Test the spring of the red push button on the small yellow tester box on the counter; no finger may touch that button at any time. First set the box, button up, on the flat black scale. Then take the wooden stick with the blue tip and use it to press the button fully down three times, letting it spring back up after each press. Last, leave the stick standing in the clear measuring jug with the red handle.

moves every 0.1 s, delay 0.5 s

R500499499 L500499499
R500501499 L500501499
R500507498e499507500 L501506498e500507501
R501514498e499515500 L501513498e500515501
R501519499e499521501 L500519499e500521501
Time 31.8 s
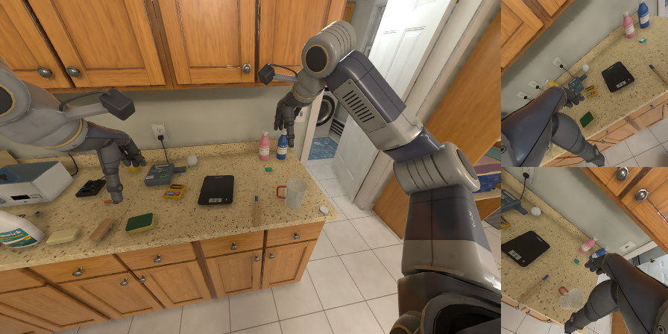C536 R523558367500600500483500599096t515488623i521606624m504606625r487607622l472604602e585554313 L434562319500600500517500402096t515512623i521394624m504394625r487393622l472396602e382558271

R500523499e500523501 L500524500e499523500
R500524499e501523501 L500524499e499523500
R501518499e500518500 L500518498e500519500
R501517498e499518500 L501517498e500519500
R500520498e499522500 L501521498e500522500
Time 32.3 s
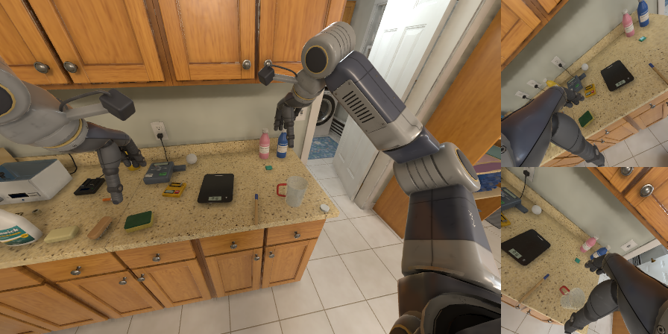C536 R523559367500600500483500599096t515488623i521606624m504606625r487607622l472604602e585554313 L434562319500600500517500402096t515512623i521394624m504394625r487393622l472396602e382559271

R500521499e499522501 L501521499e500522501
R500518499e499519501 L500518499e500519501
R500516499e499517500 L500516499e500517500
R500517498e499519500 L500518498e500519500
R501519498e499521500 L500520498e500521501
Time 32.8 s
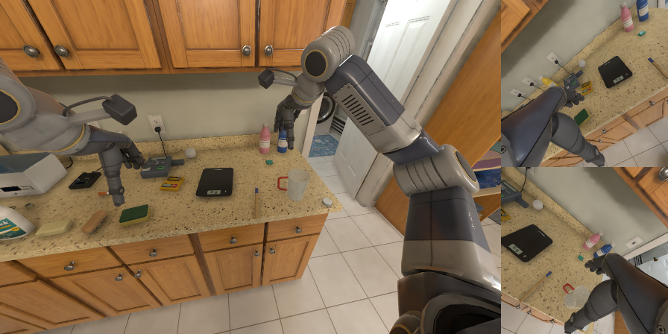C536 R523560367500600500483500599096t515488623i521606624m504606625r487607622l472604602e585554313 L434563319500600500517500401096t515512623i521394624m504394625r487393622l472396602e381558271

R501519499e499521501 L500519499e500521501
R500518499e499519501 L501517499e501519501
R500515499e498516500 L501515499e501516501
R500509499e498512500 L500510499e501512501
hold
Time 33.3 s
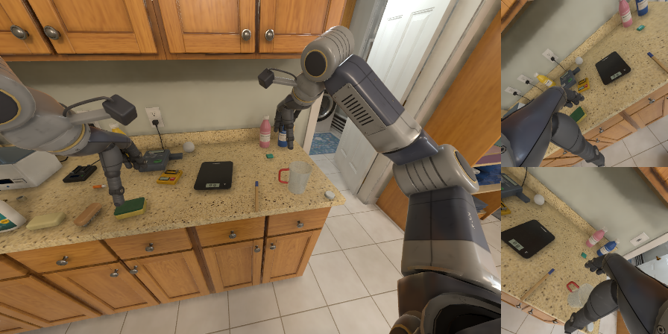C536 R523560367500600500483500599096t515488623i521606624m504606625r487607622l472604602e585554313 L434564319500600499517500402096t515512623i521394624m504394625r487393622l472396602e381558270

R500500498
hold
hold
hold
Li500499500
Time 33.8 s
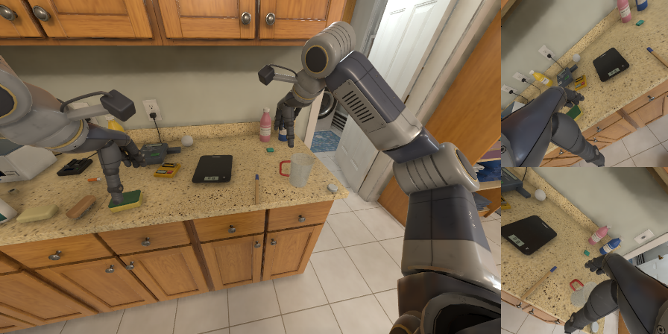C536 R523558367500600500483500599096t515488623i521606624m504606625r487607622l472604602e585554313 L434562319500600499517499401096t515512623i521394624m504394625r487393622l472396602e382558271

Lt500505498i500494497m500497498r500499500
Lt499512494i500487493m500490494r500494497l500497498
Lt499518489i500481488m500486491r500490494l500493495
Lt502520486i500481487m500480486r500481487l498485488
Lt499512490i500486488r500486489l498484486
Lt500506494i500492492m500491492
Lt500502497r500493494
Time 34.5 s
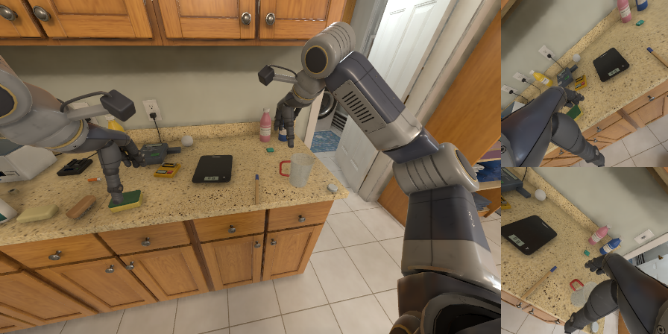C536 R523559367500600500483500599096t515488623i521606624m504606625r487607622l472604602e585554313 L434562319500600499517499401096t515517621i521391623m504390623r487391621l472395602e382559271

Lm500499499r500495496l499496495
L500500500t500496504i500508507m500506506r500506505l502506506
L499502505500500501500t500488510i500513511m500511510r500512510l502511511
L496506512500501503500t500488509i500514510m500512509r500512509l502512511e500501500
L493511522500502505500t500489507m500513509r500511507l500505504e499500498
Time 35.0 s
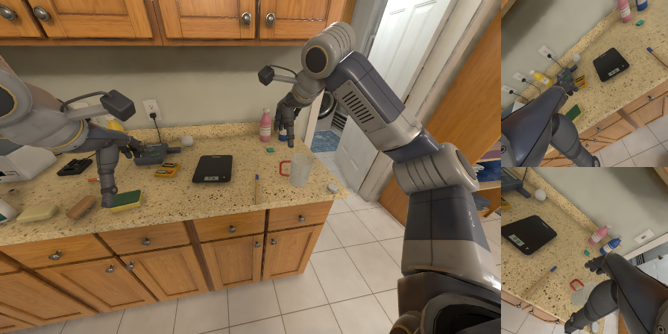C536 R523559367500600500483500599096t515488623i521606624m504606625r487607622l472604602e585554313 L434562319500600499517499401096t515536607i521370607m504371608r487373607l470378587e382559271

L489515531500503506500i500507504m500506503r500505504l500502502e499499498
L487518538500503507500t500496502m500505503r500504503e501500502
L485520543501503508500t500497501e504503507
L485522545501504509500t500499501m500501501e506507511
L485522545501504509500t500494502i500508503m500505502e508506513
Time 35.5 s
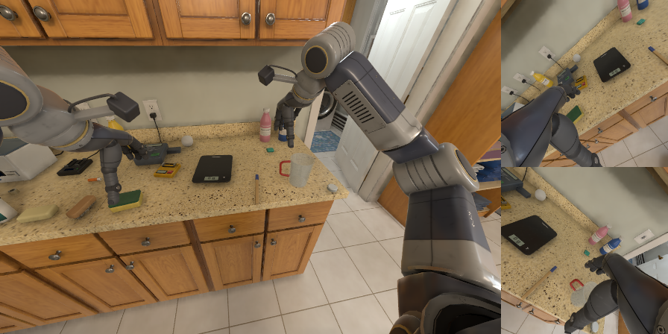C536 R523558367500600500483500599096t515488623i521606624m504606625r487607622l472604602e584554313 L432564325496600499516500401096t515524616i521384618m504383619r487383616l472391599e382558271

L485522545501503509500t500503498i500501500m500500501
L485522545502503509500t500499500i500499500
L485522545502504509500t500501500m500498499
L484522545502504509500
L484522545502504509500
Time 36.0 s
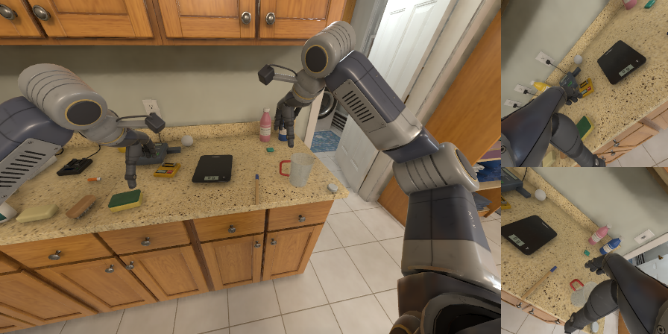C536 R523558367500600500483500599096t515488623i521606624m504606625r487607622l472604602e585554313 L425575346482598499510501400096t515519619i521388621m504388622r487387619l472390599e384560274

L485522545502503509500
L485523545502503509500
L485522545502504509500
L485522545503504509500
L485522543503503509500
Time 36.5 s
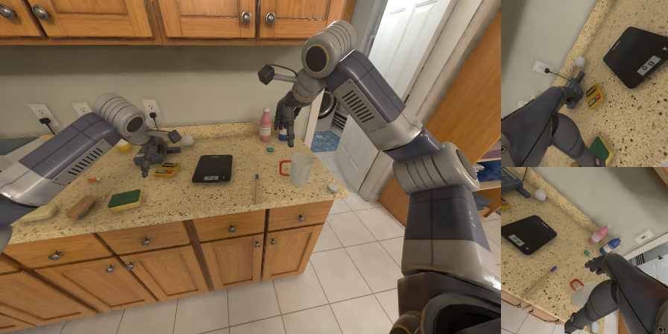C536 R523558366500600500483500599096t515488623i521606624m504606625r487607622l472604602e585554313 L415587372467594502503503400096t515518620i521389621m504388622r487387619l472390599e392564284

L487519538503503508500
L490515531502503506500
L493510521502502504500
L496506512502501503500
hold
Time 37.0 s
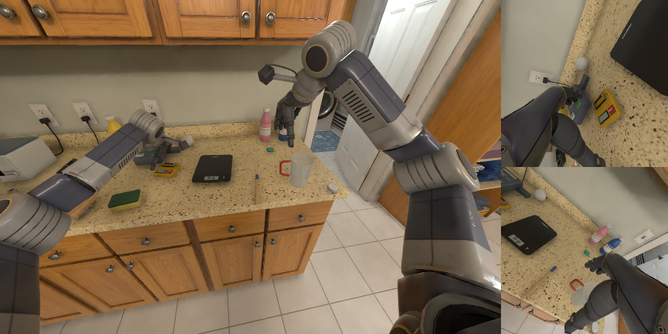C536 R523558366500600500483500599096t515488623i521606624m504606625r487607622l472604602e585554313 L406600399451587507496505400096t515518620i521389621m504388622r487387619l472390599e406569296

hold
hold
hold
hold
hold
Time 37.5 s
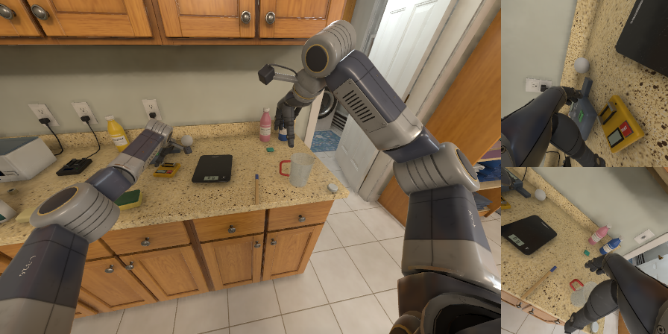C536 R523558366500600500483500599096t515488623i521606624m504606625r487607622l472604602e584554312 L402605410445583510492506401096t515518620i521389621m504388622r487387619l472390599e419570302

L500499496
hold
hold
hold
L501500498
L500505498
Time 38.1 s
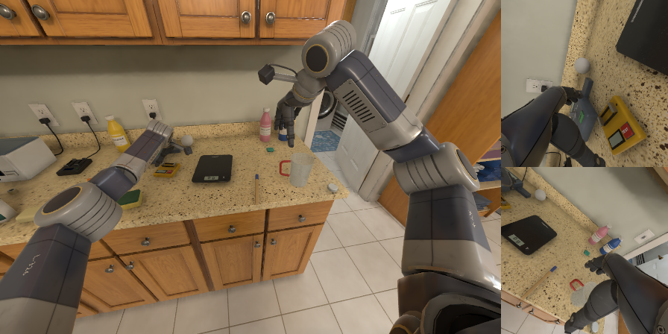C536 R523558366500600500483500599096t515488623i521606624m504606625r487607622l472604602e585554312 L402605410445583510492507401096t515518620i521389621m504388622r487387619l472390599e418570301

L500512498
L499523497500501500500
L499531497e499513499
L499530497
L500524498
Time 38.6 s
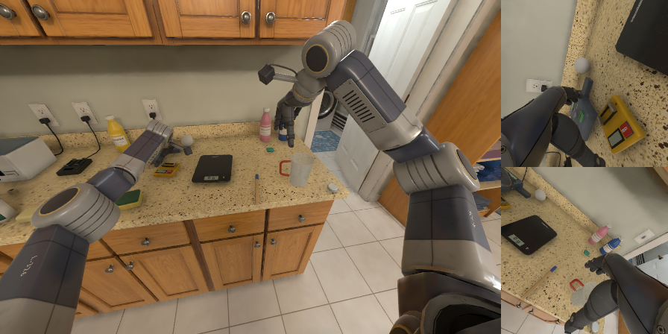C536 R523558366500600500483500599096t515488623i521606624m504606625r487607622l472604602e584554313 L402606410445583510492507401096t515518620i521389621m504388622r487387619l472390599e418570301

L500516498
L500508498
hold
hold
hold
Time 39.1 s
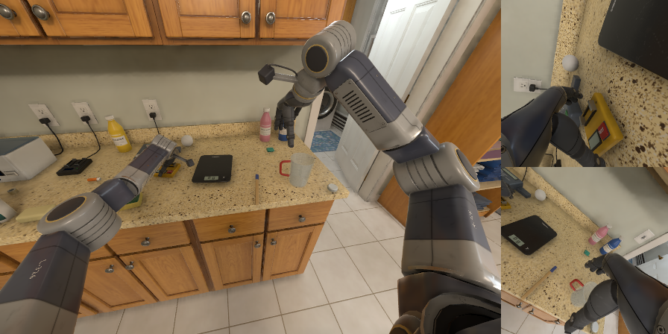C536 R523558366500600500483500599096t515488623i521606624m504606625r487607622l472604602e585554313 L401622410445583510491507401096t515518620i521389621m504388622r487387619l472390599e417577300

Lt500492504i500509504m500508503r500509503l500510506
Lt500489504i500513504m500511503r500513503l500512507
Lt500489504i500513504m500511503
Lt500493501i500508501m500507501r500507501
Lt500504498i500501500m500501500r500505500l500502501
Lt500495501i500505501m500502500r500505500l500502501
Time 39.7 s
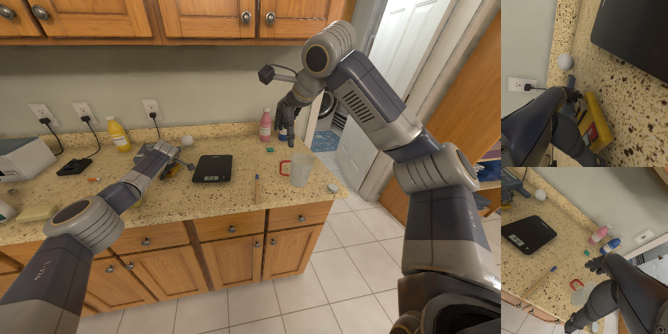C536 R523558366500600500483500599096t515488623i521606624m504606625r487607622l472604602e585554313 L401623410445583511491507401096t515517621i521390622m504390623r487389619l472392600e417578300

Lt500484503i500510502m500504500
Lt500475504i500515503m500507501
L500498498i499514502
L500495498t501472504i499521501m500512500r500506500l501505502
L500490498
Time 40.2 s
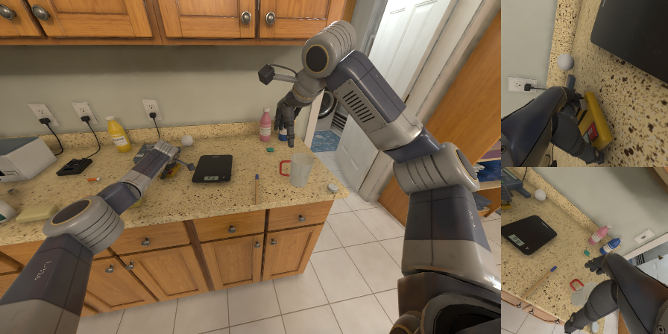C536 R523558366500600500483500599096t515488623i521606624m504606625r487607622l472604602e585554312 L401623410445583511491507401095t515510623i521401625m504400625r488404622l472403606e417578300

L500484497i500520500
L501480497i500518501
L501478497
L500482498
L500488498
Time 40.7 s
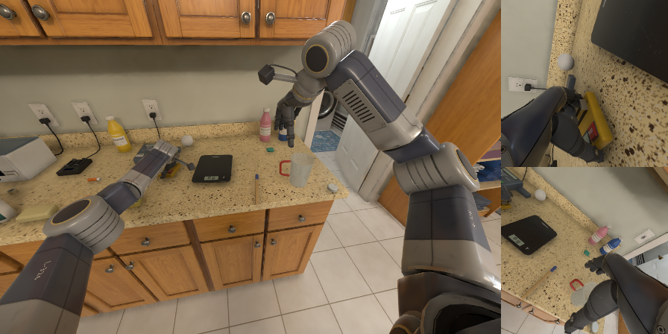C536 R523558366500600500483500599096t515488623i521606624m504606625r487607622l472604602e585554312 L401621410445583510491507401091t515509624i521403625m504402625r488410622l473407608e417577300

L500493498
L500496498
hold
hold
hold
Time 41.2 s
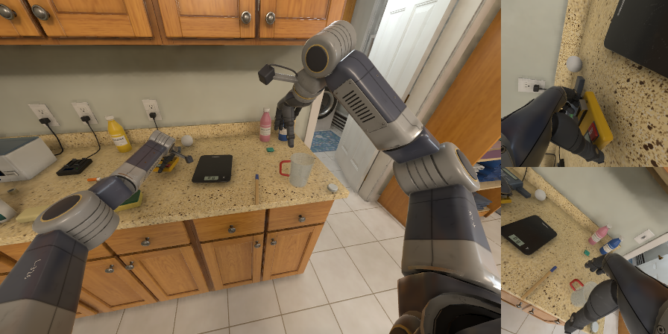C536 R523558366500600500483500599096t515488623i521606624m504606625r487607622l472604602e585554313 L401613410445583511491507401092t516509624i521402625m504402625r488411622l473409608e416573300

L506498498501502500500
L512496498501504500500
L522494498500506500500t499472504i499519501
L532492498500508500500e502498501
L542493499500510500500e505496502
L547494499500512500500
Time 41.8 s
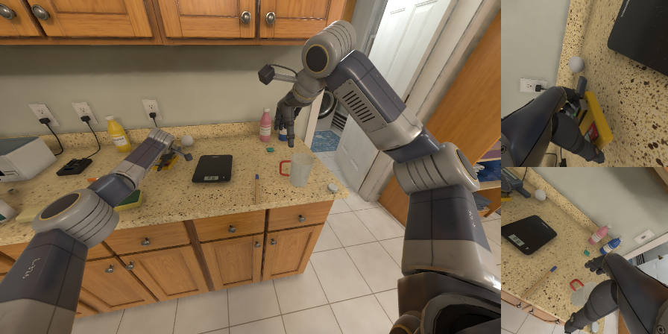C536 R523558366500600500483500599096t515488623i521606624m504606625r487607622l472604602e585554312 L402611410445583511491507401092t516509624i521402625m504402625r488411622l473409608e416573300

L551496499500514500500
L551500499500514500500
L550502500500513500500
L549504500500512500500
L543505499500511500500e516501505
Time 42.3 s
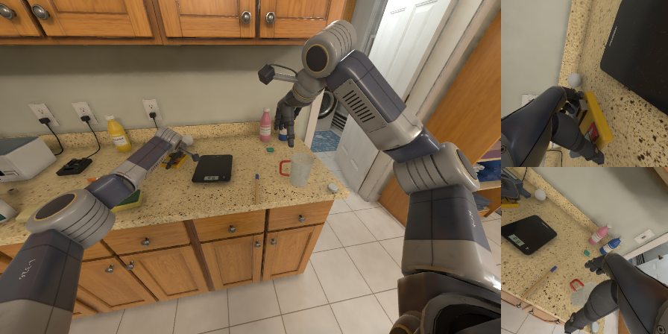C536 R523558366500600500483500599096t515488623i521606624m504606625r487607622l472604602e585554312 L421609410447583521474507404093t515510624i521402625m504402625r488411622l473409608e416572300

L535505499500510500500
L523504499500507500500t500472504m500511500
L514503498500504499500
L506501498
hold
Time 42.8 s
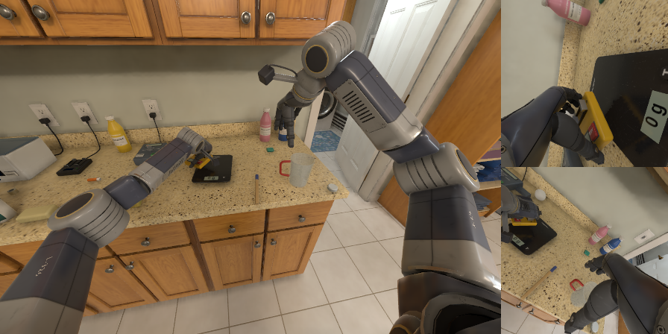C536 R523559366500600500483500599096t515488623i521606624m504606625r487607622l472604602e585554312 L446610411453583532453507412093t515510624i521402625m504402625r488411622l473409608e423575303

hold
hold
L500499498
L500500498
L500503499
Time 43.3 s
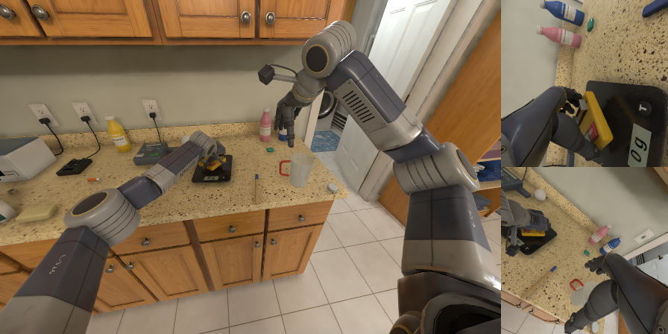C536 R523558366500600500483500599096t515488623i521606624m504606625r487607622l472604602e584554312 L455612412456583536445507417092t515509624i521402625m504402625r488411622l473409608e425575303

L499506499
L499508499
L499509499
L500508499
L500506498
Lt499474504i500520501
L499501498
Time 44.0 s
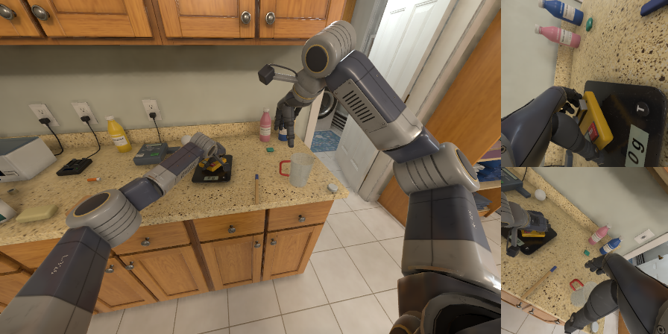C536 R523558366500600500483500599096t515488623i521606624m504606625r487607622l472604602e584554312 L455615412456583535445507417092t515509624i521402625m504402625r488411622l473409608e426577303

hold
L499500499
Lt503473504
hold
Lt501487503i499510501m500505500
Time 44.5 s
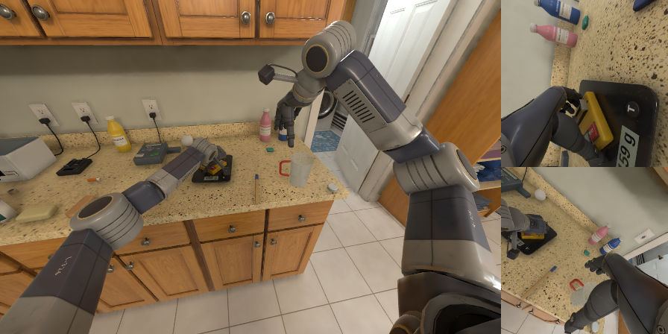C536 R523558366500600500483500599096t515488623i521606624m504606625r487607622l472604602e584554313 L455618412456583536445507417092t514509624i521403625m504401625r488411622l473409608e426578303

Lt499501500i499500500m500500501
Lt499502499i500498500m500498500r500498500l500498500
Lt500502499i500497500m500497500r500497500l500497499
Lt500502499i500497500m500496500r500495500l500496499
Lt501507496i500491498m500492498r500488500l500492496
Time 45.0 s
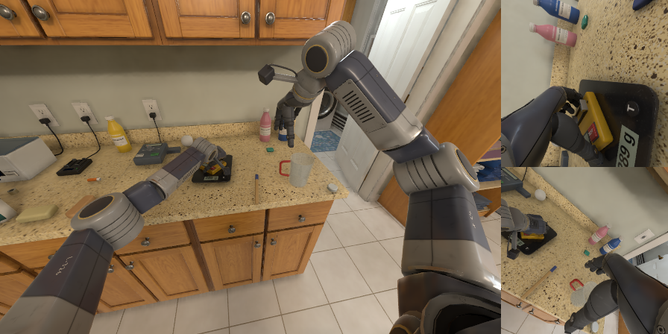C536 R523559366500600500483500599096t515488623i521606624m504606625r487607622l472604602e584554313 L455618412456583535445507417092t514509624i522403625m504402625r488411622l473409608e426578303

Lt501504498r500486499l499487493
Lt501501500r500488498l500491495
Lt501498501r500492498l499493496
Lm500499500
L500498498
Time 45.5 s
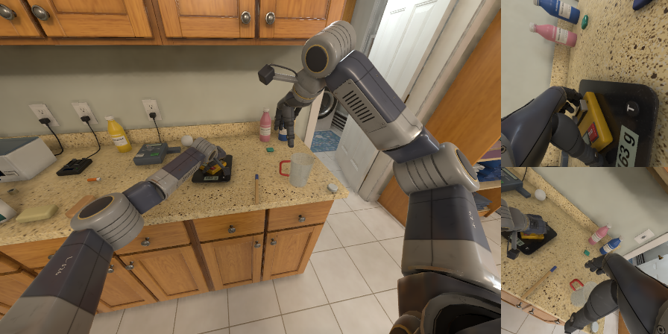C536 R523558366500600500483500599096t515488623i521606624m504606625r487607622l472604602e584554313 L455618412456583535445507417096t513513622i521398625m504397626r488407622l473406607e426578303

L499494498r500499500
L499488498
L499483498
L500481498
L500479499
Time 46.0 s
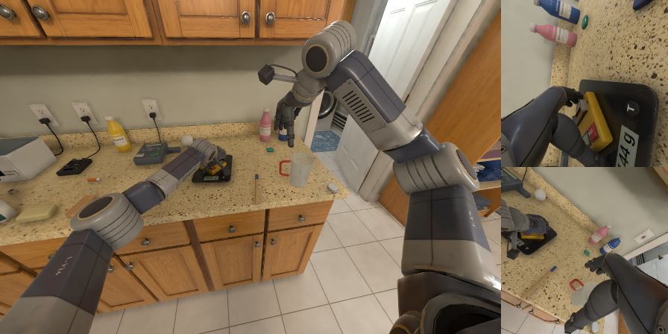C536 R523558366500600500483500599096t515488623i521606624m504606625r487607622l472604602e584554313 L455618412457583536445507417096t515515621i521391623m504391624r487391620l472393600e426578303

L500482498
L499487498
L499492499
hold
L500499498
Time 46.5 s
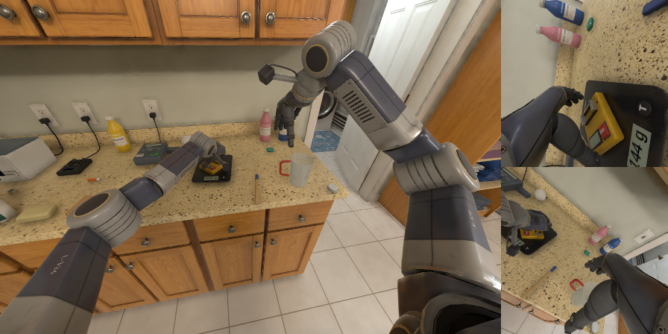C536 R523558366500600500483500599096t515488623i521606624m504606625r487607622l472604602e584554313 L455610412457583536445507417096t515515621i521391623m504391624r487390620l472393600e426575304

hold
hold
hold
hold
L498499499
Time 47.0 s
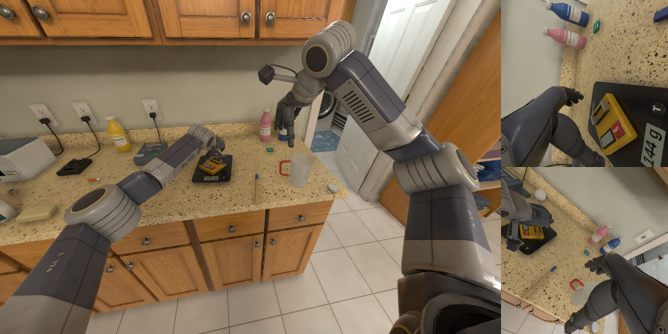C536 R523558366500600500483500599096t515488623i521606624m504606625r487607622l472604602e584554313 L455606412456583536445507417096t515515621i521391623m504391624r487390620l472393600e427573304

hold
hold
L500499498
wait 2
Rr500499500
Ri501500500m501500500r500480501l501492504
Ri502500500m502500500r501448487l503463506
Rr502437457l507439486
Ri502500500r502458447l506446460
Rr502486460l505473455
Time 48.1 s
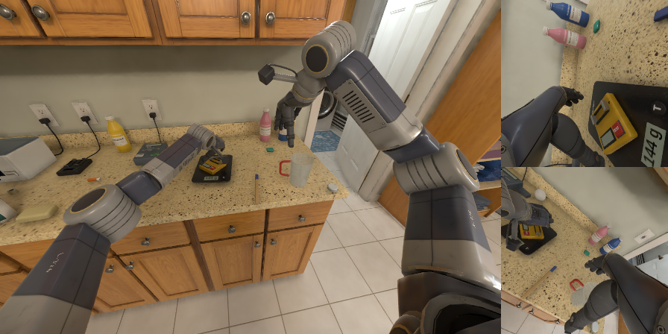C536 R523558366500600500483500599096t515488623i521606624m504606625r487606622l472604602e584554313 L455606412456583536445507417096t515515621i521391623m504391624r487390620l472393600e426573304

Rr501499487l501496474
Rr500500498l500500491
Rt500504501i500493501m500496500r500500497l500501495 L499499498
R499502498500498500500t500512501i500485501m500488500 L497495495500499500500
R497505498500496500500t500511501i500486501m500488500 L495490491
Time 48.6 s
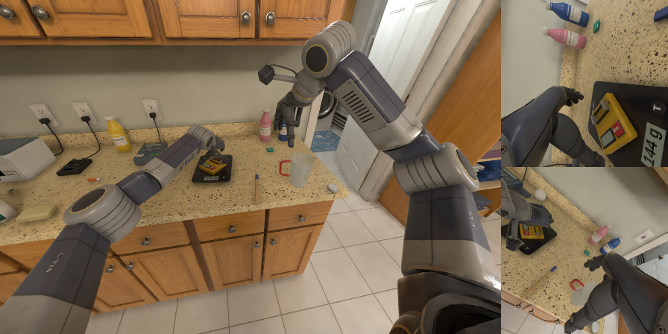C536 R523558366500600500483500599096t515488623i524605624m506606625r490540569l479538567e584554313 L455606412456583536445507417096t515515621i521391623m504391624r487390620l472393600e426573304

R496510498500492500500t500513500i500489500m500488500 L491481485500499499500e483490496
R494514499501488500500t500512500i500489500m500488500 L486473479499498499500
R492518498501485500500t500513500i500489500m500488500 L483466474499497499500
R491521498500483500500t500513500i500489500m501488500 L482462471499497499500
R491523498500482500500t500511500i500489500m501488500 L481460470499497498500
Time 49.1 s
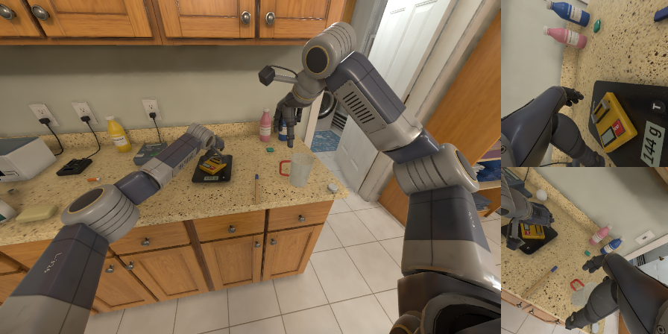C536 R523560366500600500480500598082t515498624i524592626m506596625r490540566l479539560e585555313 L454604411456583535446507416096t515515621i521391623m504391624r487390620l472393600e424572303

R492523498500482500500t500510500i500495500m500489500 L480459469499497498500
R492523498500482501500t500502500i500496500m500495500 L480459469498497498500e480480486
R491523498501482501500t500502500m500497500 L480460469498497499500e482478485
R491523498501482500500t500501499i500497499m500498499e500518499 L480464467499497499500
R491522498500482500500t501512497i499493498m500493498r500500498l500500498 L478470465499497498500
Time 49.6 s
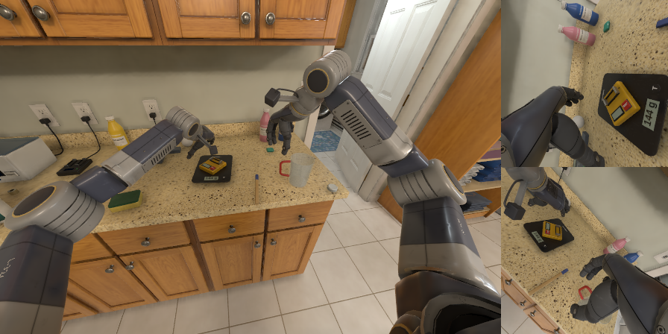C536 R519571366500600500453500588046t515516624i524576626m507578625r490540566l479539560e587566313 L445586397456584533450507414096t515515621i521391623m504391624r487390620l472393600e410565297

R492522498500482500500t500503500i500498500m500498500r499500500l500499500 L475479462498496498500
R491523499500482500500t500510498i499496499m500496499r500500498l500500498 L474487459498496498500
R491523499500482500500t499495502i500504501m500504501r500500501l500500501 L473494457499496498500
R492523498500482500500 L471498455499495497500e472504468
R492523498500482501500 L471500455498495497500e475506468
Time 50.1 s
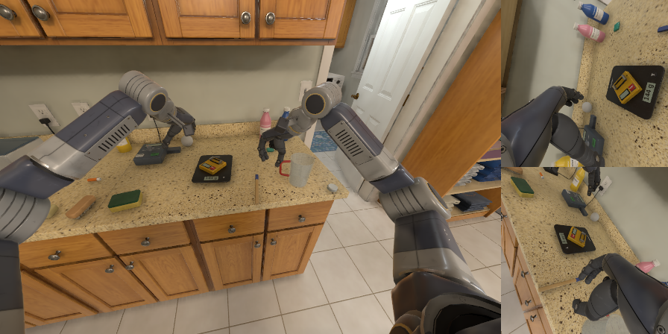C536 R514585366500600500423499564028t516526623i523568624m506568624r490540565l479539559e587577313 L433566378457586529455508411096t515515621i521391623m504391624r487390620l472393600e397556288

R492523498500482501500t500498500 L471499455498496498500e478513470
R492523499500483500500 L471500455498496498500
R492522499500483500500 L471501455498495497500
R493520498501484500500 L471501455499495497500
R494517498501487500500 L472501455499496498500
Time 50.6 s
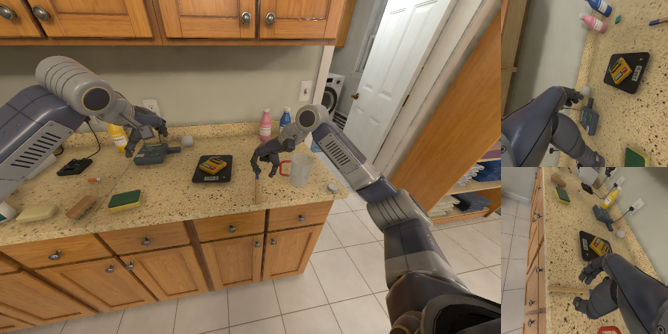C536 R509598366499600500406499534034t515522625i523571625m506571625r490540566l478539560e583586314 L418563354459588524463508407096t515515621i521391623m504391624r487390620l472393600e383557272

R497511498500491500500 L475500460499496498500e489510465
R498507499500494500500e497498502 L480500466499497498500
Re499497501 L486500476499498498500
L491500485499498499500
L496500493
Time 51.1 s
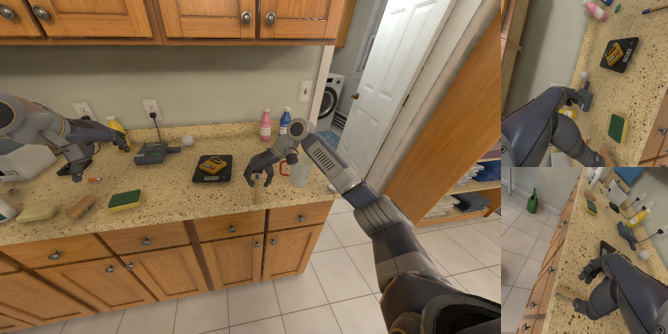C536 R505609365499600500400499506034t515523624i523571625m506572625r490540566l478539560e578591315 L402564330461590519471508405096t515515621i521391623m504391624r487390620l472393600e373565252

hold
hold
hold
hold
R501499498
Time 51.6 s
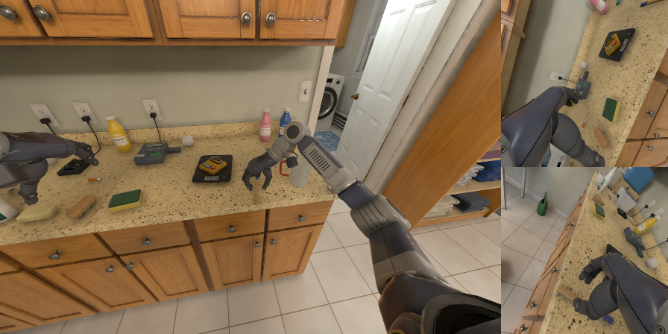C536 R505610366499600500400499503034t515523624i523571625m506572625r490540566l478539560e577591315 L396564321462591517474507404096t515515621i521391623m504391624r487390620l472393600e370568242

R502499498 L502499499
R502499498
hold
hold
R500506498
R499514498
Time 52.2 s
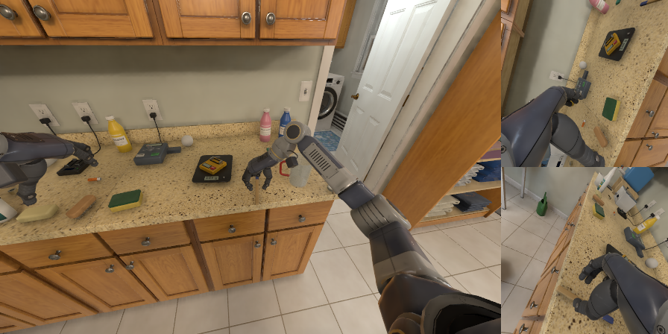C536 R505610365499600500400499503034t515523624i523571625m506572625r490540566l478539560e578591315 L397564321462591517474507404096t515515621i521391623m504391624r487390620l472393600e370568242

R500522498
R500526498
R500521498
R500513499
R501506499
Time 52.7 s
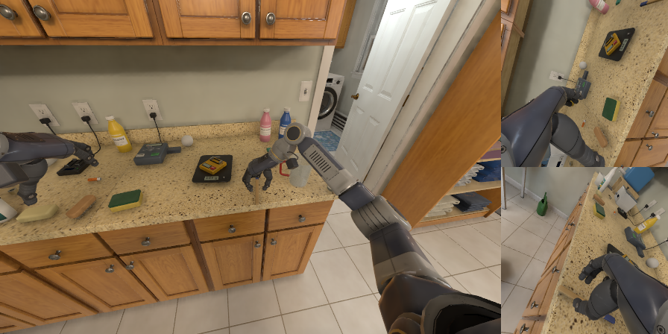C536 R505613365499600500400499503034t515523624i523571625m506572625r490540566l478539560e578593314 L397564321462591517474507404096t515515621i521391623m504391624r487390620l472393600e370568242

hold
hold
hold
R501500499499500501500
R501502498499501501500
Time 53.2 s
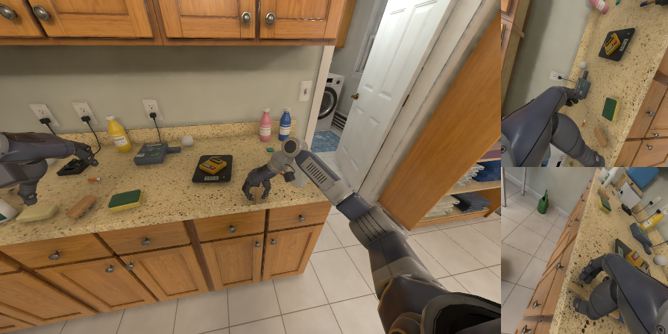C536 R505622365499600500400499503034t515523624i523571625m506572625r490540566l478539560e578598312 L397564321462591517474507404096t515515621i521391623m504391624r487390620l472393600e370568242

R501504498
R501505499
R501506499
R501499499
hold
R500500500
hold
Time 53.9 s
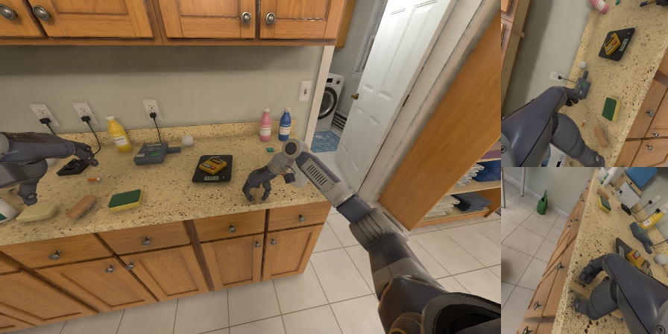C536 R505623365498600500400498504034t515523624i523571625m506572625r490540566l478539560e578599312 L397564321462591517474507404096t515515621i521391623m504391624r487390620l472393600e370568242

hold
hold
Rt500505500i500495500m500495500
hold
Ri500495500m500495500
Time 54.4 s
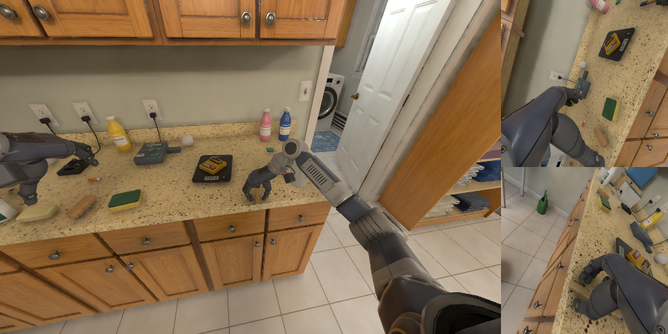C536 R505623364498600499400498504034t515522624i523571625m506572625r490540566l478539560e578599312 L397564321462591517474507404096t515515621i521391623m504391624r487390620l472393600e370568242

Rt500505500i500495500m500495500
Ri500495500m500495500
Rt500505500i500495500m500495500
Rt500505500i500495500m500495500
Rt500505500i500495500m500495500
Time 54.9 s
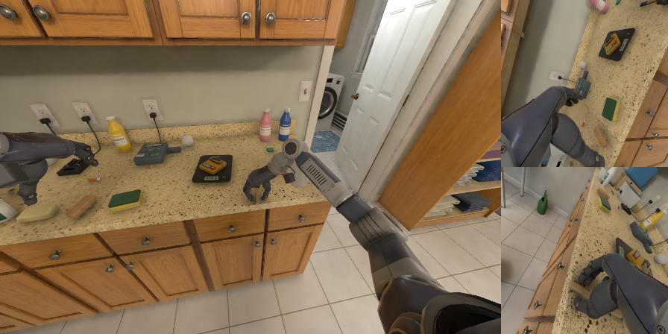C536 R505623364498600499400498504026t515526624i523566625m506566625r490540566l478539560e578599312 L397564321462591517474507404096t515515621i521391623m504391624r487390620l472393600e370568242

Rt500506500i500494500m500495500
Rt500506500i500494500m500495500
Rt500502500m500499500
Rt501509497i499497498m500497498l501500499
Rt502518494i498493497m499494497r500500497l501500497
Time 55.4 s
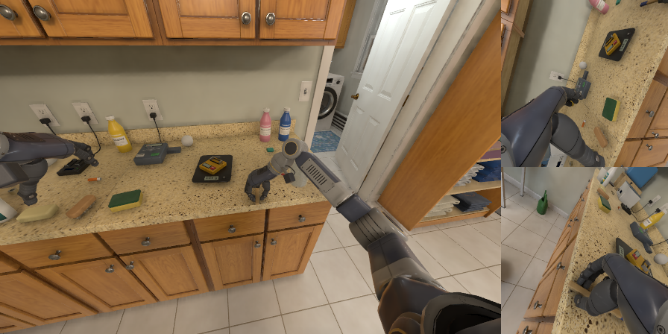C536 R505623364498600499400498504014t515530625i523559626m506559625r490540566l478539560e578599312 L397564321462591517474507404096t515515621i521391623m504391624r487390620l472393600e370568242

Rt503525490i498490495m499491495
R501500499t503523491r500500497
R501498499t502523492i498488495m499489495r500500497l501500498
R500495499l501501498
R500489499r500500497l501501498
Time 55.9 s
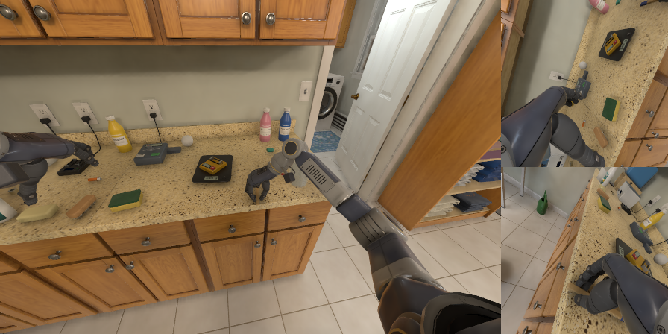C536 R505623364498600499400498504010t515532625i523556626m506557625r490540564l479539558e578599312 L397564321462591517474507404096t515515621i521391623m504391624r487390620l472393600e370568242

R501484499r500500497l500500498
R501482499
R500483499r500501497l500500498
R501486499
R501491499
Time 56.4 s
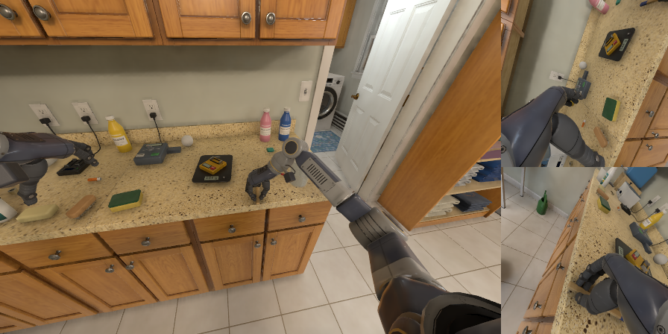C536 R505620364498600499400498504009t514533624i524556625m506557625r490540560l479540555e578598312 L397564321462591517474507404096t515515621i521391623m504391624r487390620l472393600e370568242

Rr499501499l500501499
hold
hold
R498496498499501500500r500502499l500501499
R495492497497503500500
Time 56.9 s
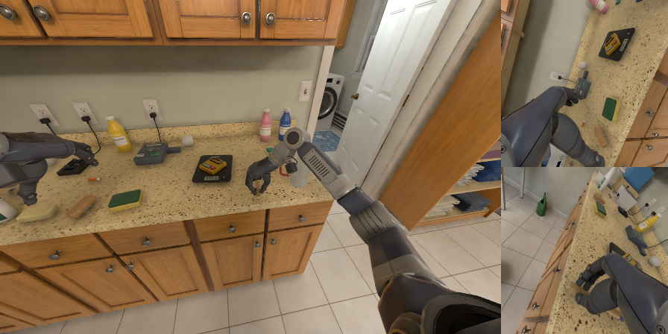C536 R505613364498600499400498504009t514533625i524556625m506557625r490541557l479540552e577595314 L397564321462591517474507404096t515515621i521391623m504391624r487390620l472393600e370568242

R491486496494506501500
R487481494492508501500
R482476492490510501500e490484509
R480472492488512502500
R479470492488513503500
R479471492488513503500
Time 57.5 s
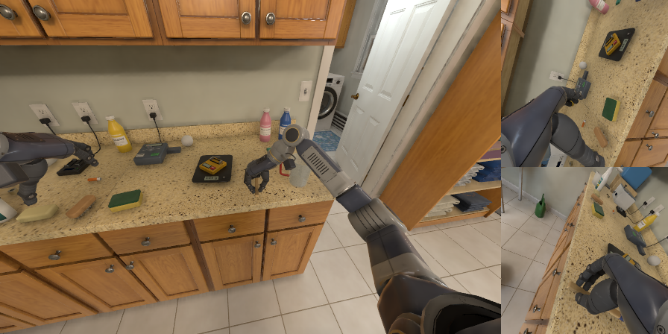C536 R502610363498600495400498509009t514533625i524556625m506557625r490543556l478542551e576593315 L397564321462591517474507404096t515515621i521391623m504391624r487390620l472393600e370568242

R480472492488512504500
R481473494488512505500
R483476498488513506500
R484478502489513506500
R486481507489513506500e493491503
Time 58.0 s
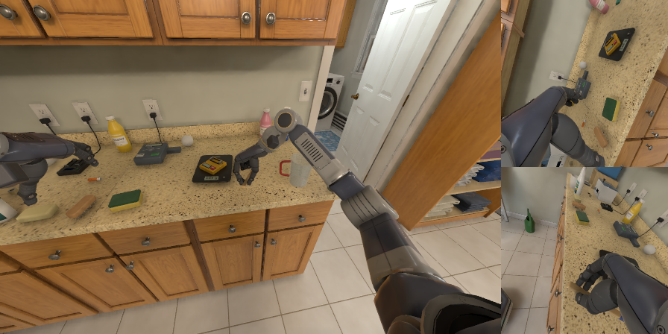C536 R491595359490596474405499531009t514533625i524556625m506557625r490543556l478542551e569585320 L397564321462591517474507404096t515515621i521391623m504391624r487390620l472393600e370568242

R487483510489512507500
R488485511490512508500
R488486512490513508500
R488486512491513508500
R489486512491513509500
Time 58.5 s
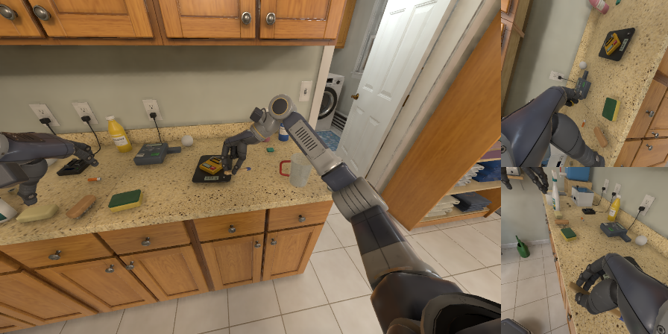C536 R480582359473587458415499553009t514533625i524556625m506557625r490543556l478542551e564581322 L397564321462591517474507404096t515515621i521391623m504391624r487390620l472393600e371568242

R491488512491513510500
R493490512492512510500
R495491513493512510500
R497493514493513511500
R498495514493513511500
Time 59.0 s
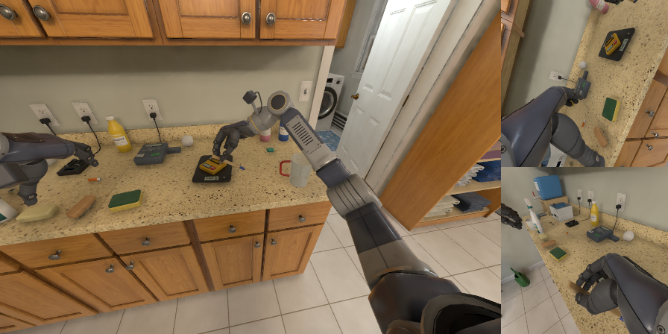C536 R472574365450572452430499572009t514533625i524556625m506557625r490543556l478542551e561581322 L397565321462591517474507404096t515515621i521391623m504391624r487390620l472393600e371568242

R499496514493513511500
R499496514494513512500e505513496
R499496513495513512500
R499496513496513512500
R498497514496513512500
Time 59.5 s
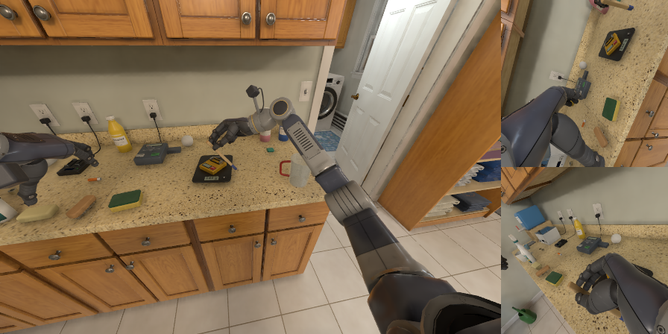C536 R468569374426553457449499586009t514533625i524556625m506557625r490543556l478542551e561586321 L397565321462591517474507404096t515515621i521391623m504391624r487390620l472393600e371568242

R496500517496513512500
R494504520497512513500
R492509524498512513500
R490514528498513513500
R490516528499512511500
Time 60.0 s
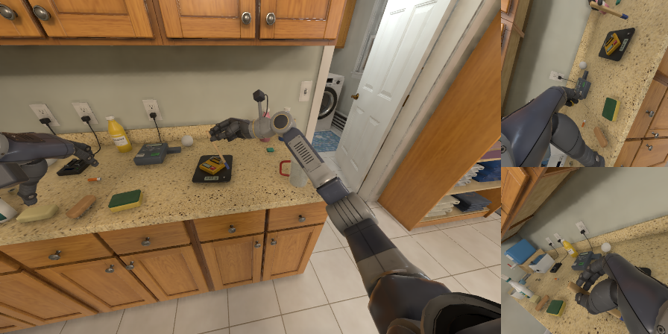C536 R466566384407528476475499597009t514533625i524556625m506557625r490543556l478542551e563594319 L397564321462591517474507404096t515515621i521391623m504391624r487390620l472393600e370568242

R491515525500510509500
R494510517500507507500
R497506510500504505500
R500502504500502502500
hold
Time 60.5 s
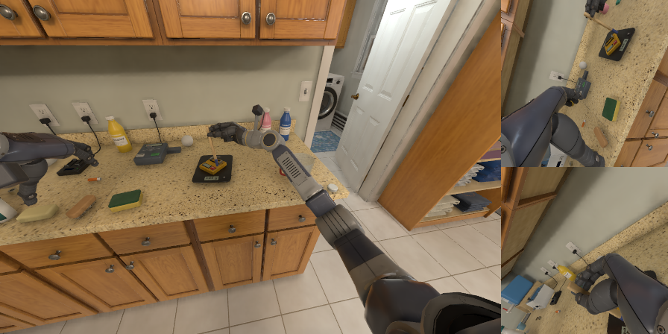C536 R461571398400507495495500600009t514533625i524556625m506557625r490543556l478542551e555603316 L397564321462591517474507404096t515515621i521391623m504391624r487390620l472393600e371568242

R501499499500501500500
Rt503522492i497487495m500489494
R501499498
hold
hold
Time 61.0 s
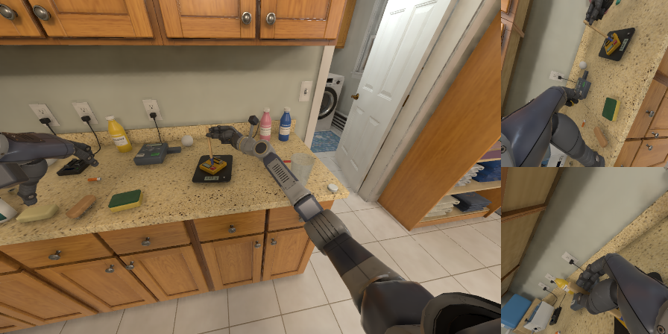C536 R459574404400500502502500600009t514533625i524556625m506557625r490543556l478542551e550605315 L397564321462591517474507404096t515515621i521391623m504391624r487390620l472393600e371568242

R501502497
R501505495
R501506496e502502499
R501505497
R501505498
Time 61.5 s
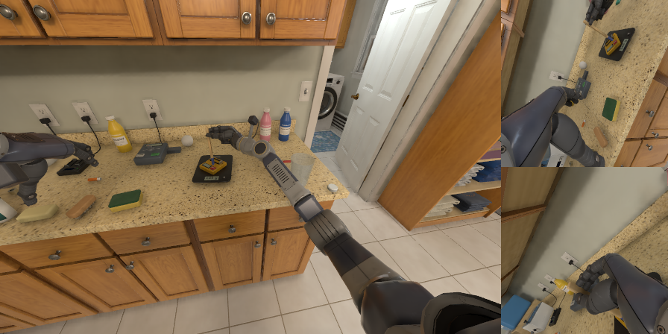C536 R459575404400500502502500600009t515533625i524556625m507556625r490543556l478542551e550605315 L397565321462591517474507404096t515515621i521391623m504391624r487390620l472393600e371568242

R501505498
R501504499
R501503499
hold
hold
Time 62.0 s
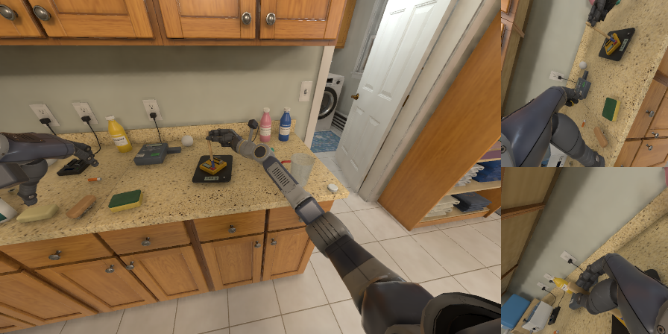C536 R459578402400500502502500600009t515533625i524556625m507556625r490543556l478542551e551607314 L397565321462591517474507404096t515515621i521391623m504391624r487390620l472393600e371568242

hold
hold
hold
R501501499
hold
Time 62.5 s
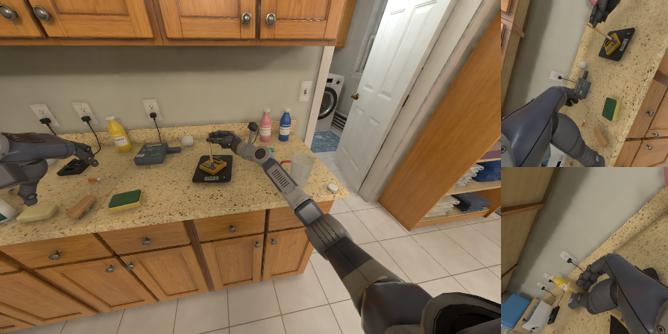C536 R459579403400500502502500600009t515532625i524556626m507556625r490543556l478542551e550608314 L397565321462591517474507404096t515515621i521391623m504391624r487390620l472393600e371568242

hold
hold
hold
hold
hold
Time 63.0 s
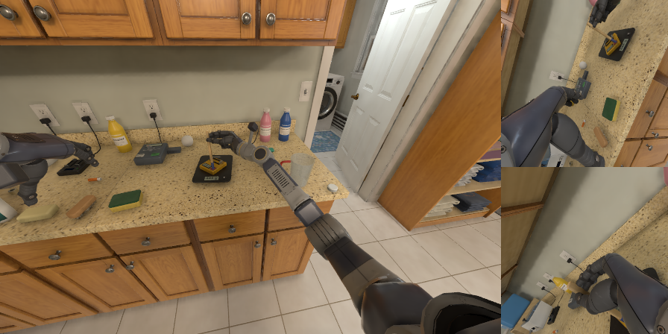C536 R459579403400500502502500600009t515532625i524556626m507556625r490543556l478542551e550608314 L397565321462591517474507404096t515515621i521391623m504391624r487390620l472393600e371568242

R501498499
R501494499
R501491499m499490496
R501490498
hold
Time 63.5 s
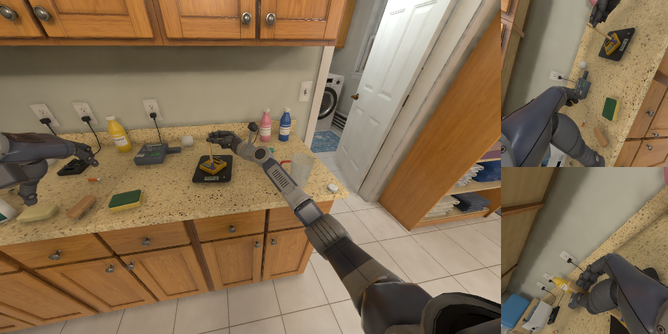C536 R459579403400500502502500600009t515532625i524556626m507556625r490543556l478542551e550608314 L397565321462591517474507404096t515515621i521391623m504391624r487390620l472393600e371568242

hold
R502502499
R501506499
R501507499
R501506498
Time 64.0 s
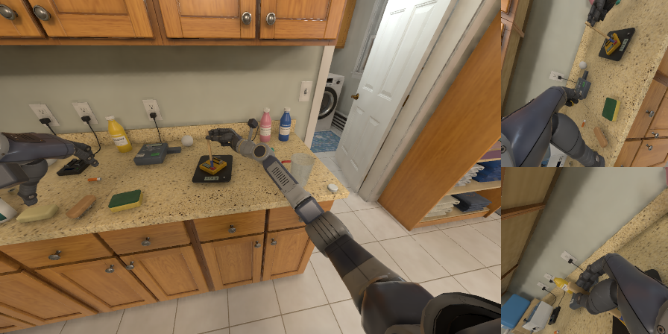C536 R459576402400500502502500600009t515533625i524556626m507556626r490543556l478542551e551606315 L397565321462591517474507404096t515515621i521391623m504391624r487390620l472393600e371568242

R501504498
R501502499
hold
hold
hold
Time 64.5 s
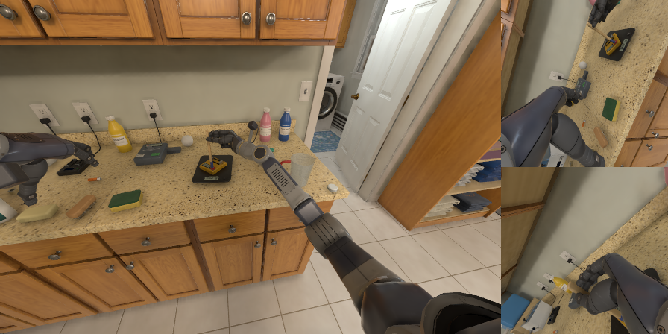C536 R459579402400500502502500600009t515533625i524556626m507556626r490543556l478542551e550608314 L397565321462591517474507404096t515515621i521391623m504391624r487390620l472393600e371568242

hold
hold
R501498499
R501494499
R502491499
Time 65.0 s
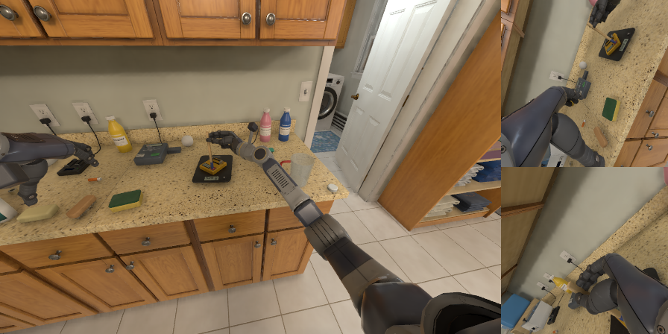C536 R459579403400500502502500600009t515533625i524556626m507556626r490543556l478542551e550608314 L397565321462591517474507404096t515515621i521391623m504391624r487390620l472393600e371568242

R502491498
R501493498
R501497498
R501502499t502522492m499489494
R501507499
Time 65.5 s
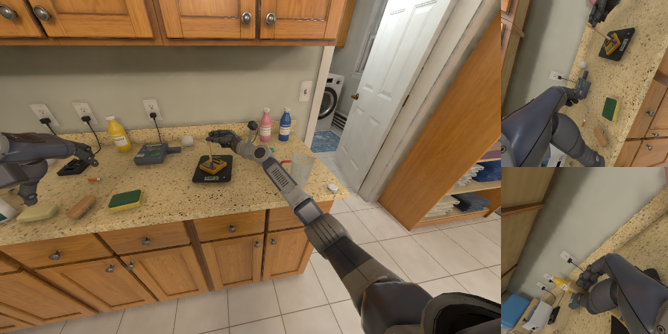C536 R459578403400500502502500600009t515533625i524556626m507556626r490543556l478542551e550607314 L397565321462591517474507404096t515515621i521391623m504391624r487390620l472393600e371568242

R501507499
R502506499
R502504498
hold
R501501499
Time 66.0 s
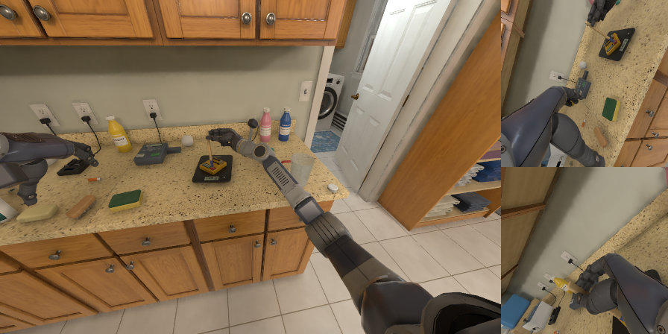C536 R459578403400500502502500600009t515532625i524556625m507556625r490543556l478542551e550607314 L397565321462591517474507404096t515515621i521391623m504391624r487390620l472393600e371568242

hold
hold
hold
hold
R501498499
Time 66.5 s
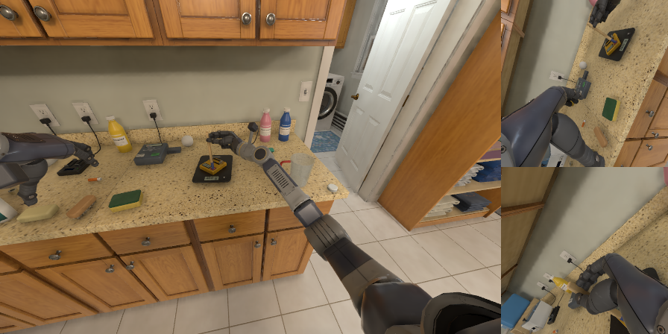C536 R459579403400500502502499600009t515532625i524556625m507556625r490543556l478542551e550608314 L397565321462591517474507404096t515515621i521391623m504391624r487390620l472393600e371568242

R503494499
R509487498e509494504
R517482496e515493504
R527480494500500499500
R537479493500500498500
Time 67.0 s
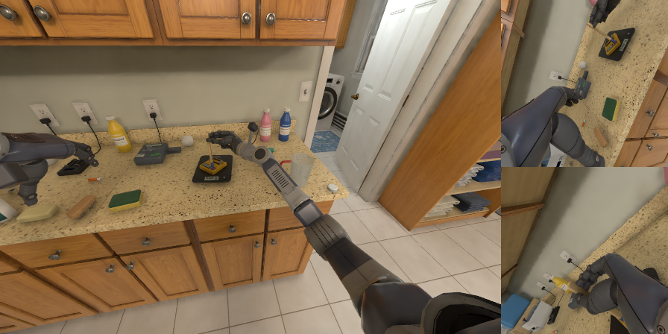C536 R459579403400500502502500600009t515532625i524555625m507556625r490543556l478542551e550608314 L397565321462591517474507404096t515515621i521391623m504391624r487390620l472393600e371568242

R545480493500500498500
R549482493500500497500
R550484493500500497500e529496494
R550483492500500498500e529495493
R550483492500500498500
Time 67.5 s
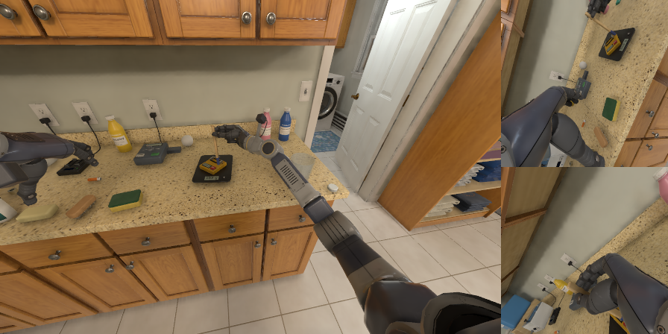C536 R472569401400502503503500600009t515532625i524555625m507556625r490543556l478542551e559606314 L397564321462591517474507404096t515515621i521391623m504391624r487390620l472393600e371568242

R551483493500500497500
R551483493500500497500
R550484493500500497500
R550487493500500497500e522491492
R551490493500500498500e522491491
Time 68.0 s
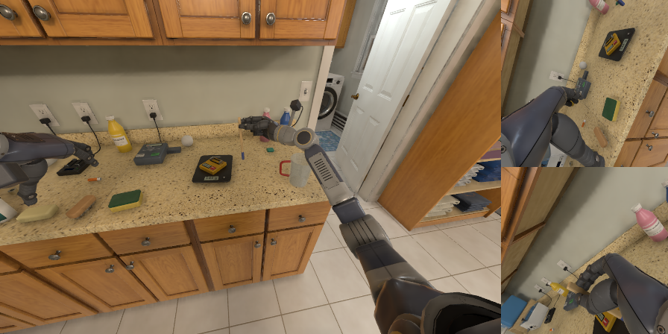C536 R499561397400507504504500600009t515532625i524555625m507556625r490543556l478542551e575604311 L397564321462591517474507404096t515515621i521391623m504391624r487390620l472393600e370568242

R552494493500501498500
R551496492500501497500
R545498493500500497500
R538499495500500498500
R526499496
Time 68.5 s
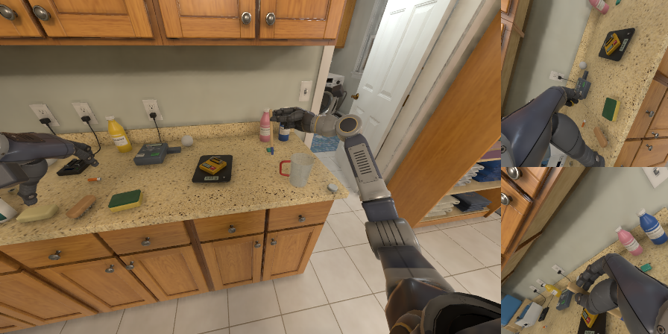C536 R524555394401512505505500600009t515532625i524555625m507556625r490543556l478542551e587600306 L397564321462591517474507404096t515515621i521391623m504391624r487390620l472393600e370568242

R516499497500500499500
R507499498
R502499498
hold
hold
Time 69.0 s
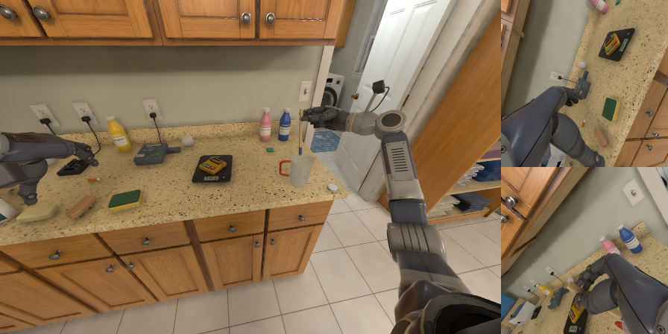C536 R547554392401515506506500600009t515532625i524555625m507556625r490543556l478542551e593598302 L397564321462591517474507404096t515515621i521391623m504391624r487390620l472393600e370568242

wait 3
R499500499
hold
hold
R500499499
hold
R500501499
R499506499500500499500e502501498
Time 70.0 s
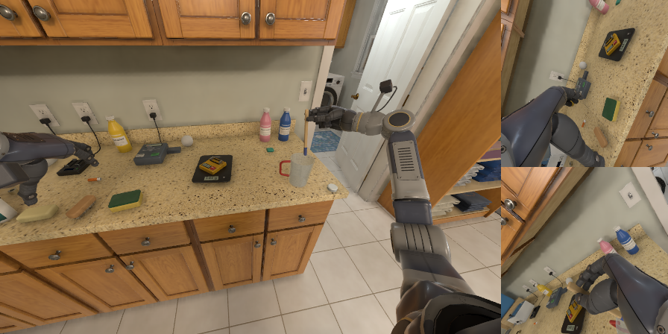C536 R548554391401516505506500600009t515532625i524555625m507556625r490543556l478542551e594597302 L397564321462591517474507404096t515515621i521391623m504391624r487390620l472393600e370568242

R498513499500500498500
R497521499500500497500
R495529500500500496500
R494536500500500495500
R493539500500500495500
R494537500500500495500e496515493
R495532500500500495500e497511494
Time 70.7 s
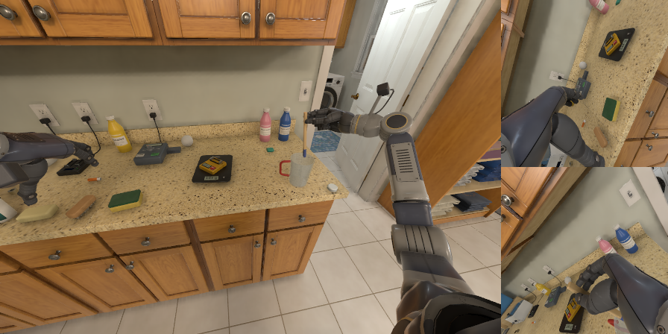C536 R548558392402518505506500600009t515532625i524555625m507556625r490543556l478542551e594600300 L397564321462591517474507404096t515515621i521391623m504391624r487390620l472393600e370568242

R496527500500500496500e497509495
R496521499500500497500
R498514499500500497500
R499508499
R499505499500500499500
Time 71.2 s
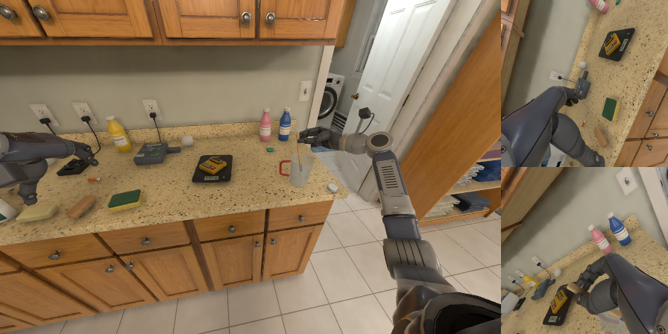C536 R544580392404528505506500600009t515532625i524555625m507556625r490543556l478542551e592609296 L397564321462591517474507404096t515515621i521391623m504391624r487390620l472393600e370568242

R499503499
hold
hold
hold
Rt501512497i499494498m499495498
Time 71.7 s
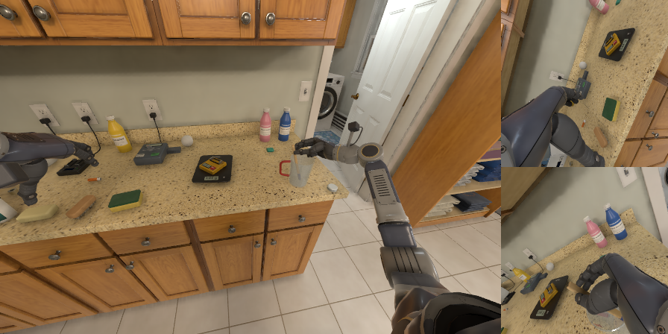C536 R543588393405532505506500600009t515532625i524555625m507556625r490543556l478542551e591611295 L397564321462591517474507404096t515515621i521391623m504391624r487390620l472393600e370568242

Rt499500500i500499500m500499500
Rt500499500i500502500m500501500
Rt500498500i500503500m500503500
Rt500497499i500504499m500504499
Rt500493500i500510500m500510500r500499502l500499501
Rt501487500i500517500m500516500r500497503l500500503
Ri500516500m500516500r500499505l500499504
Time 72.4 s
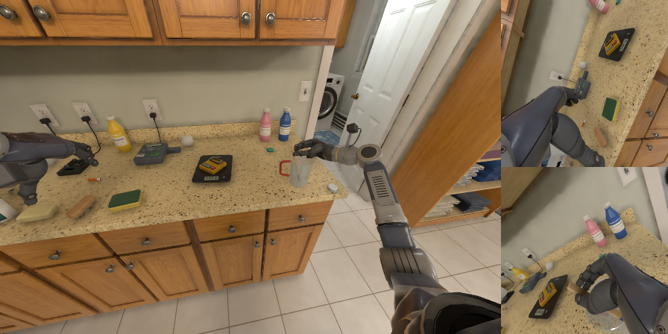C536 R543588393405532505506500600012t514530625i524556626m507557626r490543556l478542551e590612295 L397564321462591517474507404096t515515621i521391623m504391624r487390620l472393600e370568242

Rr500499504l501498506
hold
Rr500500502l500500502
Ri500501500r500500502l500500502
Rr500500502
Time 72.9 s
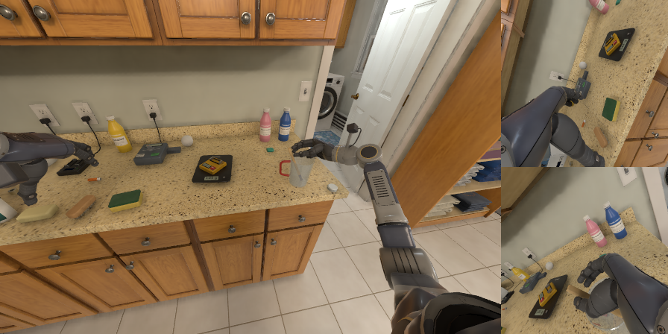C536 R543588393405532505506500600035t515521625i524570626m507570625r490541558l478541553e590612295 L397564321462591517474507404096t515515621i521391623m504391624r487390620l472393600e370568242

Rr500500502
R501498499r500500502
R503496499r500500502
R506492498
R510487498
R514482498
R517477498
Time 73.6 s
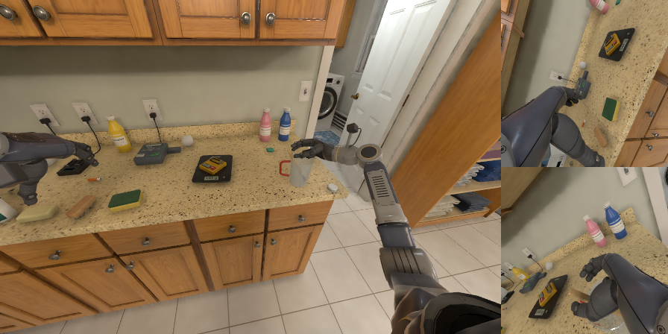C536 R543588393405532505506500600047t515516625i524577625m507578625r490541564l478539559e591612295 L397564321462591517474507404096t515515621i521391623m504391624r487390620l472393600e370568242

R520474498
R522471498
R522471497
R521473497
R517479498e508482502
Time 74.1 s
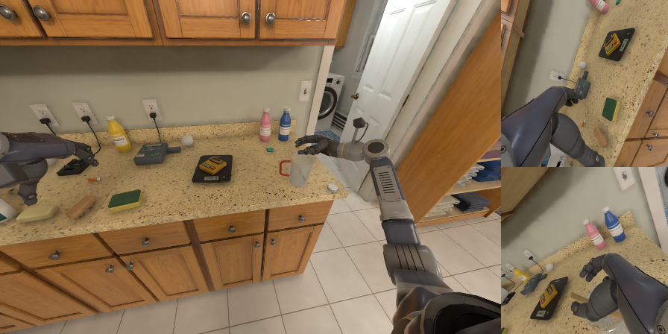C536 R548582392405532505506500600047t515516625i524577625m507578625r490541566l478539559e593607296 L397564321462591517474507404096t515515621i521391623m504391624r487390620l472393600e370568242

R510486498
R506492498
R502496499
hold
hold
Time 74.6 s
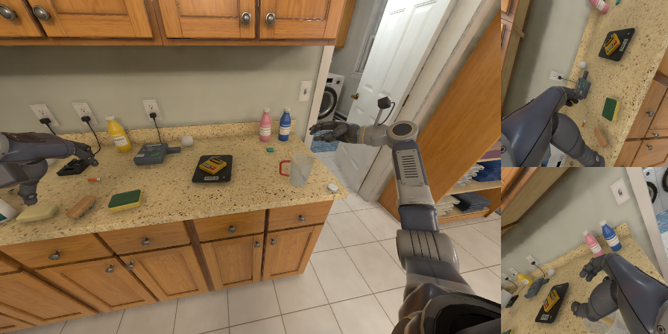C536 R560566392405532505506500600047t515516625i524577625m507578625r490541566l478539559e598596299 L397564321462591517474507404096t515515621i521391623m504391624r487390620l472393600e370568242

hold
hold
hold
hold
hold
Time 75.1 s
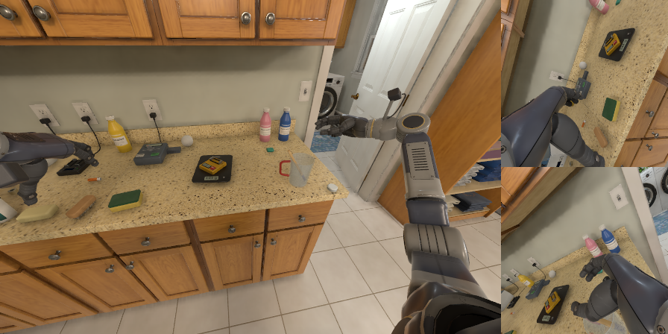C536 R562565392405532505506500600047t515516625i524577625m507578625r490541566l478539559e599594299 L397564321462591517474507404096t515515621i521391623m504391624r487390620l472393600e370568242

hold
hold
hold
hold
hold
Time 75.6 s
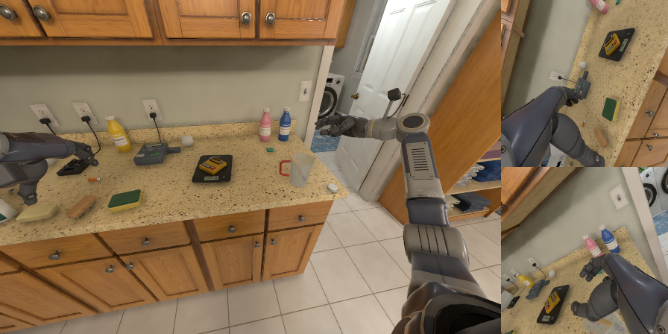C536 R562565392405532505506500600047t515516625i524577625m507578625r490541566l478539559e599594299 L397564321462591517474507404096t515515621i521391623m504391624r487390620l472393600e370568242

hold
hold
hold
hold
hold
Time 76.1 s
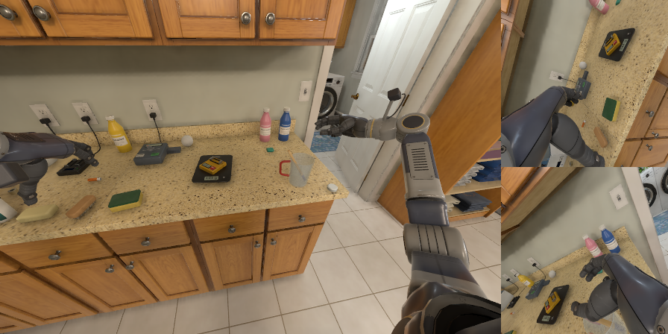C536 R562565392405532505506500600047t515516625i524577625m507578625r490541566l478539559e599594299 L397564321462591517474507404096t515515621i521391623m504391624r487390620l472393600e370568242

done
